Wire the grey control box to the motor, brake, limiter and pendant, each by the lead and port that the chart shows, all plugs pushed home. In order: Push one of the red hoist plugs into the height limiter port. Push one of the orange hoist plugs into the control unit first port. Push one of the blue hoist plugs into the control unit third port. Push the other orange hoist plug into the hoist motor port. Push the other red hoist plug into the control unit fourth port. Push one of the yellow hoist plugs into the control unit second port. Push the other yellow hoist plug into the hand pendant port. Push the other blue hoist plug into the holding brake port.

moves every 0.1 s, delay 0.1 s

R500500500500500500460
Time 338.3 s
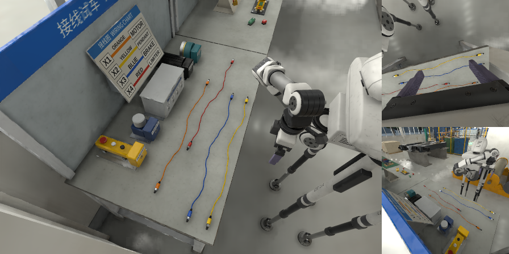C556 R572659336500600501460501408110e576644414

R496504503499503499460
R491510508498507497460
R484517515497511495500
R479521520496515494500
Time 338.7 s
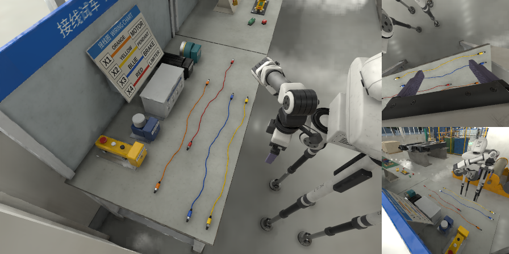C556 R569662338503600499454500411107e576646416

R476524522495517493460
R476526523494518492460
R475526522494518493462
R474525522494518493500
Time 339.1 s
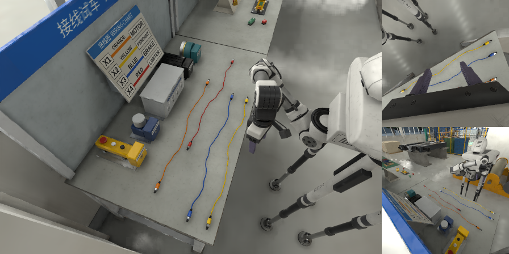C556 R560672347512599489434500425064e578656427

R474525522493518494500
R474525522493518494500e515520524
R474525522493518495500e522510523
R473525521492518496500e522510521
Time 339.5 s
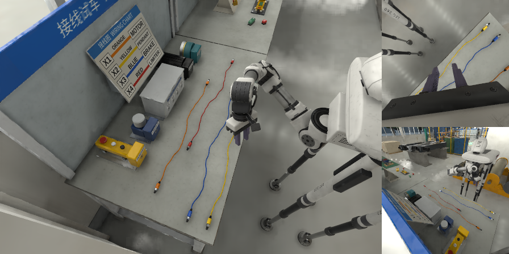C556 R549683356516596476417501445033e582666438

R473525522492518496500e517518519
R472525522491518497500e513524517
R472525522491518497500
R472524522491518498500
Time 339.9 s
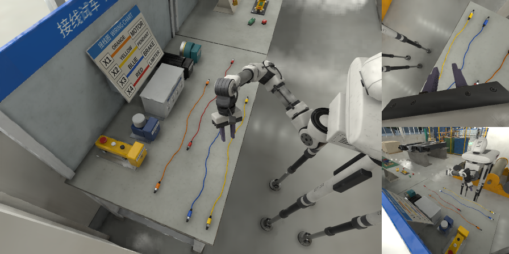C556 R538694366513591461405500468033e590673446

R472524522491518498500
R471525522491518499500
R471525522491518500500
R470525522491518500500
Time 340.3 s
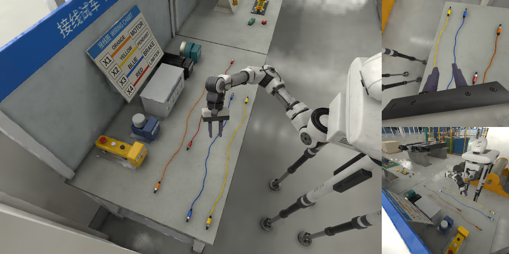C556 R526704375504585447400500494033e595684451

R470527524492518500500
R469531525493519501500
R468535526495519501500
R469538525496519501500
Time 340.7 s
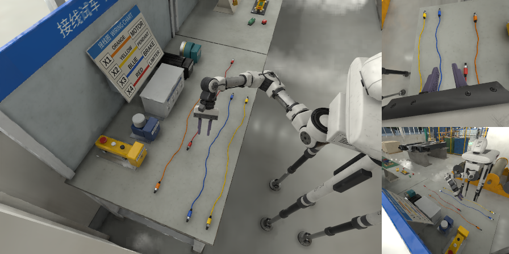C556 R513717385488578439402500520033e600695455

R474535522498516501500
R481528516499512501500
R489517509500507501500
R495507504
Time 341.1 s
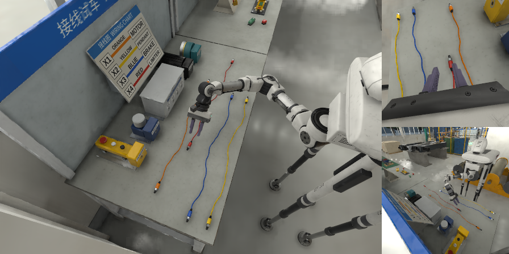C556 R504730393475576440408500539033e603703456

R499501501501501500500
hold
hold
R498505498
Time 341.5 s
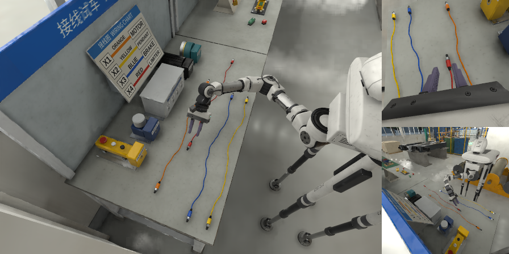C556 R503731394474577441409500541033e603704456

R496512494
R493520490
R491526486
R490528486
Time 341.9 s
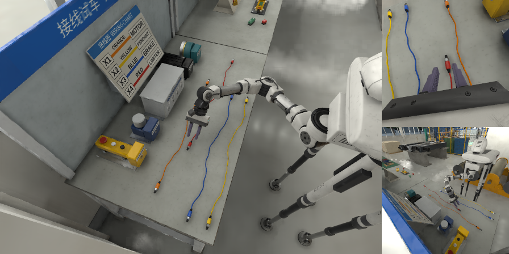C556 R501737391474577442409500541033e602706455

R492525488
R495519492
R498514495
R499508498
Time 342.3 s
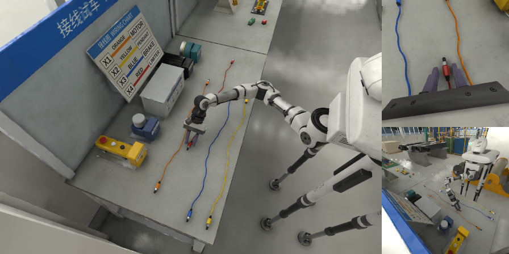C556 R498746386474577442409500541033e598711452

hold
R500502500500500500468
hold
hold
hold
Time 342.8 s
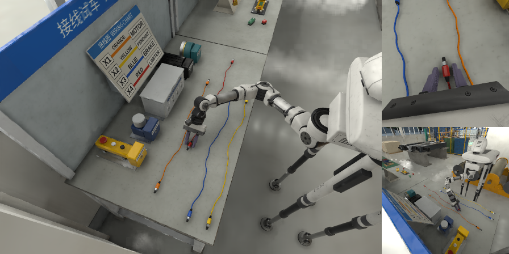C556 R498747386474577441409500541033e598712452

hold
hold
R499502500
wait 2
R498490500500501500500
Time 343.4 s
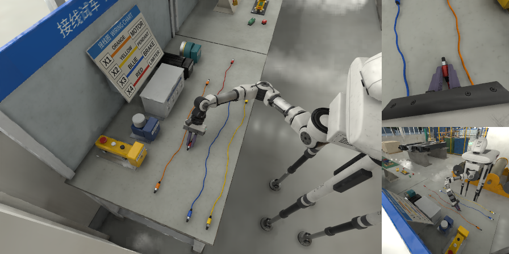C556 R499747386474577441409500541015e598712452

R496477499500503500500
R491465498500509500500
R486462498500515500500
R483466498500518500500
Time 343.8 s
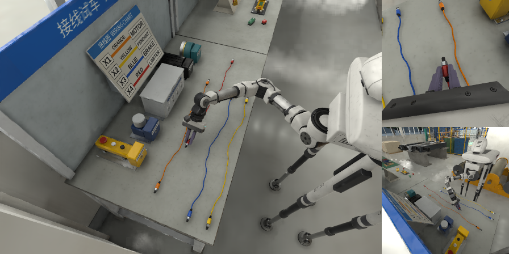C556 R496737386469577444413500549015e597707453

R482473499500519500500
R482484500499519500500
R482493500499519500500
R483498501500519500500
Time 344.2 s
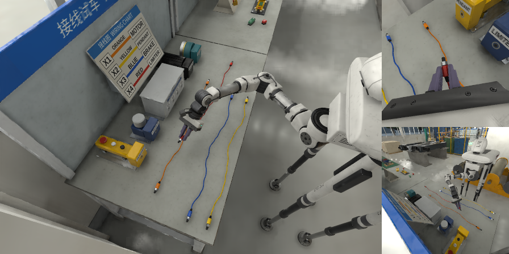C556 R488728386455577454429500570015e595696452

R485499503500520500500
R486500504500520500500
R487501504500519500500
R487500504500519500500
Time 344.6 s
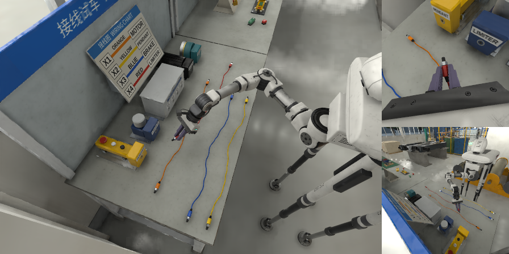C556 R482728387444577469451500587015e593689451

R489500505500520500500
R490500505500520500500
R491501505500519500500
R492500506500519499500
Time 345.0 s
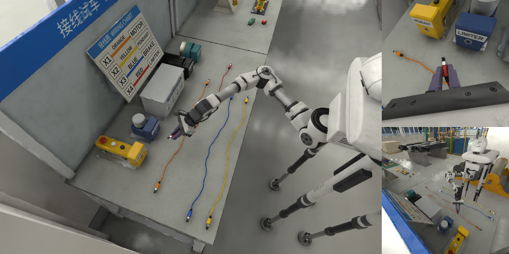C556 R477728389437576486478500597015e590683448

R493501507500520499500
R494500507500520500500
R495500506500519500500
R497501506500519500500
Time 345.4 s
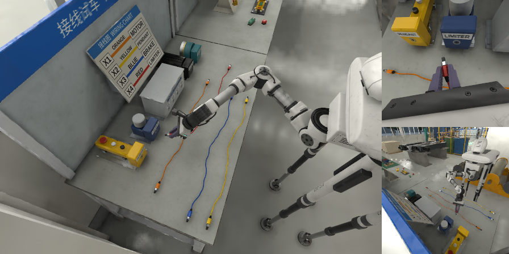C556 R474728392436577504505500600015e585679444

R497502506500519500500
R495508507500517500500
R493516507500514499500
R492522505500509499500
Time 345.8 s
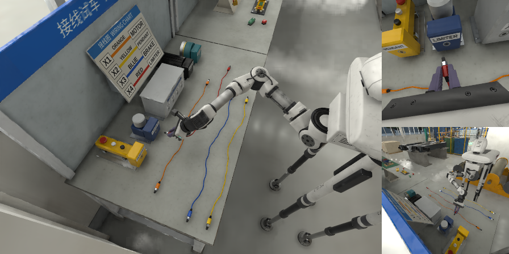C556 R473730395439576520530500595015e580677440

R492521504500504500500
R495514502
hold
hold
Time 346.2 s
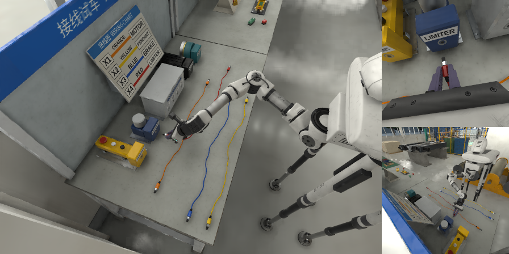C556 R470737396440577523536500593015e577681438

hold
R489498507
R479497513
R479498512
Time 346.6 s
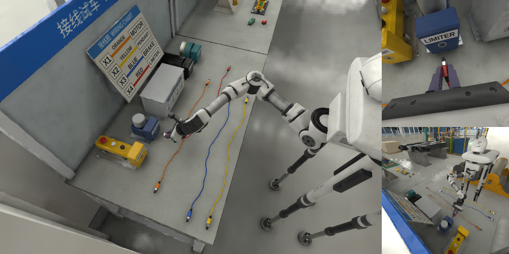C556 R469736397440577523536500593015e576681437

R486499507
R490500504
R492500502
R492500502
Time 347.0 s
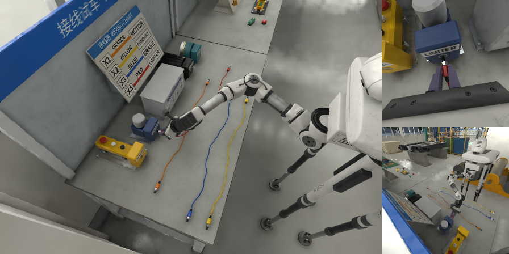C556 R461736401440577523536500593015e574683435

R492500503
R490500504
R489500504
R490501504
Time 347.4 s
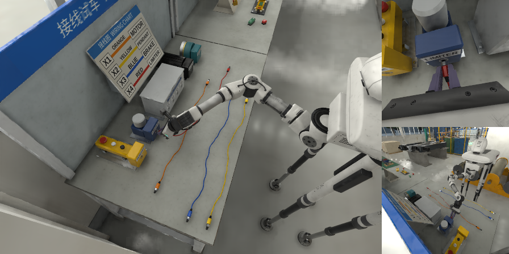C556 R459736402441577523536500593015e572683434

R491501503
R492501503
R493500503
R495500502e501497500
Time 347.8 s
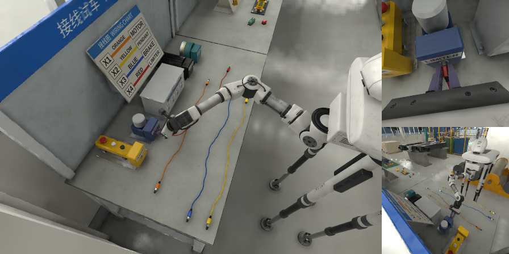C556 R458736402441578523536500593015e571684433

R498500501
R500500500
R501500500
hold
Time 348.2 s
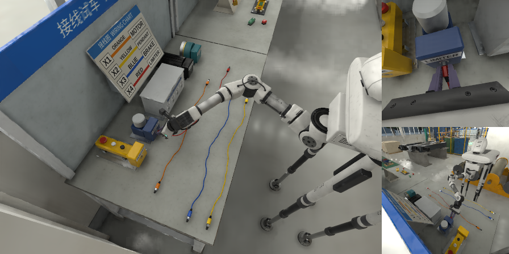C556 R458736402440577523536500593015e572683433

hold
R501500499500500500517
hold
hold
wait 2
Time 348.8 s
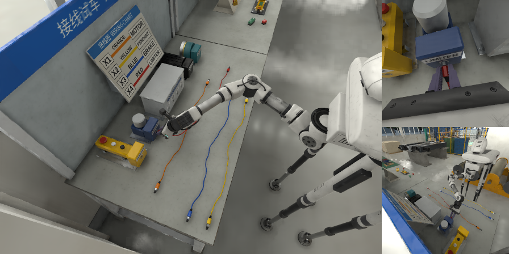C556 R458736402440576523536500593023e572683433

hold
hold
hold
R503488499
R505478495500498500500
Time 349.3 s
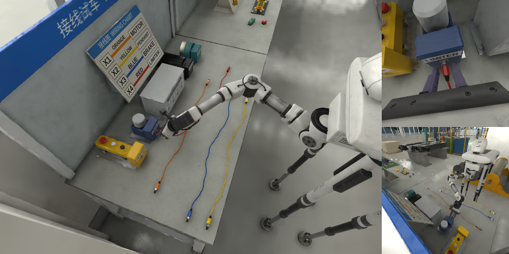C556 R458736402440577523536500593032e572683433

R503478487500493500500
R498487479500487500500
R494494473500483500500
R493498471500481500500
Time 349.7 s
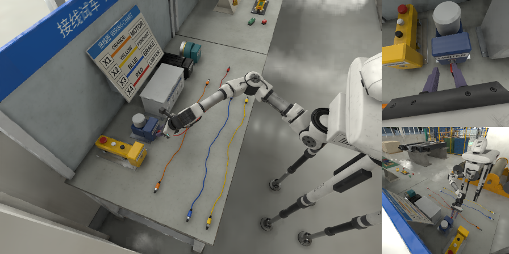C556 R459728396437577515523500597032e573679434

R494499471500481500500
R495499471500481501500
R496499471500481501500
R497500471500481500500
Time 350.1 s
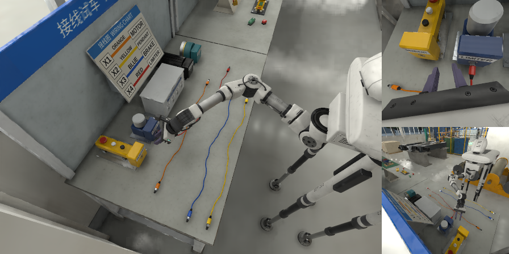C556 R456728383436577498496500600032e571682432

R498500471500481500500
R500500471500481500500
R501499472499481501500
R502499473499481501500
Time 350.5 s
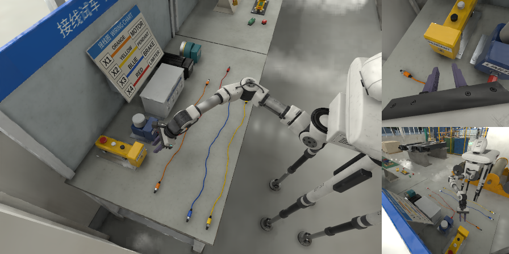C556 R455728371439577481469500595032e569685430

R502500474500481500500
R503500473500481500500
R505500474500481500500
R506500474500481501500
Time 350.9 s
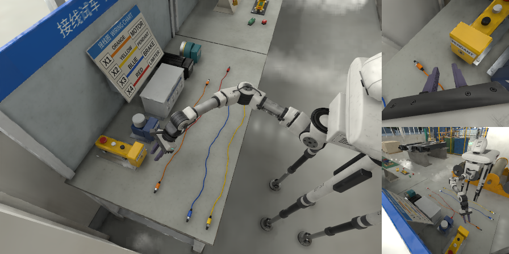C556 R456728361446577466447500585032e566690427

R506500475500481501500
R507502476500481500500
R508506477500481500500
R508510478500481500500
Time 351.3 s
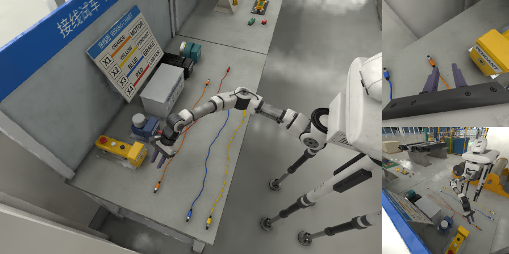C556 R459729350458577451424500565032e562694423

R509517479500482500500
R508520481500483500500
R507520486500486500500
R505515490500490500500
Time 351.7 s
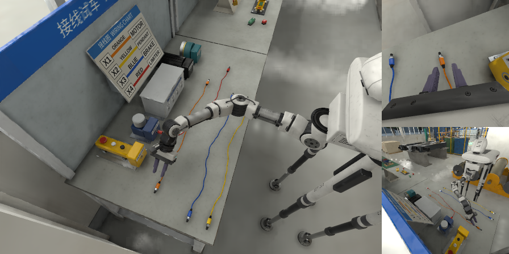C556 R463735341473577442410500543032e559700417

R503508495500495500500
R501503498
hold
hold
R497505492
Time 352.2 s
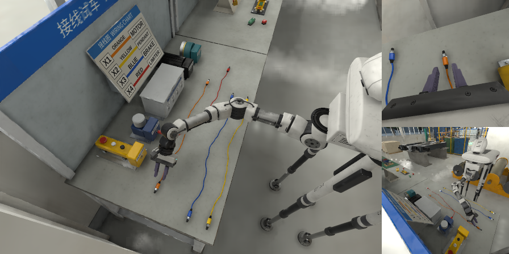C556 R464739339477577440407500537032e558703415

R494511484500499500500
R493517479
R493519482
R495517488
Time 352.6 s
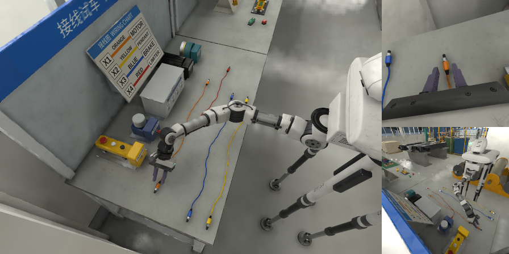C556 R462743334477577440407500536032e556705410

R497513494
R499507498
hold
hold
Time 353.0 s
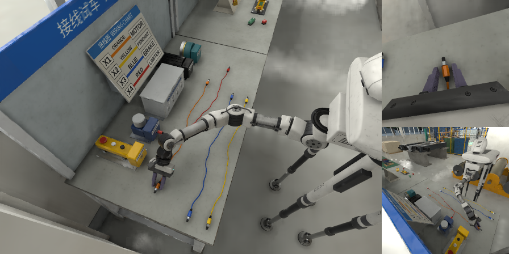C556 R460747331477577440407500536032e555707407

R500504499500500500469
hold
hold
hold
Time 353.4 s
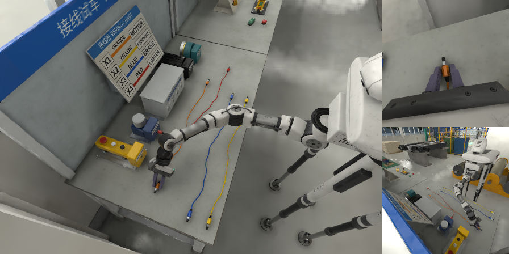C556 R460747331476576440407499536017e555707407

hold
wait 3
R500491501500501499500
R501478506500503499500
R501463518500509500500
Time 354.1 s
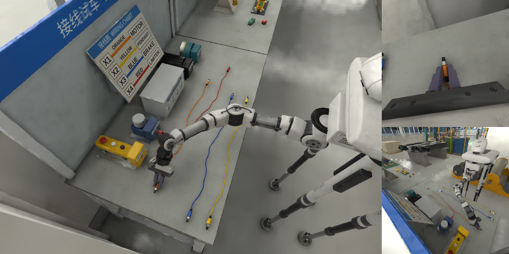C556 R460745331476577440407500537015e555706407

R503460530500515500500
R503464539500518500500
R504473541500519500500
R504484543500520499500
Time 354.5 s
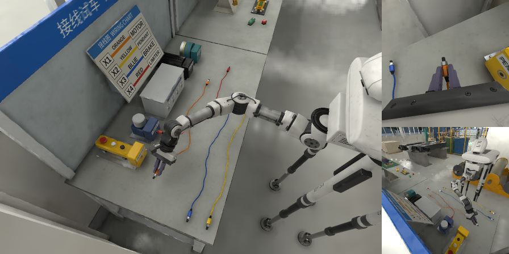C556 R461730344464577447417500556015e559698418

R505493543500520499500
R506498545500520500500
R507500545500520500500
R507500546500520499500
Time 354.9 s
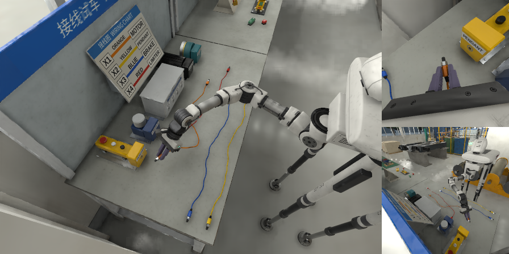C556 R464727362450576460437500578015e569691431

R508500547500519499500
R510501548500519499500
R511501548500520500500
R512501548500520500500
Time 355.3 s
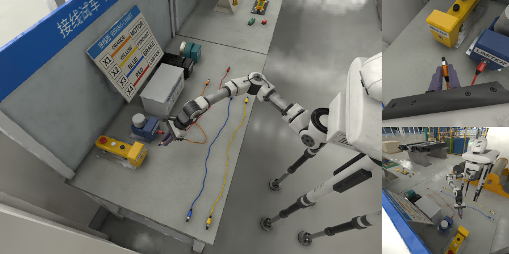C556 R468727382441577475462500592015e579687441

R512500549500520500500
R514500549500520499500
R515500549500520499500
R517500549501520499500
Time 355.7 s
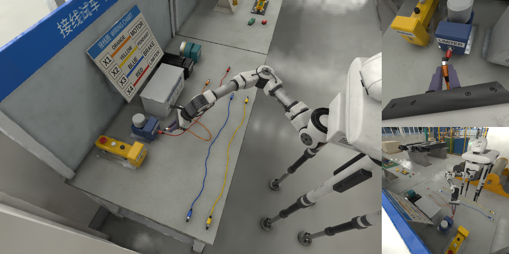C556 R473727402436577493490501599015e590683448

R518501550501520500500
R519500550500520500500
R519502549500520500500
R515508543500517499500
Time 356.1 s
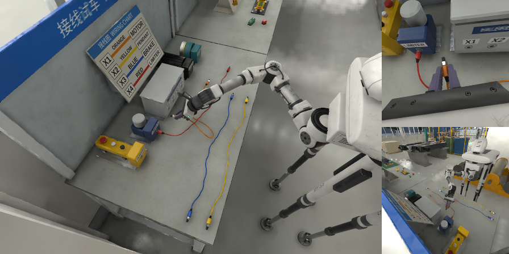C556 R481727423437576512519500598015e600679453

R509516536500514499500
R501521524500509500500
R495522512500504500500
R495514504
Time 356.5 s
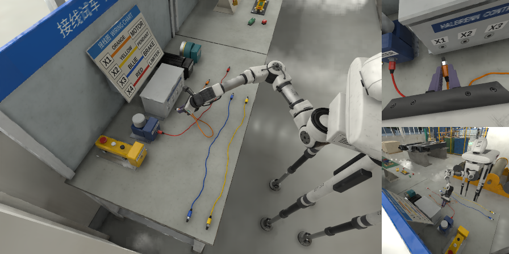C556 R485733436440577522535500594015e604681455

hold
R501500500
hold
R499501500
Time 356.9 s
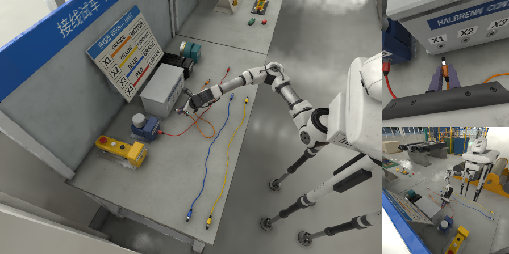C556 R484736437440577523536500593015e603683455

R492501503
R485501505
R484501505
R487500504
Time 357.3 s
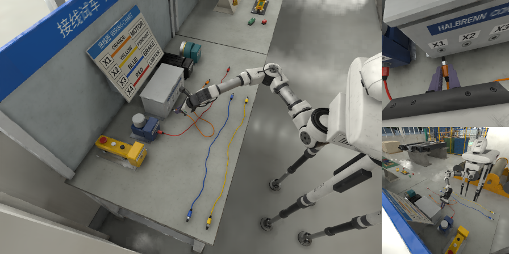C556 R480737438440577523536500593015e601684454

R491499504
R492499503
R492500502
R491500503
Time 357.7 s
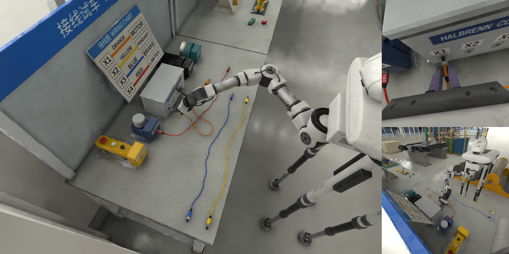C556 R476736440440577523536500593015e597685453

R490501504
R490501504
R490501504
R491501504
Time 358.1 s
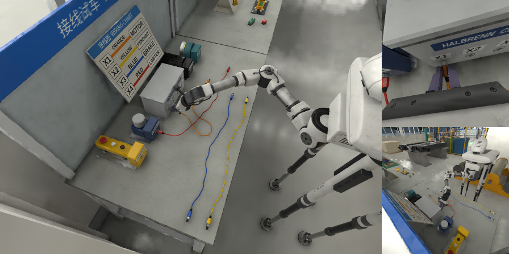C556 R473736440441577523536500593015e595685451

R493501503
hold
R496501502
R498501501
R500501500
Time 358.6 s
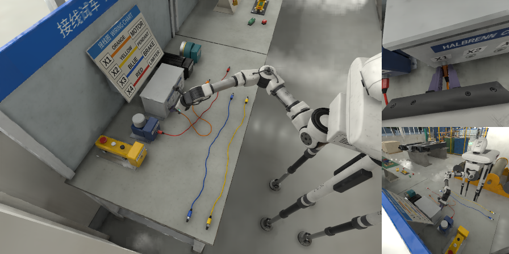C556 R473736441441577523536500593015e595685451

R501501500
hold
hold
R501501500500500500517
hold
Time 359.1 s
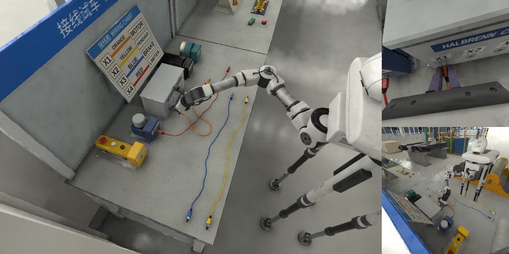C556 R473736441440577523536500593015e595685452

hold
hold
hold
hold
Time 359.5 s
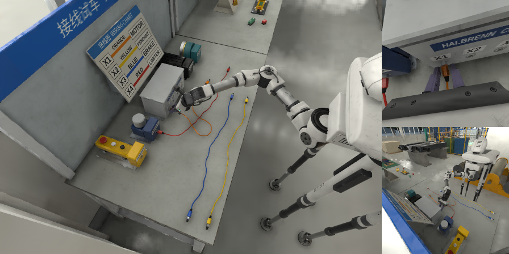C556 R473737441440576523536500593032e595685452

hold
hold
R504488497
R507477491500498500500
R507477475500493500500
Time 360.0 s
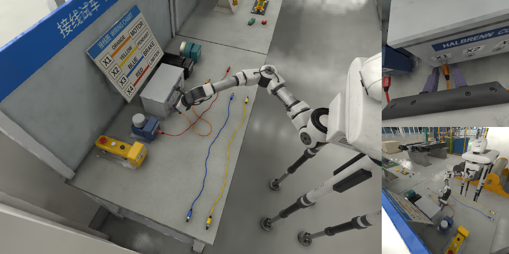C556 R474734440440577523535500593032e596684452

R504486459500487500500
R502495447500483500500
R502498442500481500500
R504499440500480500500
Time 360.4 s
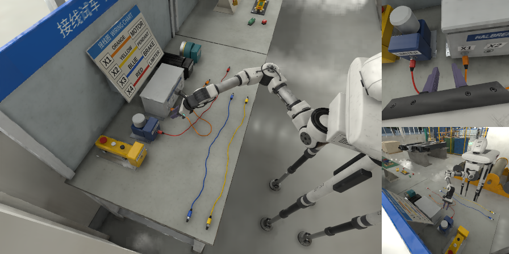C556 R476728422437577511517500599032e597681452

R505500441500480500500e491499495
R506500441500481500500
R507499441500481500500
R508499441500481500500
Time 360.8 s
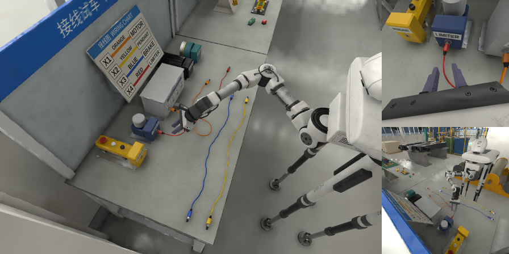C556 R478728397436577493489499599032e593681449

R509500441499480500500
R510500442499480500500
R511500442500480500500
R513499442500481500500
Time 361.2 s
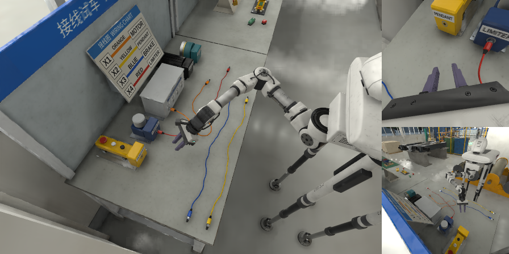C556 R481728373441577475462500592032e586683446

R514499443500481500500
R515499444500480500500
R515500444500480500500
R516501445499481500500
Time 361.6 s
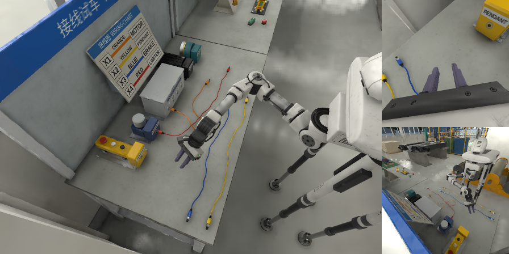C556 R487728349450577460437500578032e578685440

R517502446499481500500
R518506447500480500500
R518511448500480500500
R518517450500482500500
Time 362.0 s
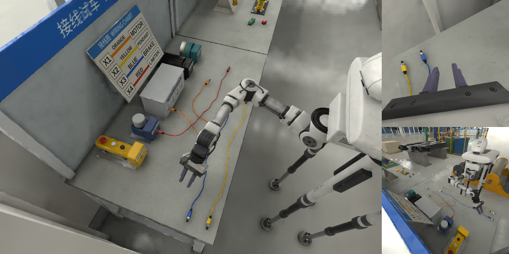C556 R494730326464577448418500557032e569688431

R518521455499483500500
R515520465499486501500
R510516477500491500500
R505508488500495500500
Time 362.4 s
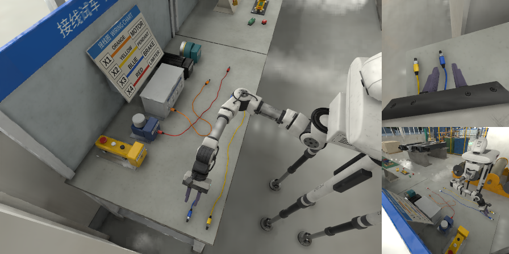C556 R500738309476577440407500537032e562695422

hold
hold
hold
hold
R497505492
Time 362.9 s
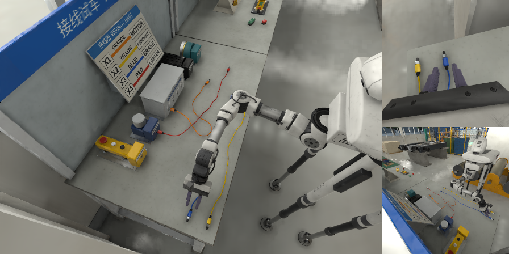C556 R501739307478577440406500535032e561696420

R494510485
R493515481
R494517483
R496515489
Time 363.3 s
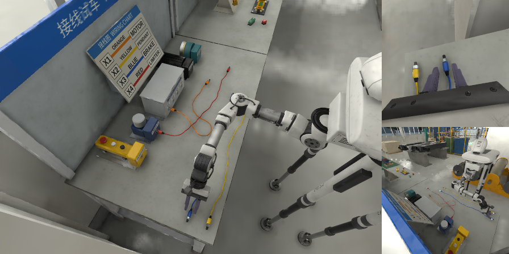C556 R499743302478577440406500535032e558698416

R498512495
hold
R500502499
R500502499500500500468
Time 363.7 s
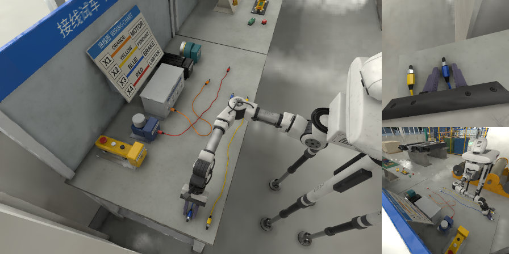C556 R498747299477577440406500535032e557700413

hold
hold
hold
hold
hold
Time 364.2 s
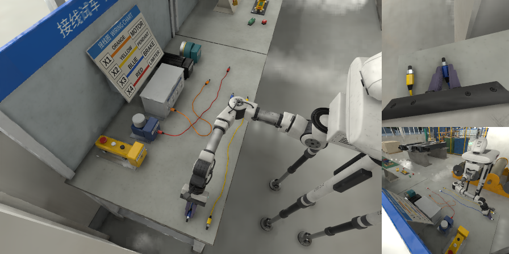C556 R498747299477576440406499535015e557700413

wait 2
R500490503
R499478508500502499500
R496468523500507500500
R495468537500511500500
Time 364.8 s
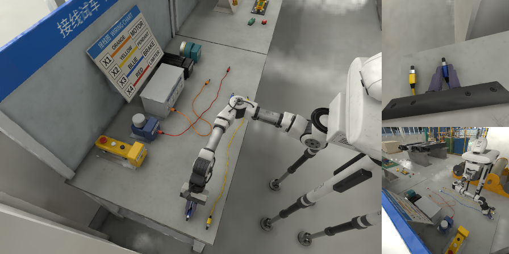C556 R497743300477577440407500536015e557698414

R493471547500514500500
R493475550500515500500
R493480554500516500500
R494487557500516499500
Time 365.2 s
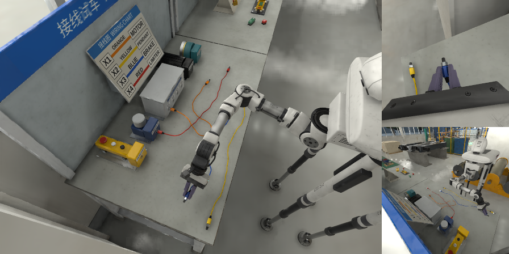C556 R495731318466576445415500553015e565690426

R494494558500516499500
R494498558501516500500
R494500559501517500500
R495500559500517500500
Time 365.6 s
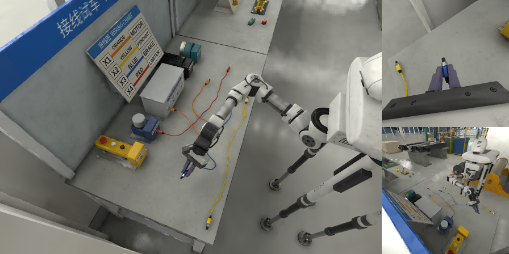C556 R493727339456576453428501569015e577685439

R496500559500516500500
R497500559500516500500
R497500560500516499500
R498501560500516499500
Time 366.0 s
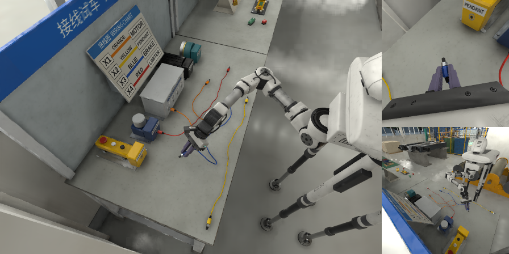C556 R491727364446576465446500584015e590684448

R498501560501516500500
R499500559501516500500
R500500560500516500500
R501500560500516500500
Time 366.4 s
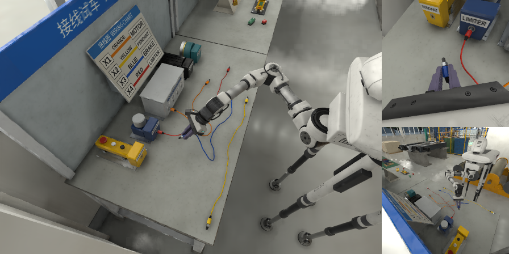C556 R491727392439577481470500595015e602683454

R502500560500516500500
R503500559500516500500
R504500560500516500500
R504500560501516500500
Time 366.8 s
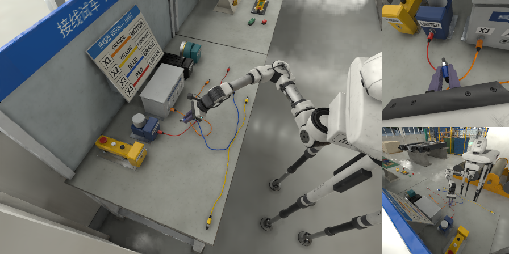C556 R492727417436577495492501600015e612683458

R504500560501516500500
R505500559500516500500
R506500559500516500500
R506502557500515500500
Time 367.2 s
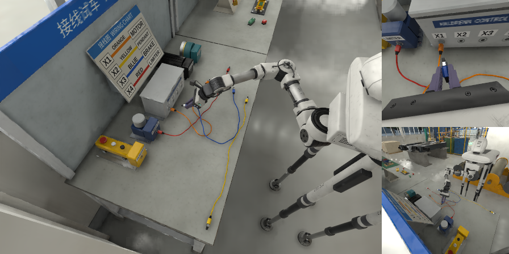C556 R494727442436577510515500599015e619683460

R503509549500513500500
R500516540500510500500
R495520526500506500500
R493520513e491506499
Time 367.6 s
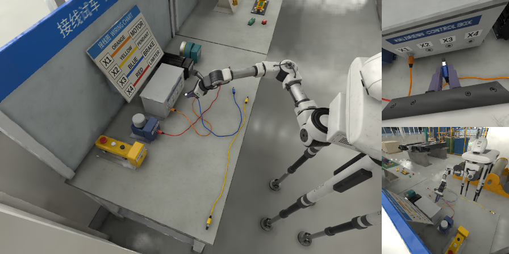C556 R496731463439577521533500594015e622685461

R495514504e493502499
Re499502500
R500500499
hold
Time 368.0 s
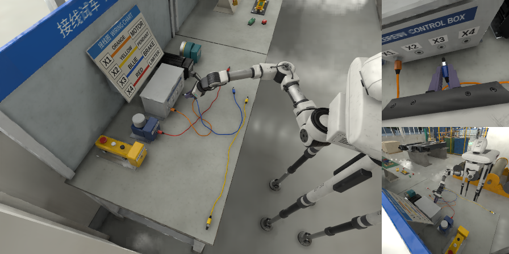C556 R494736466440577523535500594015e620687460

hold
hold
R493500503
R485500506
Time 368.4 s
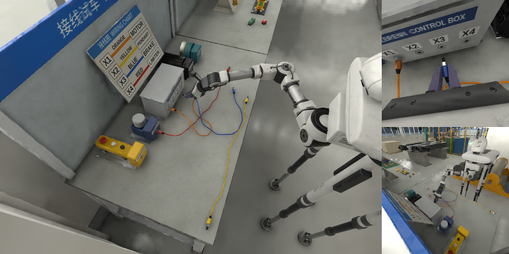C556 R494736466440577523535500594015e620687460

R484501506500501500500
R488500505
R491500504
R492500503
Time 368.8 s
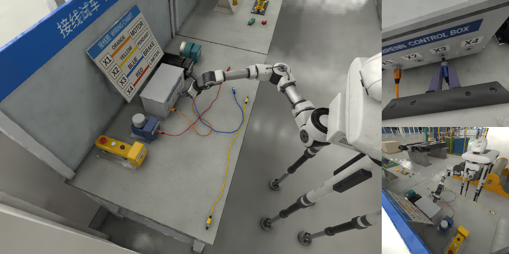C556 R488737469440577523536500593015e614688459

R492500503
R491500504
R490500504
R490500503
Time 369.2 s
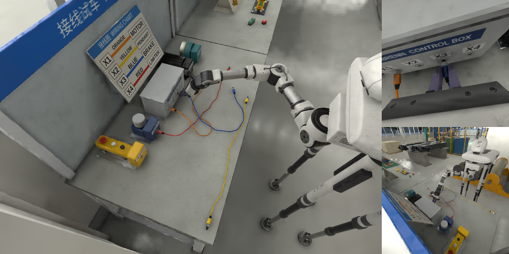C556 R485736470440577523536500593015e611688458

R489501504
R490501503
hold
hold
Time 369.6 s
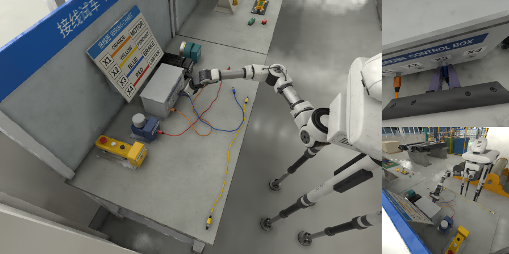C556 R484736470441578523536500593015e609688458

R495500502
R497500501
R499500500
R500500499
R500500499
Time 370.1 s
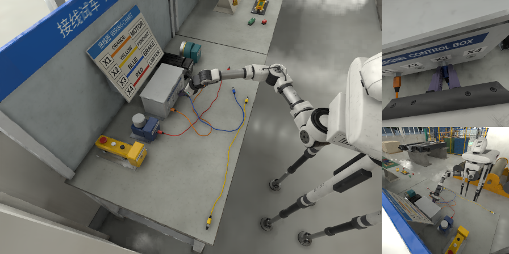C556 R484736470441577523536500593015e610688458

hold
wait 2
R501500499500499500517
hold
hold
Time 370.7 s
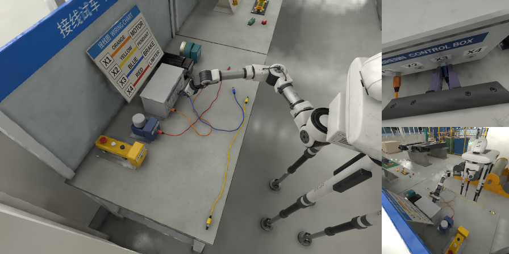C556 R484737470440577523536500593015e610688458

hold
R500500501
hold
hold
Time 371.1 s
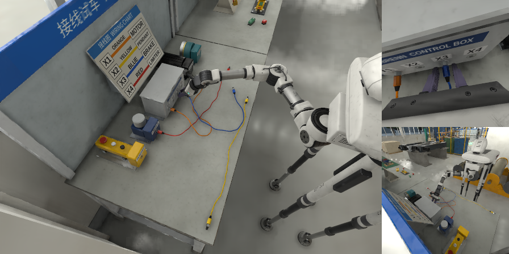C556 R484737470440577523535500594032e610688458

hold
R504488499500501500500
R509477500500503500500
R513477507500509500500
R515487514500515500500
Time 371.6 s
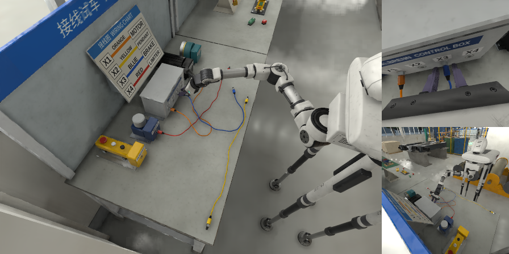C556 R486732470440577524537500593032e612686458

R515496518500518499500
R516499519500520499500
R517500518500520500500
R518500518500520500500
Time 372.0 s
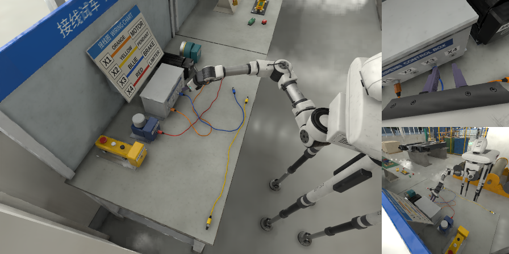C556 R493728477448577538558500581032e614681458

R519500518500520500500
R520501516499521499500
R520501515500521499500
R519500515500520500500
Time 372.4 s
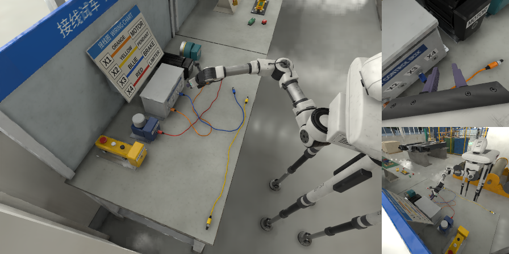C556 R501728484461577551579500561032e614679458

R518500515500520500500
R518500515500520499500
R516501513500520499500
R514501512500520500500
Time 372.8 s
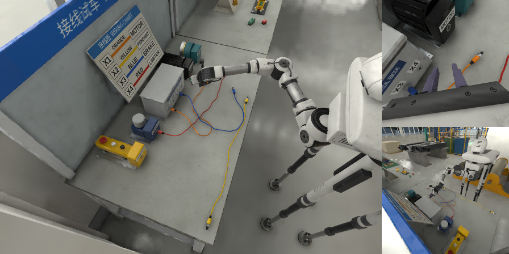C556 R508728489475576559592500539032e612677457

R513501512500521500500
R512500512499521499500
R510500511499520499500
R509501510500520499500
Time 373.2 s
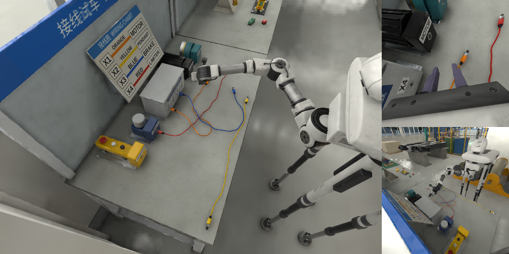C556 R514728495496577564600500506032e607677455

R508501509500520500500
R508502508500520500500
R509505506500520500500
R509510505500520499500
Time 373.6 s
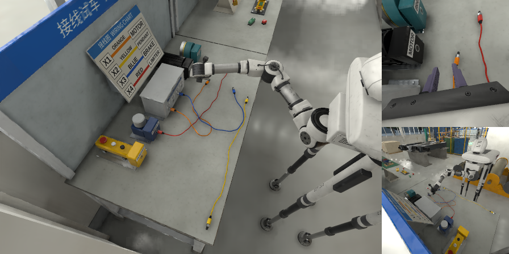C556 R518728499514577562597500477032e599678452

R510516503500520499500
R511521501500519499500
R510520500500515500500
R508515500500511500500
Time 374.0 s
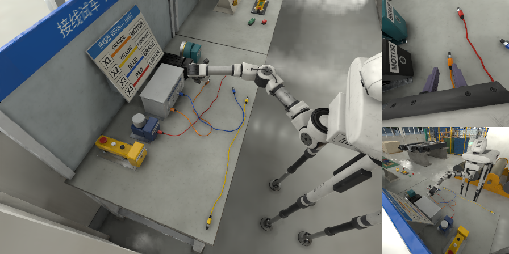C556 R522734500532577556587500451032e592683449

R504509499
R501503500500502500500
R500500500
hold
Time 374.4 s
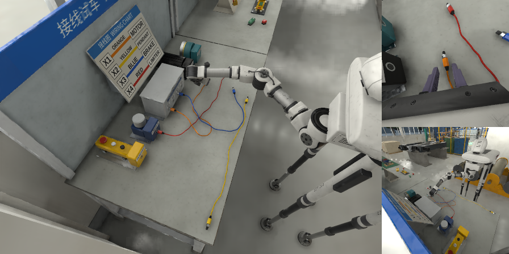C556 R524739500537577553582500442032e590686449

R501501501
R505503506500499500500
R509507510
R511512512500499500500
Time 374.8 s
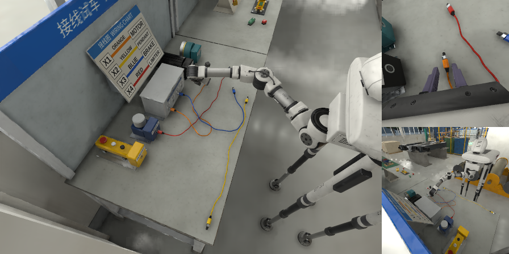C556 R525739501537577553582500443032e591686449

R509515511
R505513508500499500500
R502510503
hold
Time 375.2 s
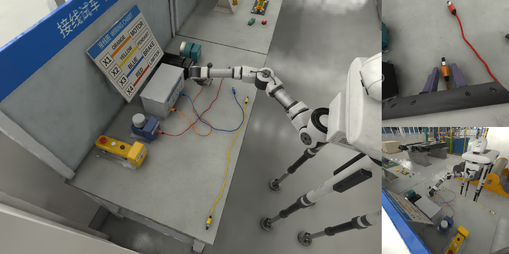C556 R529745505536577553583500444032e594689451

R500502500
hold
R500500500500500500468
hold
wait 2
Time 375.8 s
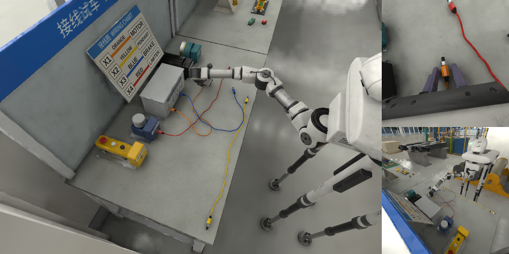C556 R529746505536577553583500444032e594689451

hold
hold
hold
hold
R500488501500499500500
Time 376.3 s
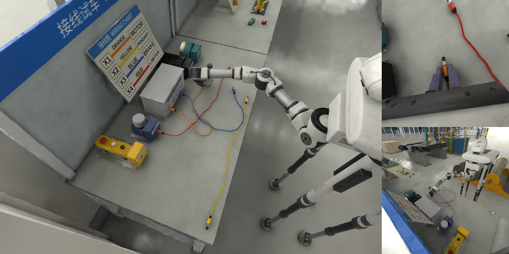C556 R529746505536577553583500444015e594689452

R499476503500497500500
R498467509500491500500
R496467514500485500500
R495471516500482500500
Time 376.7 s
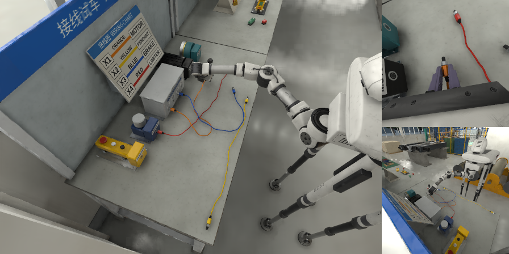C556 R528736508532577556587500451015e596685452

R494477515500480501500
R494486514501480501500
R494493513501481501500
R494498512501481500500
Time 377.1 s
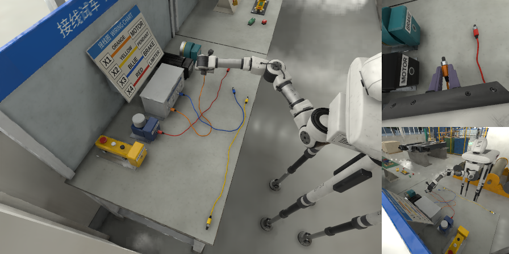C556 R526728514515577563597500477015e604679454

R493500511500480500500
R493500510500480500500
R494500508500481501500
R494499507500481501500
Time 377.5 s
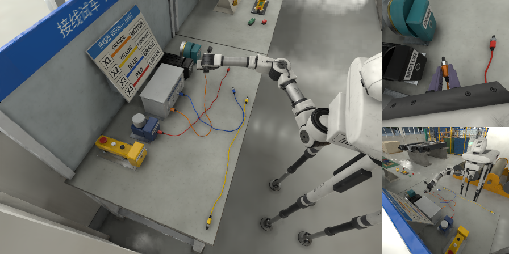C556 R523728518497577564600499505015e611678457

R494499506500481501500
R494499505500480500500
R494499504501480500500
R494499503501481501500
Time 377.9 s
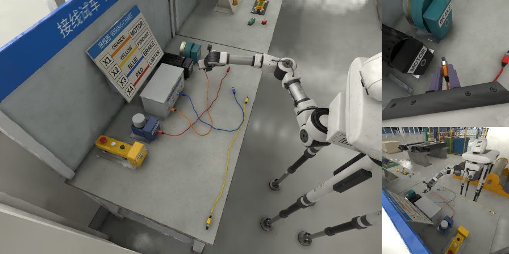C556 R521728521482577561596500529015e619679459

R495500502500481501500
R496500501500481501500
R496499500500481500500
R497499499500481500500
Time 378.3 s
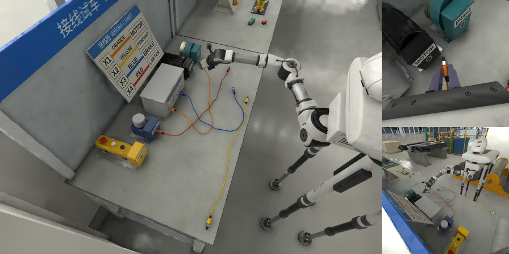C556 R518728521463577553582500557015e625682461

R498499498500480500500
R500500498501480501500
R500499497501481501500
R500500495500481500500
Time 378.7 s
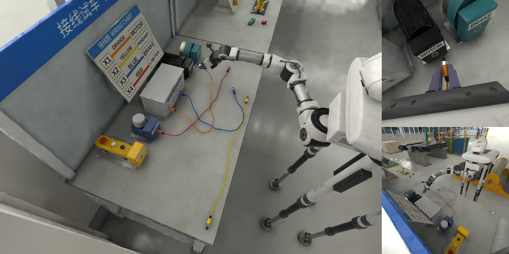C556 R518728520450576541563500578015e630685462

R500500495500481500500
R499508496500483500500
R496516499500486500500
R493522501500491500500
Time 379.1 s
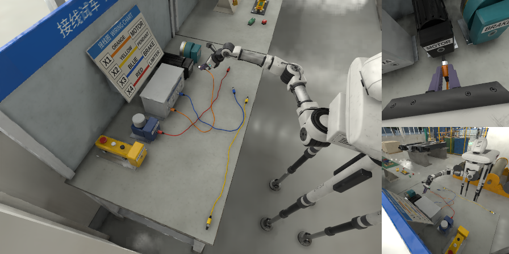C556 R517730519442577526541500591015e632691462

R492521502
R495513501
hold
R500500500
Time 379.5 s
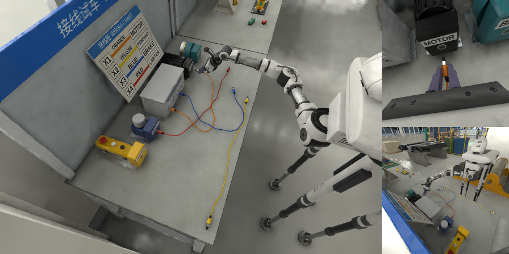C556 R515737519440577523536500593015e629696462

hold
R499500501
R494501503
R488501505
R486501505
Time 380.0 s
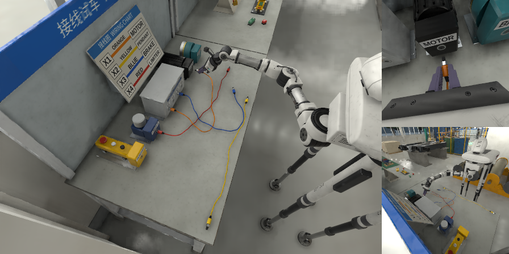C556 R514737520440577523536500593015e628696462

R488500505
R491500504
R491500503
R492500503
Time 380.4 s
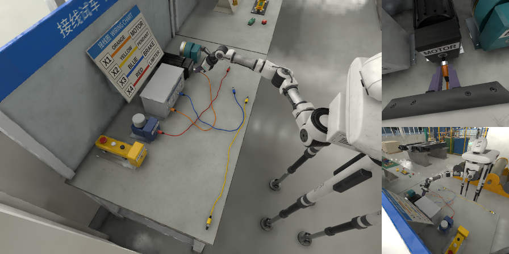C556 R509737522440577523536500593015e621696461

R491500503
R490501504
R490502504
R489502504
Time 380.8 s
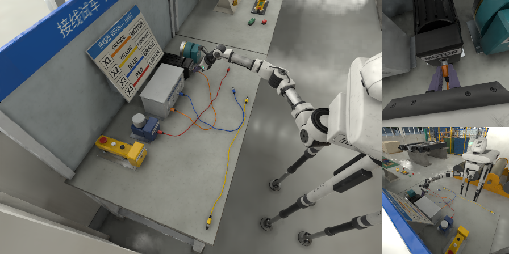C556 R506737523441577523536500593015e617696460

R491502504
R492502504
hold
R494502502
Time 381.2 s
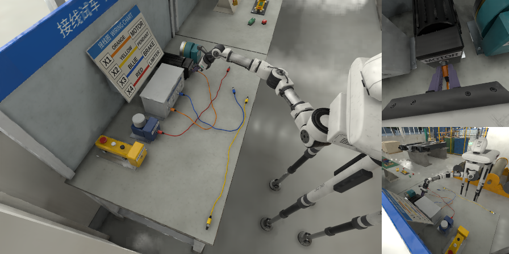C556 R505736523441578522536500593015e614696460

R497502501
R499502501
R500502500
hold
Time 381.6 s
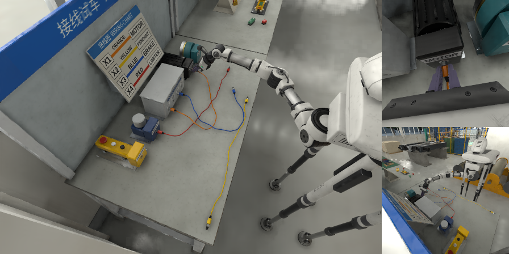C556 R505737523441577523536500593015e616696460

hold
R500502500500500500517
hold
hold
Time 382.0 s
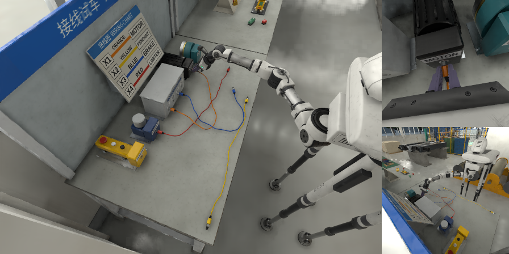C556 R505737523440577523536500593015e616696460

R500501500
hold
hold
hold
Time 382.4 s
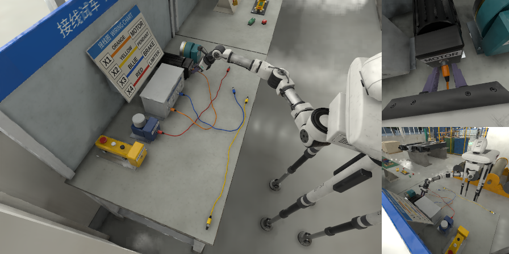C556 R505737523440577523536500593032e616697460

hold
R504488499
R508478499500502500500
R513478502500507500500
R515487506500513500500
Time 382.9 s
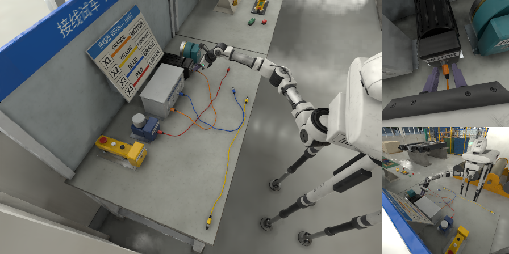C556 R508731523441577525538500592032e618694461

R517494510499517500500
R518497511499519500500
R519500511500519500500
R520500510500519500500
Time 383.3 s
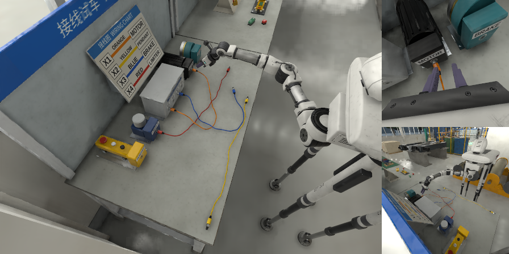C556 R515729527448577538560500580032e624689461

R521501509500519500500
R521500507499519500500
R522500507499520499500
R523500507500520499500
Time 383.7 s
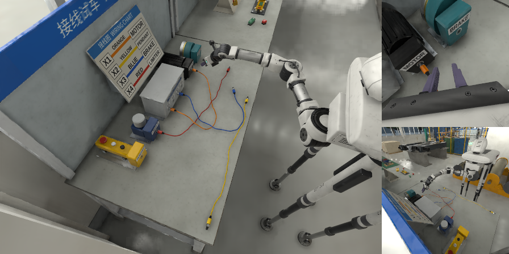C556 R524729530460576551579501561032e628684461

R523500505500519500500
R524500504500519500500
R525500503499519499500
R525501502499519499500
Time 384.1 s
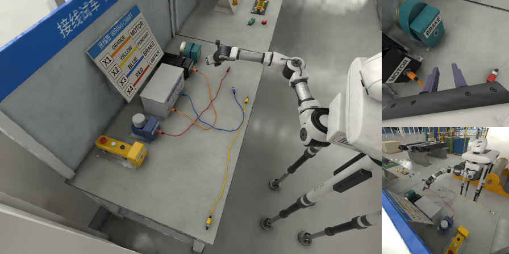C556 R534728532476576560593500536032e631680461

R525500502500519500500
R526500501500519500500
R526501499499520499500
R526502498499520499500
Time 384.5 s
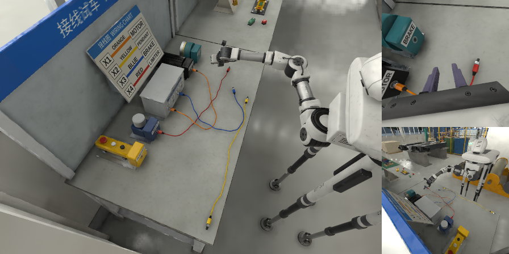C556 R545728533493576564600500510032e632677460

R525506496500519500500
R526511495500519500500
R525517495499519499500
R523521495499518499500
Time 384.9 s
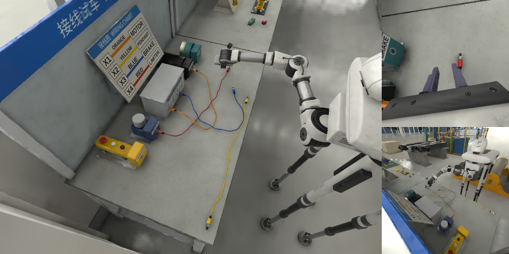C556 R555731531511577563598501482032e632677460

R518521495500514499500
R513517495500510500500
R507509497
R503503499500502500500
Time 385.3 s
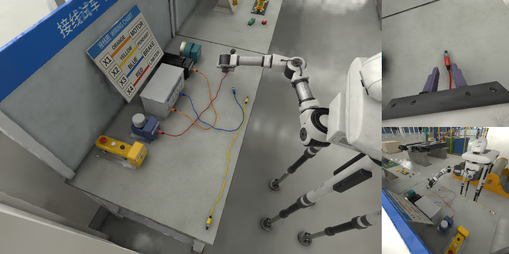C556 R562739529523577560593500464032e632680461

hold
hold
R503503507499501500500
R507507514499502500500
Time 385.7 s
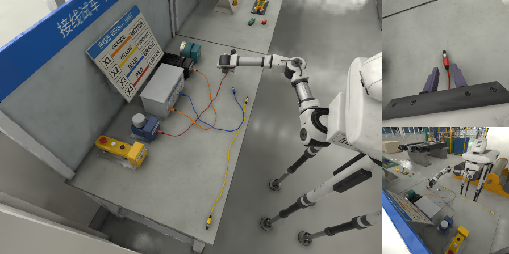C556 R563739529523576560593500463032e632680461

R508512516500502500500
R506515514
R504514509500501500500
R502510505
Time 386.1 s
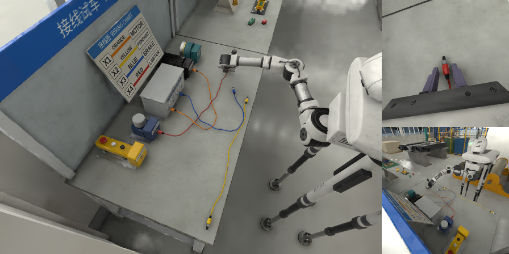C556 R566744535525577559592500461032e631683461

R501506501
hold
hold
R500502500500500500469
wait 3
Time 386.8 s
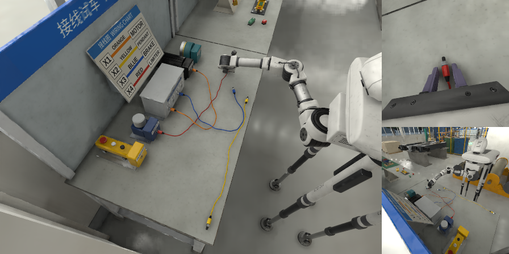C556 R566746536525577559592500461032e631685462

hold
hold
hold
hold
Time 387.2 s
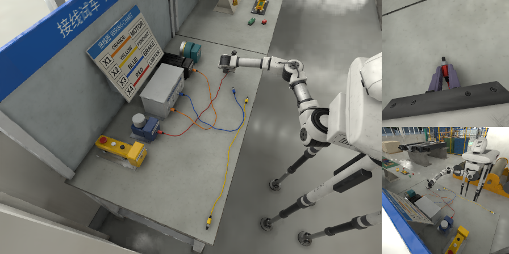C556 R566746536525577559592500461015e631685462

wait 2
R498489499500498500500
R495476498500496500500
R486465494500490500500
R476463489500484500500
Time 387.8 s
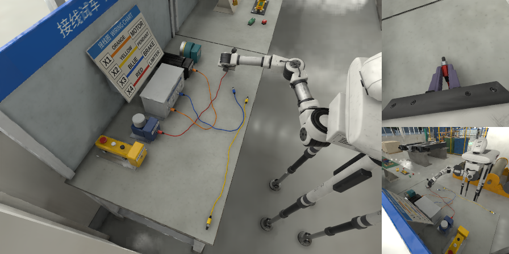C556 R564740535523577560593500464015e632682461

R469469486500481500500
R465477486500480500500
R462487486500480500500
R459494486500480501500
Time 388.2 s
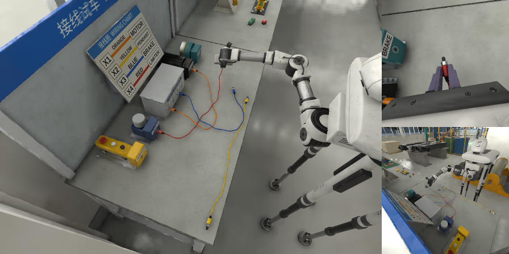C556 R551728530506577564600500491015e632676460

R458499484500479501500
R459500483501479501500
R462500481501479500500
R464500479500480500500
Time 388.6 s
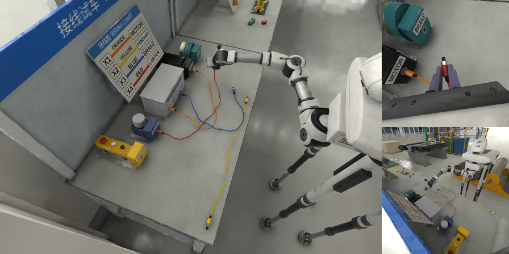C556 R534728523487577563598500520015e628676460

R467499477500480500500
R470499475500480501500
R473499472500479501500
R476500470500479501500
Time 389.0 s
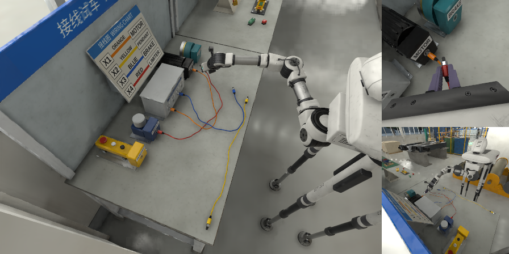C556 R520728514469577556588500548015e626678460

R479500469500480500500
R482499468500480500500
R484499466500480500500
R485499466500480501500e505501501
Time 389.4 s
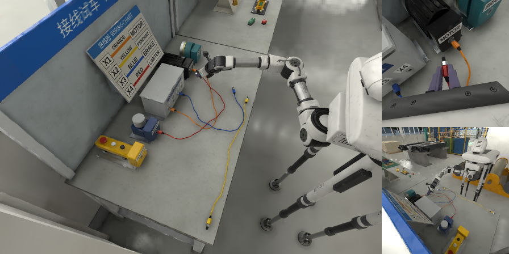C556 R512728501454577545570500571015e628679460

R485500464500479501500
R486501464500480500500
R486508468500482500500
R485515475500485500500
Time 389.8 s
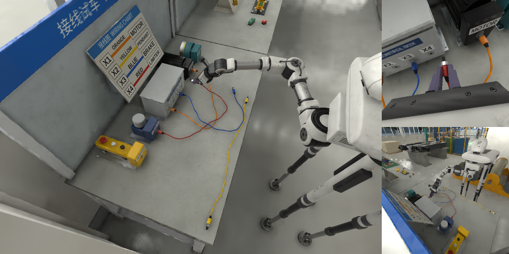C556 R505728486443577530547500588015e629680461

R486521485500490500500
R489521495
R494514501
hold
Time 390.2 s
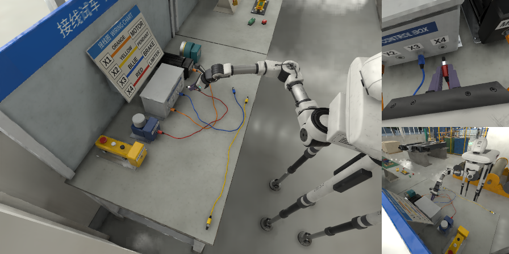C556 R500736481440577523536500593015e626686461

hold
hold
hold
R494500503
R488501506
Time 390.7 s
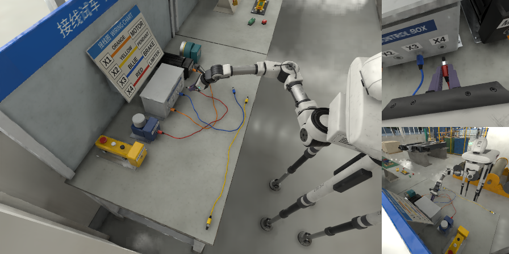C556 R500737481440577523536500593015e625686461

R486501506
R488500505
R491499504
R492500503
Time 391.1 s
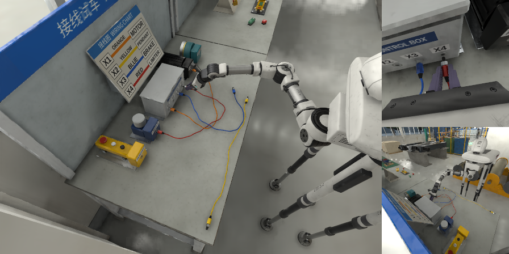C556 R495737484440577523536500593015e620687461

R492501503
R491500503
R490501504
R489501504
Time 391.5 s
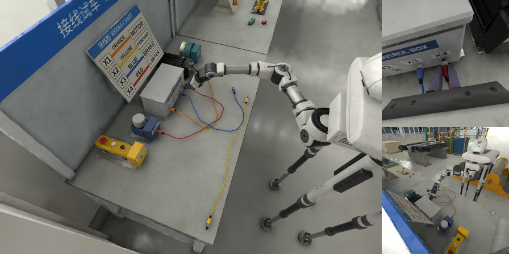C556 R492737485441577523536500593015e617688460

R490501504
R491501504
R492501503500500502500
hold
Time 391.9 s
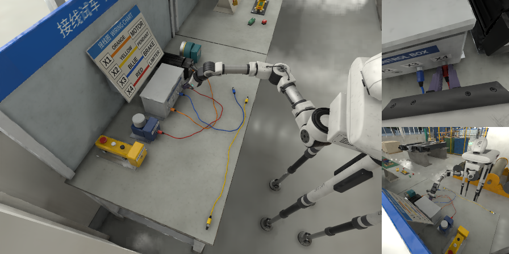C556 R491736485442578523536500593015e614688459

R495501502
R497501501
R499501500
R500501500
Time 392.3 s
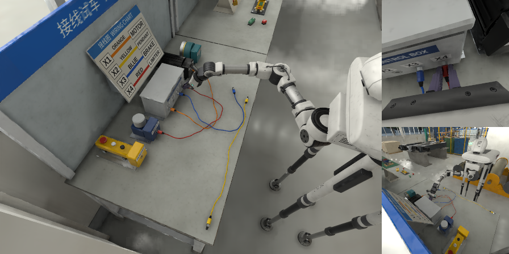C556 R491737485441577523536500593015e615688459

R500501499
hold
hold
R500501500500500500517
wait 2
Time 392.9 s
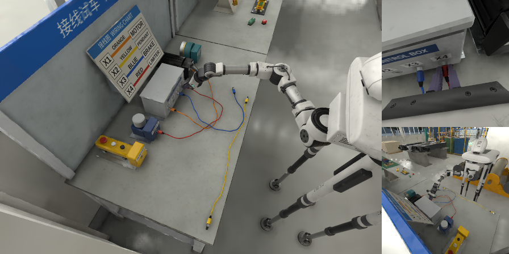C556 R491737485440576523536500593015e616688460

hold
hold
hold
hold
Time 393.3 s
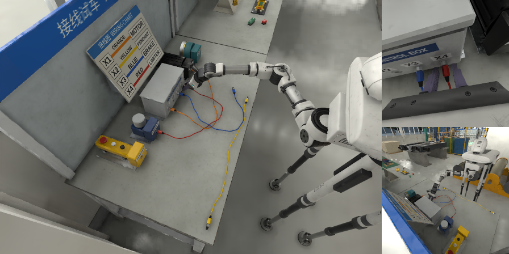C556 R491737485440577523536500593032e616689460

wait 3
R504488498
R510478497500501500500
R519478497500507500500
R526487497500513500500
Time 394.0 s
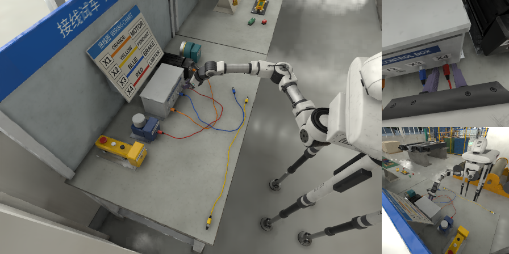C556 R492732484440577524537500593032e618686460

R531495496500517499500
R533498496500518499500
R534500496500519499500
R535500496499519500500
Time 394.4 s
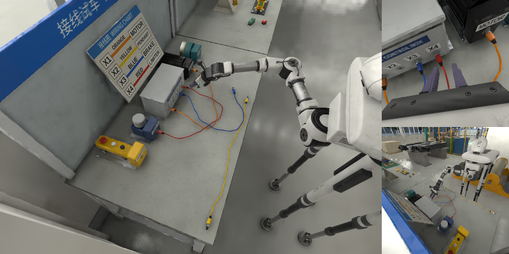C556 R504729483447576536556500583032e626678460

R536500495499519500500
R537500494500519499500
R537501493500520499500
R538501492499520499500
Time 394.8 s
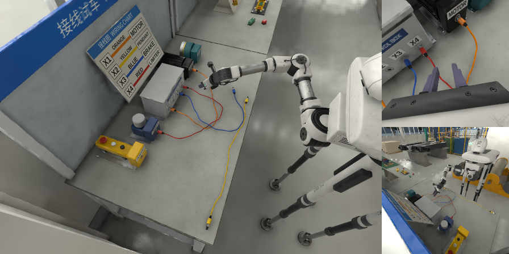C556 R520728481458576549577500564032e634673460

R539500491499519499500
R540500490500519499500
R540500489500519499500e511488496
R540500489500519500500e510490496
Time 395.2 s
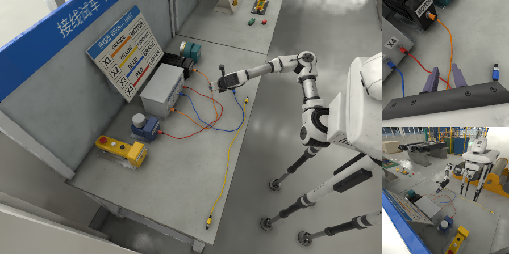C556 R536728477474576559591500541032e639669459

R541500488499520500500e511503500
R541501486499520499500e510511503
R541502485499519499500
R541502484500519499500
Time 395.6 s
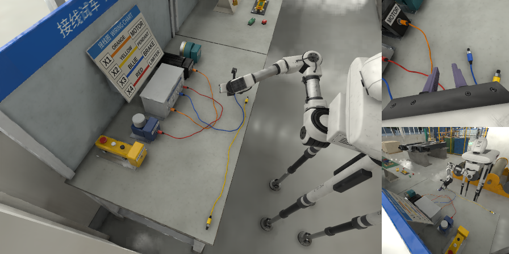C556 R553728472490576564599501514032e644669458

R542506482500520499500e507489496
R541511481499520499500e505491496
R540518480499519499500
R538522481499518499500
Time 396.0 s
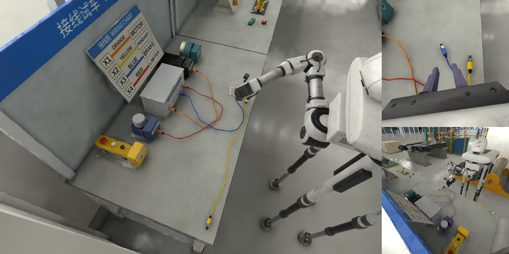C556 R570730464508576564599501486032e648667457

R531521484499514499500
R521517489499510499500
R511509494499506499500
hold
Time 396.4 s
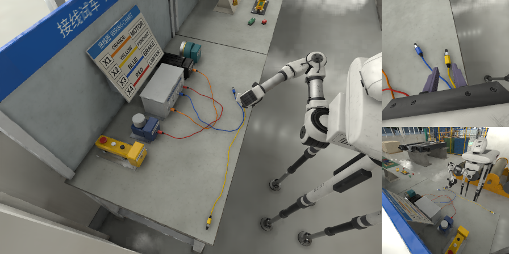C556 R582738458521576561594501467032e650670458

R500500499
hold
R500501501
R503504509
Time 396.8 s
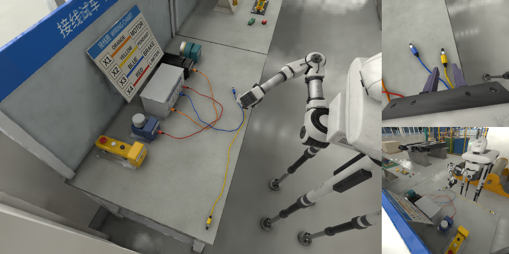C556 R583739457523577560594500465032e649671458

R506508517
R507512520500501500500
R506515519
R504515512
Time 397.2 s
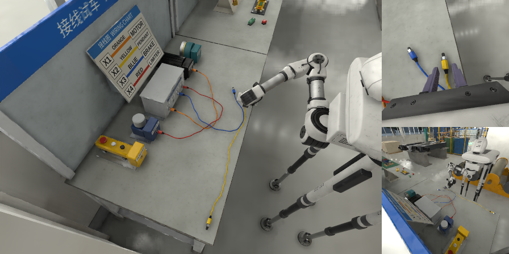C556 R586742462524577560593500464032e653672458

R502512506
R501507502
hold
R500504501500500501468
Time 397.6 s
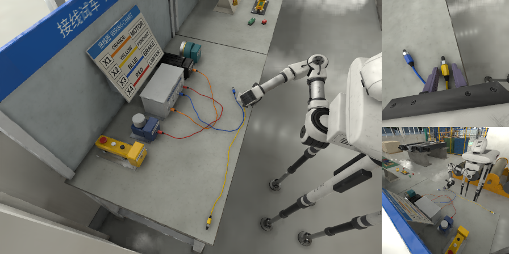C556 R587746466524576560593499464032e654674458

hold
hold
hold
hold
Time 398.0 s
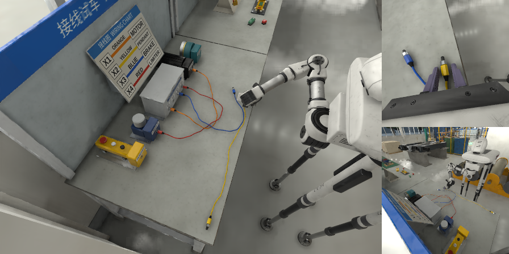C556 R587746465524576560593499463023e654674458

hold
hold
hold
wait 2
R495491502500498501500
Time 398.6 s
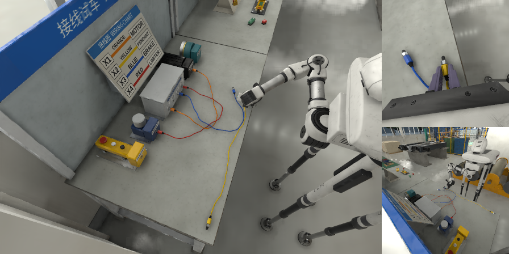C556 R587746465524576560593499463015e654674458

R490478502500496501500
R479467502500491500500
R467463502500485500500
R459468502500481500500
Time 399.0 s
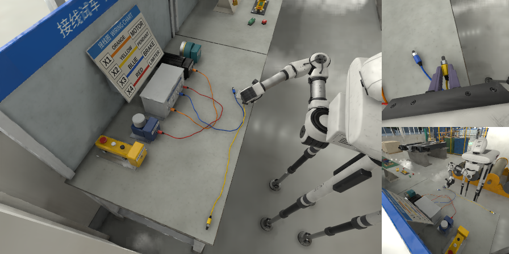C556 R583739466520577561595500469015e654670457

R456475502500480500500
R455486500501479500500
R455494498501479501500
R455499497500480501500
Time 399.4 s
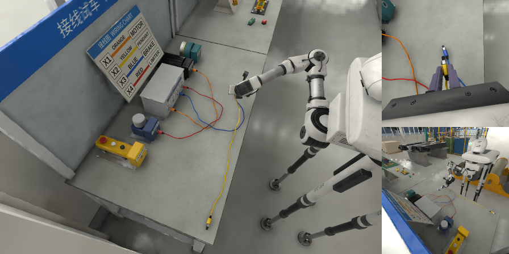C556 R565728467503577564600499497015e648665457

R455500496500480501500
R456500495500479501500
R456500494500479501500
R457500492500480500500
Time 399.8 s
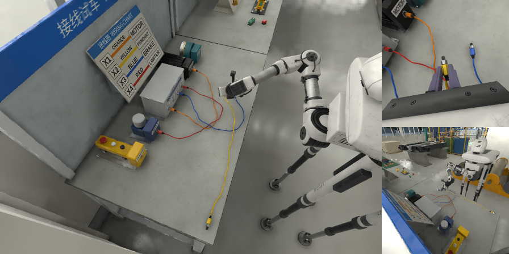C556 R546728466484577562597500526015e640667458

R457500491500480500500
R458500490500480501500
R458500489500479501500
R459500488500479501500
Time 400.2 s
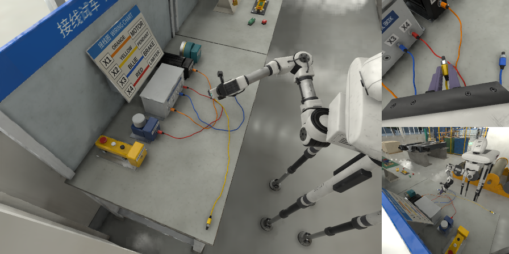C556 R528728463467577555585500552015e633670459

R460500487500480501500
R461500486500480501500
R461500485500480501500
R463500484500479500500
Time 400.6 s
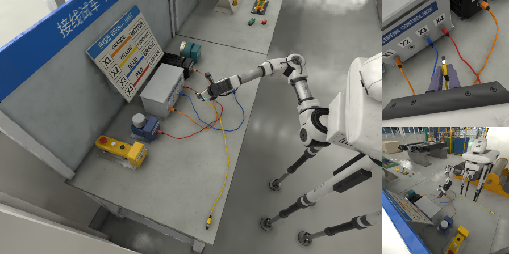C556 R511727458452577543566500575015e625674459

R464501484500480500500
R467508487500483501500
R470516490500486501500e481513498
R478521496500491501500
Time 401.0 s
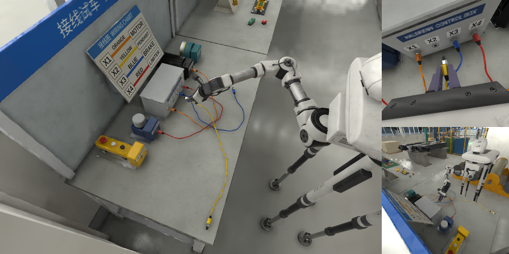C556 R496729451442577528543500590015e617679458

R486521500
R494514501
R498505501
hold
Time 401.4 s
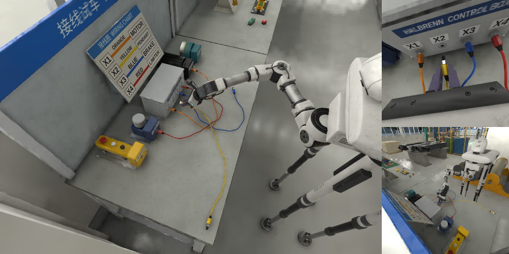C556 R489737451440576523536500593015e612683458

hold
R493500503
R487499507
R486500507
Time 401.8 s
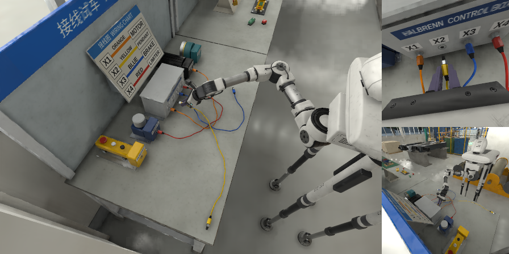C556 R487737452440576523536500593015e611684458

R489500505
R491499503
R492499504
R491500503
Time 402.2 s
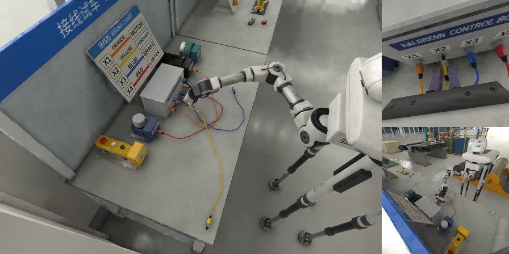C556 R483736454440577523536500593015e607684457

R491500503
R491500503
R490500504
R489500504
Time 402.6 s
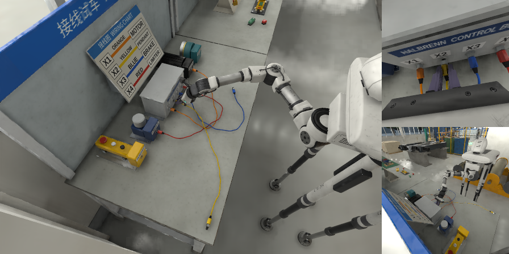C556 R480736455441577523536500593015e604685456

R490500504
hold
hold
R495500502
R497500501
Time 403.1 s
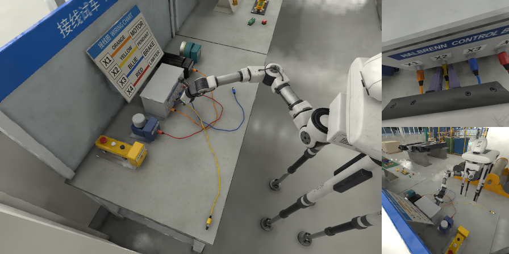C556 R479736455441578523536500593015e603685455

R499500500
R500500499
R501500499
hold
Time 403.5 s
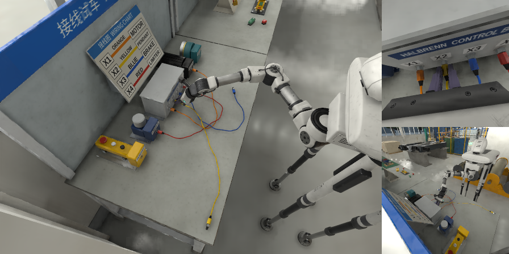C556 R479736455440577523536500593015e604685455

hold
R500500499500500500517
hold
hold
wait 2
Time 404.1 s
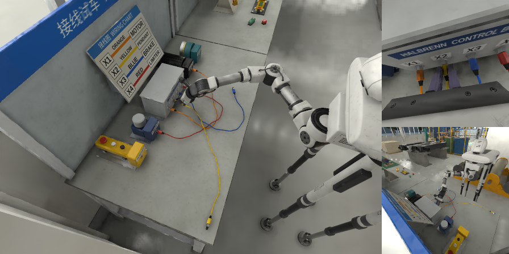C556 R479736455440576524536500593018e604685455

hold
hold
hold
R504488498500499500500
R508478492500498500500
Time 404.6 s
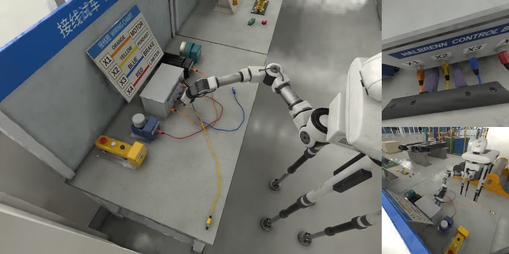C556 R479736455440576523536500593032e604685455

R509478476500494500500
R508486460500489500500
R507494448500486499500
R508497443500484500500
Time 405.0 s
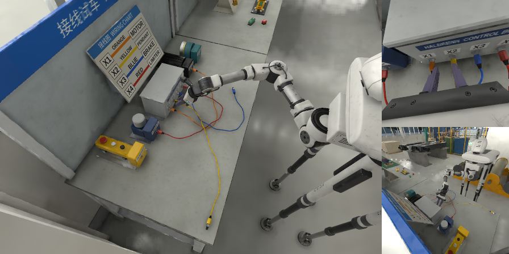C556 R483729446438576518528500596032e607681456

R508500441500483500500
R509501442500484500500
R509500442500484500500e493498497
R511499442500483500500e493497497
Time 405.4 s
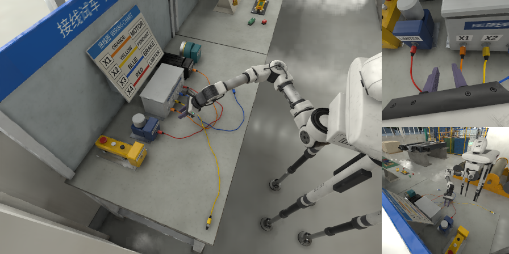C556 R486728422436577504506500600032e606681456

R512499442500483500500e491498496
R512500442499484500500
R512501442499484500500
R514500443500484500500
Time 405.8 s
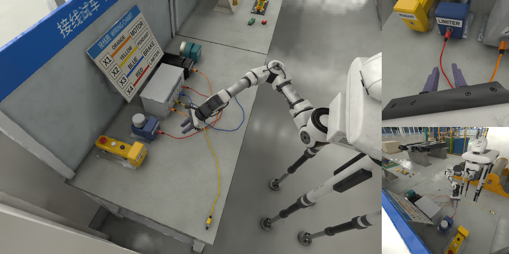C556 R490728397437576489482500598032e603680454

R515500443500484500500
R515500444500484500500
R516500444500483500500
R517500443500483500500
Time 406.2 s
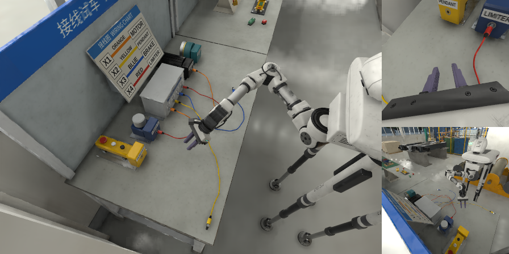C556 R495728374441576475460500592032e596681451

R517500444500484500500
R518500444500484500500
R519500445499484499500
R520500445499483499500
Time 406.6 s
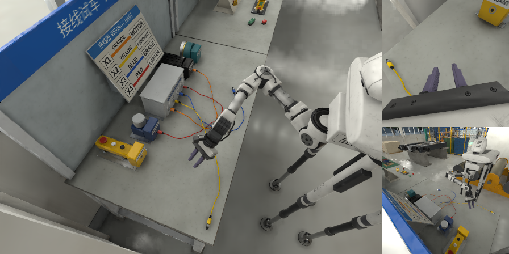C556 R502728350448577462440499580032e586681445

R521502445500483500500
R521505446500483501500
R521509447500484500500
R521513448500484500500
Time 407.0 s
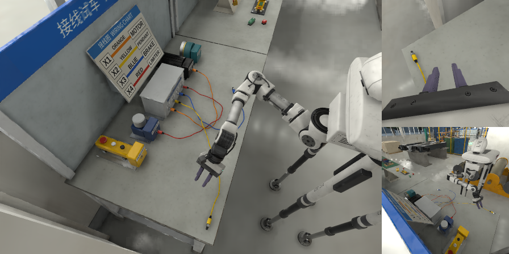C556 R511729327459577450422500563032e576682437

R521517450500484500500
R520519455499485500500
R516517465499489500500
R511513476500492500500
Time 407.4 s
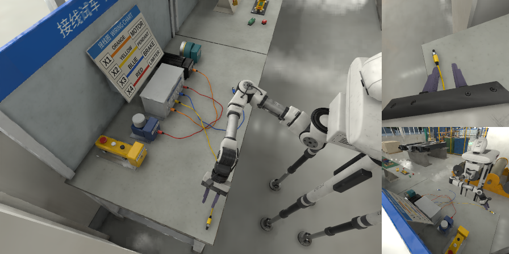C556 R519736306472577442410500544032e565687425

R506507488
R502502496
hold
hold
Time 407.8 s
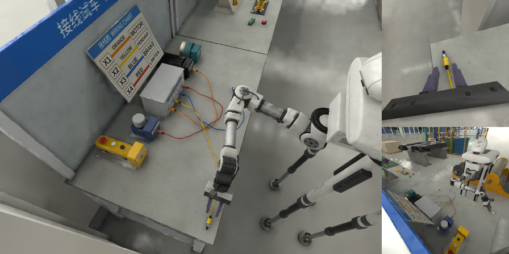C556 R522739299476577441407500537032e562689421

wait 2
R497504493500499500500
R494509485
R493515481500499500500
R493517484
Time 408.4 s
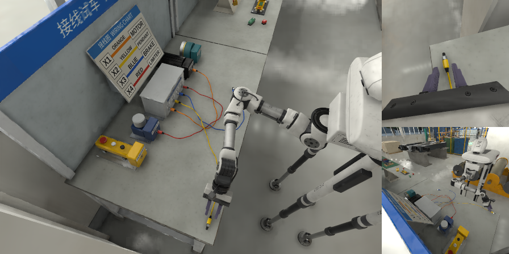C556 R521741297477577440407500536032e560690418

R496516490
R498511495
R499506498
hold
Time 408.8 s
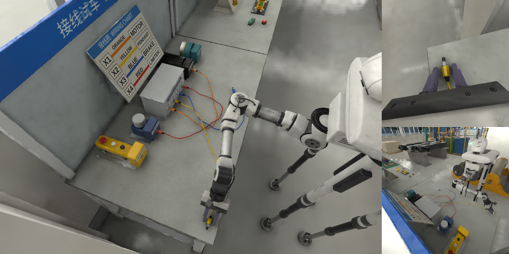C556 R519747292477577440407500536032e557694414

hold
R500502500500499500469
hold
hold
R501502499500500499500
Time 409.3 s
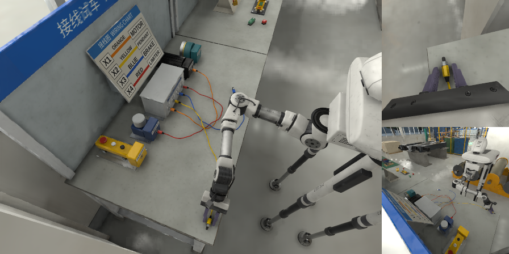C556 R519747292477577440406499535028e557694414

hold
hold
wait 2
R498490501500501500500
R494477503500503500500
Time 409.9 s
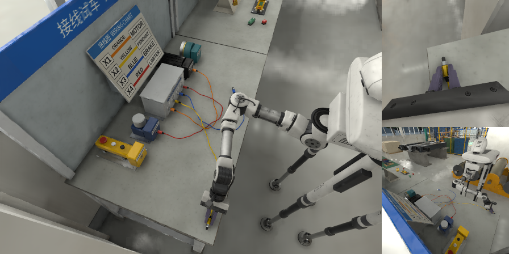C556 R519747292477577440406500535015e557694414

R483465510500509500500
R473461518500515499500
R466466523500519499500
R465474524500520500500
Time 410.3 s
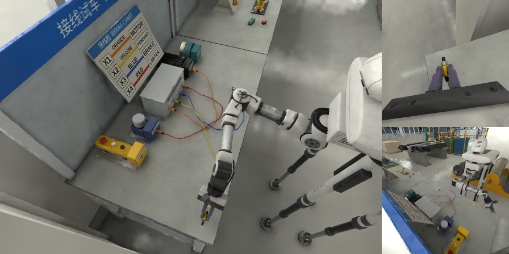C556 R512735296470577443411500547015e558687415

R465485525500520500500
R466493527500520500500
R467499528500521500500
R468500528500521500500
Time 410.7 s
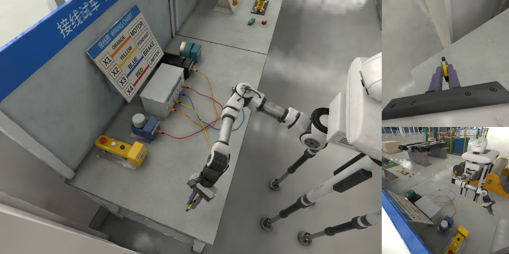C556 R498727307456577454428501570015e560681417

R469500529500520500500e502491500
R470500530500520500500
R471500531501520500500
R472501531501520500500
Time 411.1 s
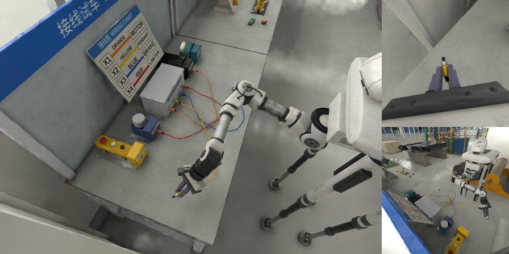C556 R485727319444577469452501588015e561678417

R473500531500520500500
R474500532500520500500
R476501533500520500500
R477501533501520500500
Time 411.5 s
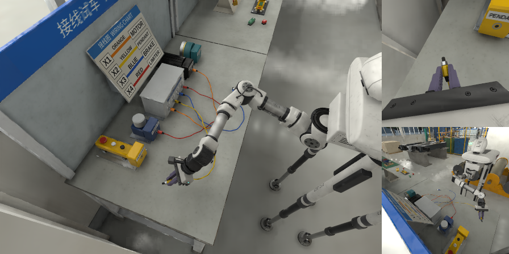C556 R474727332437577486479501598015e561676416

R478500532500521500500
R479500532500520500500
R481500532500520500500
R482501532500520500500
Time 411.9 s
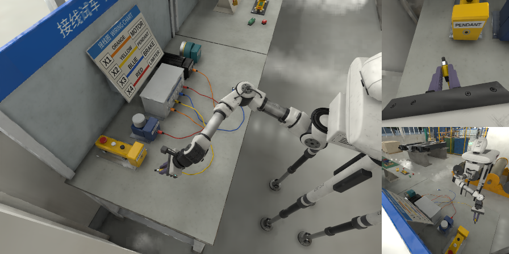C556 R465727346436577505508500600015e559676413

R482508529501518500500
R483516524501514500500
R485522516500508500500
R489522509
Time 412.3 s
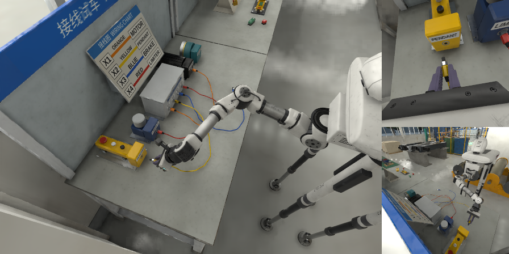C556 R457730358439576521533500594015e557678410

R494514504500501500500
hold
hold
hold
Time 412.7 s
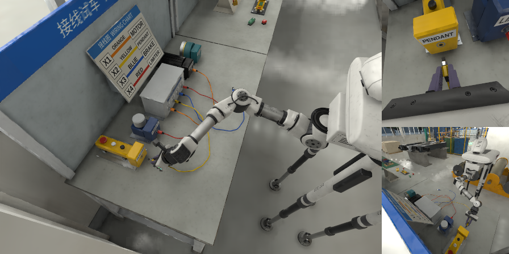C556 R454736361440577523536500593015e556681408

R491498503
R483497506
R483498506
R488499505
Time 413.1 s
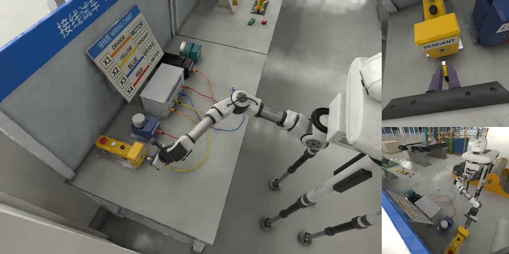C556 R450736362440577523536500593015e555682407

R491499504
R491500503
R491501503
R491500503
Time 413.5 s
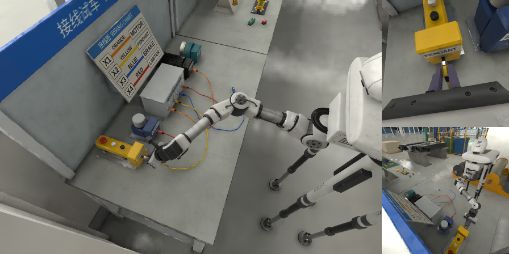C556 R446736364440577523536500593015e554683405

R491500503
R490501504
R490501504
R490501504
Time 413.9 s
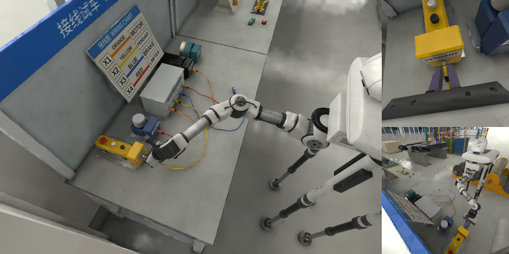C556 R444735365441577523536500593015e553684403

hold
hold
R495501502
R498500501
R500500500
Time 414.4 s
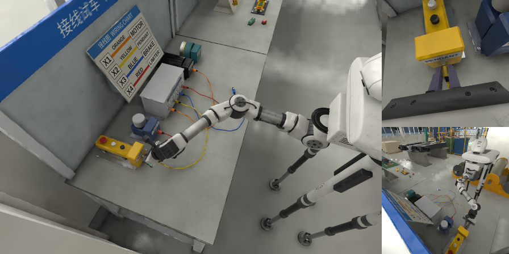C556 R444735365441577523536500593015e553684402

R501500500
hold
hold
hold
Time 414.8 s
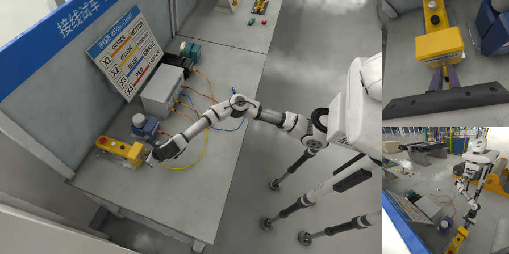C556 R444736365440577523536500593015e553684403

R501500499
R501500499500500500517
hold
hold
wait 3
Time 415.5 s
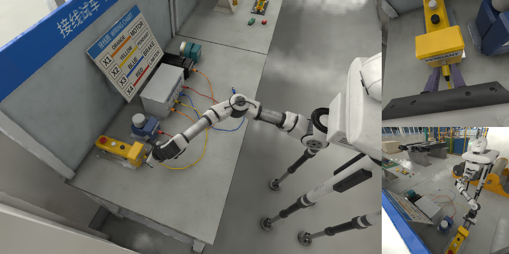C556 R444736365440576523535500594032e553684403

hold
hold
R503491499
R508481497
R518474494
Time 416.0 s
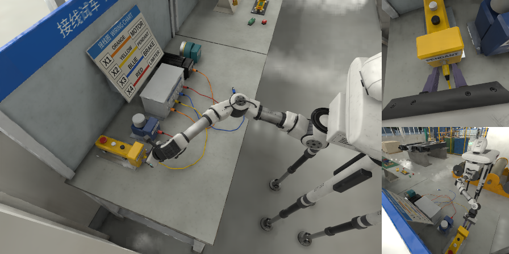C556 R445733364440576523536500593032e553683403

R526474491
R532476489
R533479488
R528485489
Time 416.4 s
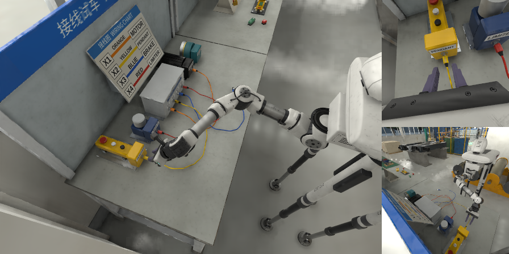C556 R456723360440576523536500593032e557676408

R520491492
R510495496
hold
hold
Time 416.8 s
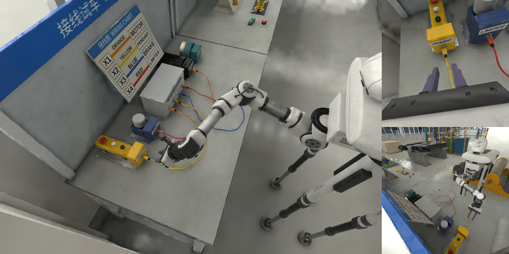C556 R463719358440576523536500593032e559672411

R500501500
hold
B501495500
B503488500
B505479500
B507471500
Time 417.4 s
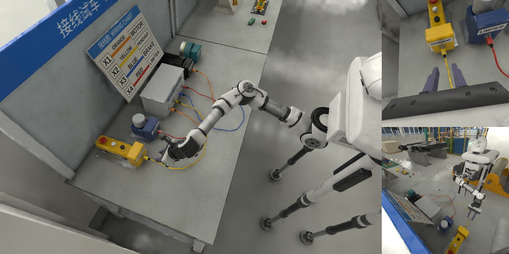C556 R463719359440577523536500593032e560672413

B508465500
B509462501
B509461501
B508463500
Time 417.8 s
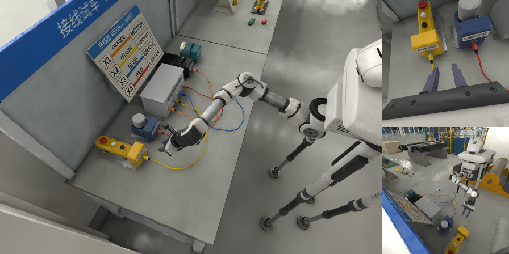C556 R465719371440577523536500593032e562672426

B507467500
B506473500
B505480500
B503488500
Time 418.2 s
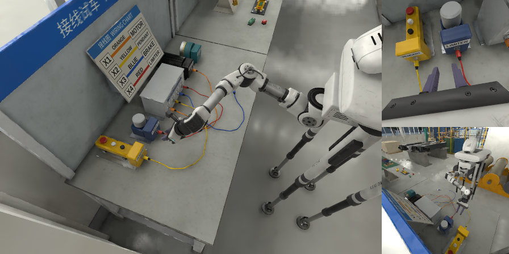C556 R468719387440577523536500593032e565672440

hold
hold
hold
hold
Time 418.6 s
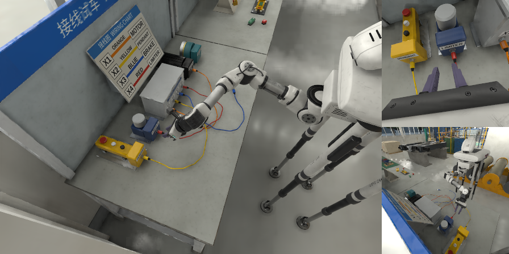C556 R469719390440577523535500593032e565672444

hold
hold
hold
R509501510500503500500
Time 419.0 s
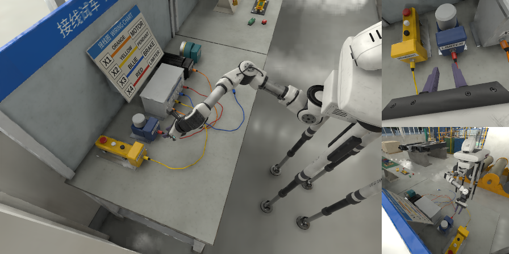C556 R469719390440577523536500593032e565672443

R519502521500507500500
R530503533500512500500
R536504539500514500500
R540505543500515499500
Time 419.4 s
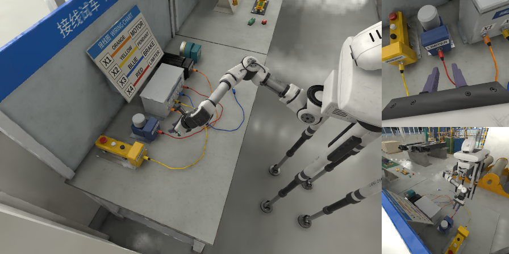C556 R478720400443576530546500589032e569670450

R541505544500515499500
R542505543500515499500
R543505542501516499500
R543505542501516499500
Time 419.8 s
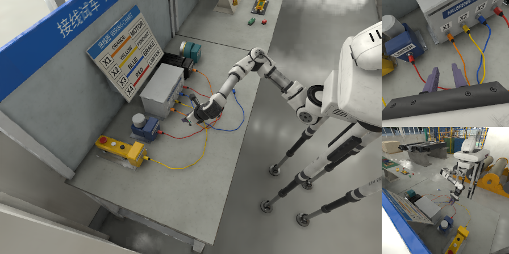C556 R495722417450577541564501577032e579667462

R544505542500516500500
R544505541500516500500
R544505540500515499500
R545505540500515499500
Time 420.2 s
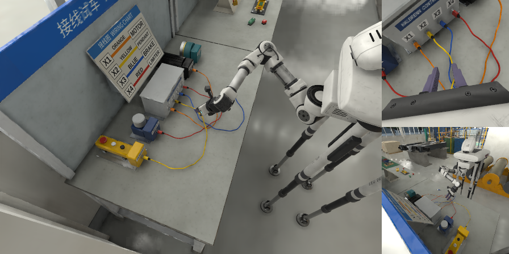C556 R513724434460576551579501561032e592665472

R546505540500516499500
R546505539500516499500
R546506538500516499500
R547507538500516499500
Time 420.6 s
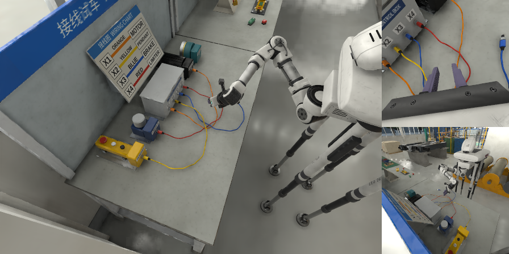C556 R532726450472577558591500542032e606664481

R547509537500515500500
R546512535500515500500
R545515534500515499500e539501510
R544519533500515499500
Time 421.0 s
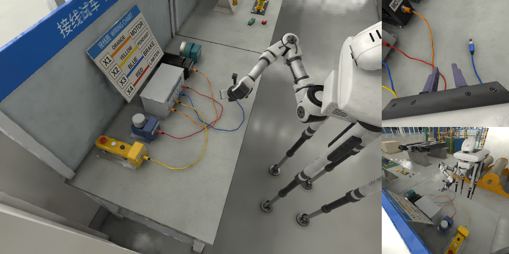C556 R552731465485577562598501522032e623665487

R542520530501514499500
R533518523500511500500
R522513516500507500500
R512507508500504500500
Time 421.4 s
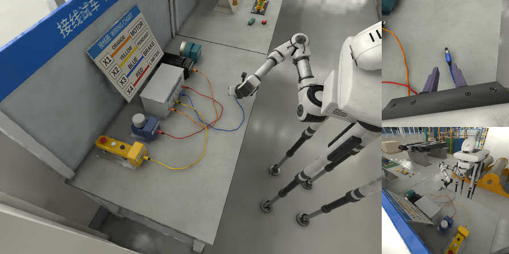C556 R568738476497577564600501504032e638666490

hold
hold
hold
hold
R498503509500498500500
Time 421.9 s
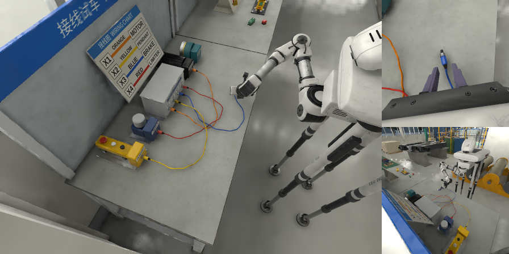C556 R570739477498577564600500502032e640667491

R497507517500496500500
R498512521500496500500
R498514518500497500500
R498514512
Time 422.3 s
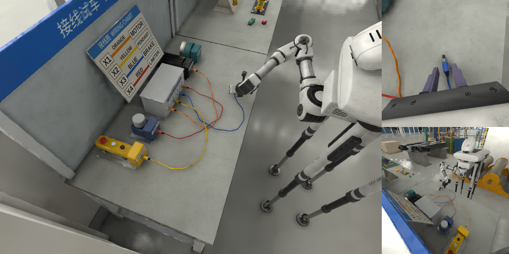C556 R569743484496577564600500507032e644668491

R499511506
R500507502
hold
R500503500500500500468
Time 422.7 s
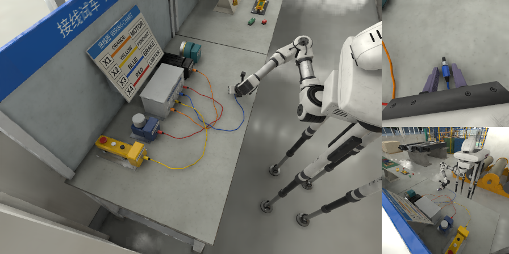C556 R569746486495576564600500508032e645671492

hold
hold
hold
hold
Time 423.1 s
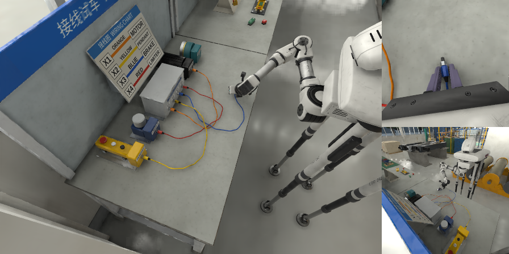C556 R569746486496576565600499507015e644671492

hold
hold
hold
R497490503499499500500
R495477508499496500500
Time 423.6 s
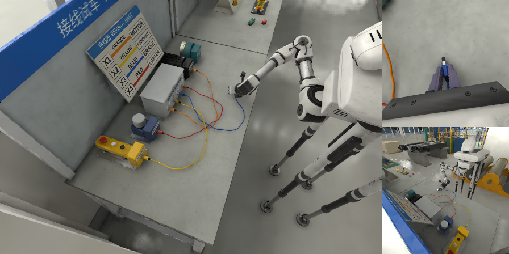C556 R569746486495576564600500508015e645671492

R489467520500491501500e523493496
R484465532501485501500e531503498
R479470541501482500500
R477476544501480500500
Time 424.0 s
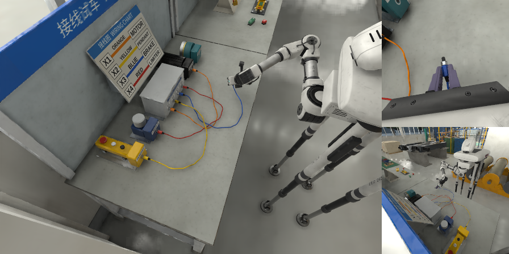C556 R564733496486577562597500523015e653669491

R476484544500479501500
R477492544500479501500
R477497544501480501500
R477499543501480501500
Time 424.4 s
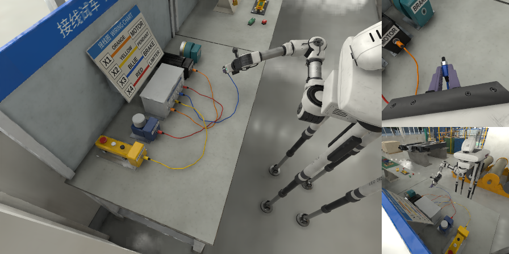C556 R554728515469577555587500550015e662671490

R477500543500479501500
R477500543500479501500
R477500543501480501500
R477500542501480501500
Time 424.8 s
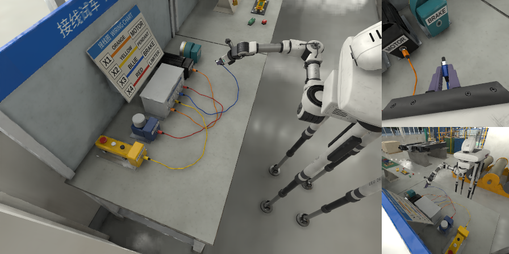C556 R545728533454577544569500573015e662677491

R478500542500480501500
R478502541500480501500
R478509537501483500500
R478517530501486500500
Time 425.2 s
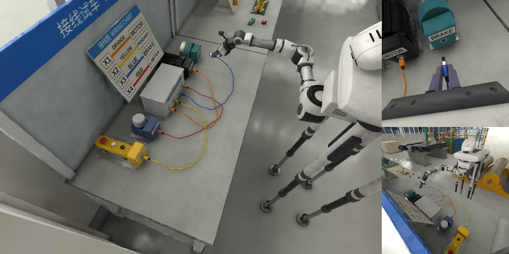C556 R536728550443577529545500589015e654686494

R482522519500492500500
R487523509500497500500
R493515502500499500500
hold
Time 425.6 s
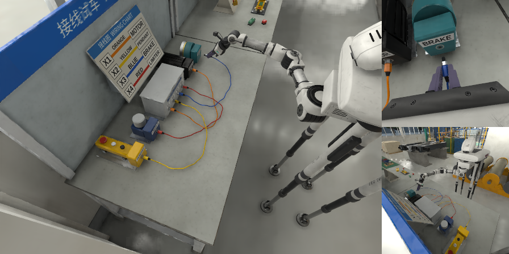C556 R530736557440577523536500593015e642694495

hold
R500500500
R498501500
R492501501
R485500502
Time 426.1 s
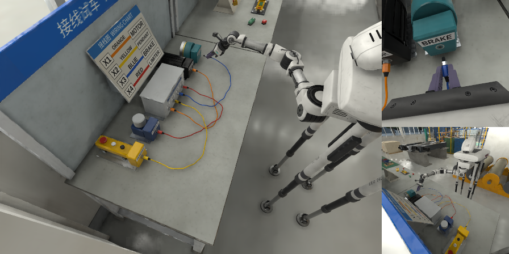C556 R530737557440577523536500593015e641695495

R484500503
R488500503
R491500503
R491500503
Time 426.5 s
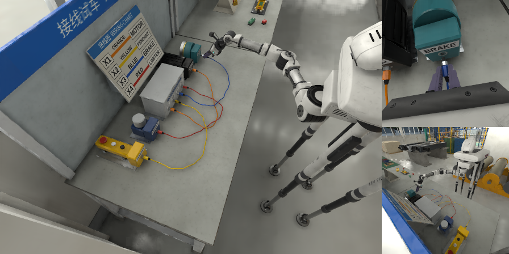C556 R524737559440577523536500593015e635695495

R491500503
R492500504
R490501504
R489502504
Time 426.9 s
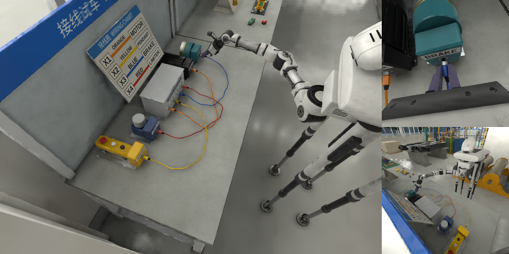C556 R521737560440577523536500593015e630695494

R489502504
R491502503
R492502503
hold
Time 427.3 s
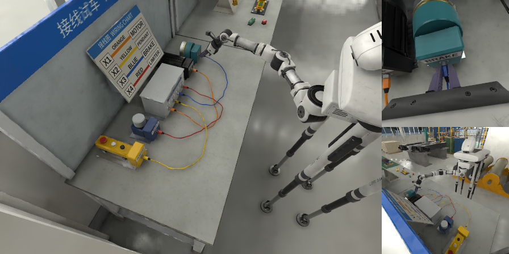C556 R520736560441578522535500593015e627695494

R494502502
R497502501
R499502500
R500502500
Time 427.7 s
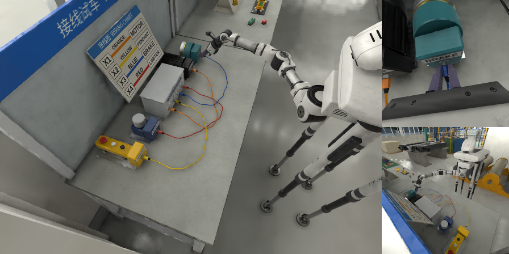C556 R520736560441577523536500593015e627695494

hold
hold
R500501499500500500517
hold
hold
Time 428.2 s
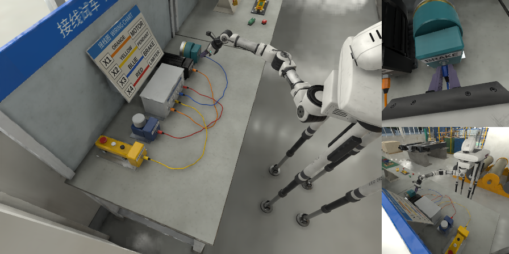C556 R520737560440577523536500593015e628695494

R500501500
hold
hold
hold
R504488498
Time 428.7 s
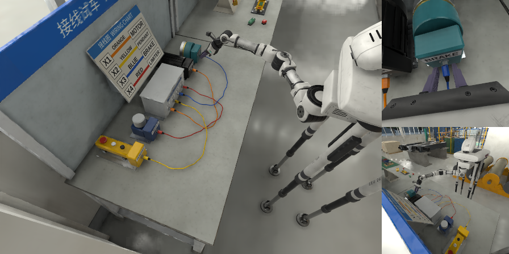C556 R520737560440577523536500593032e629696494

R509477496500500500540
R518467494500500500540
R526464491500500500540
R532461488500500500540
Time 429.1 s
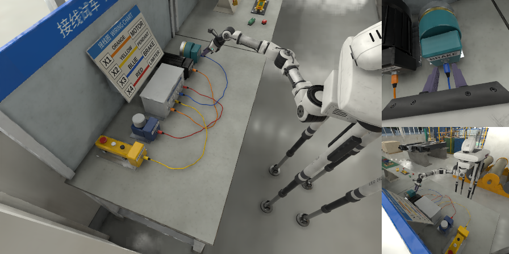C556 R523729559440577523536500593032e633691495

R535461487500500500540
R535462487500499500536
R533465487
R526473490
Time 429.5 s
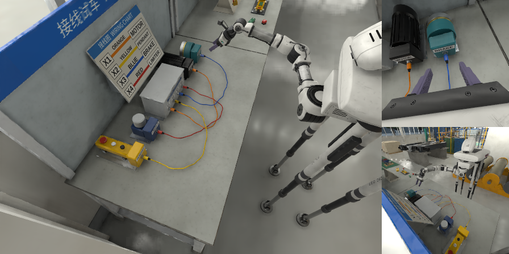C556 R537713554440576524536500593072e649683494

R518481493
R509490496
hold
hold
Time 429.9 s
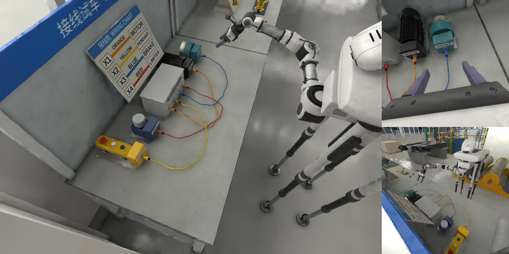C556 R545705551440576523536500593080e657679493

hold
hold
hold
hold
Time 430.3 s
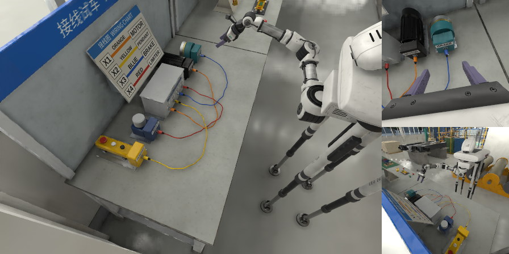C556 R545704550440577523536500593080e657679493

hold
hold
hold
hold
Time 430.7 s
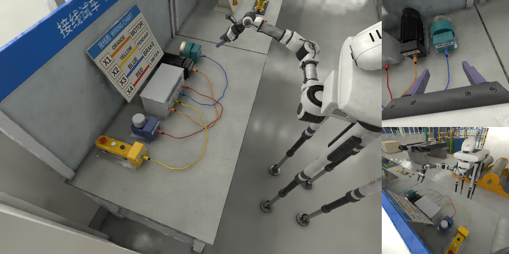C556 R545704550440577523536500593080e657679493

done
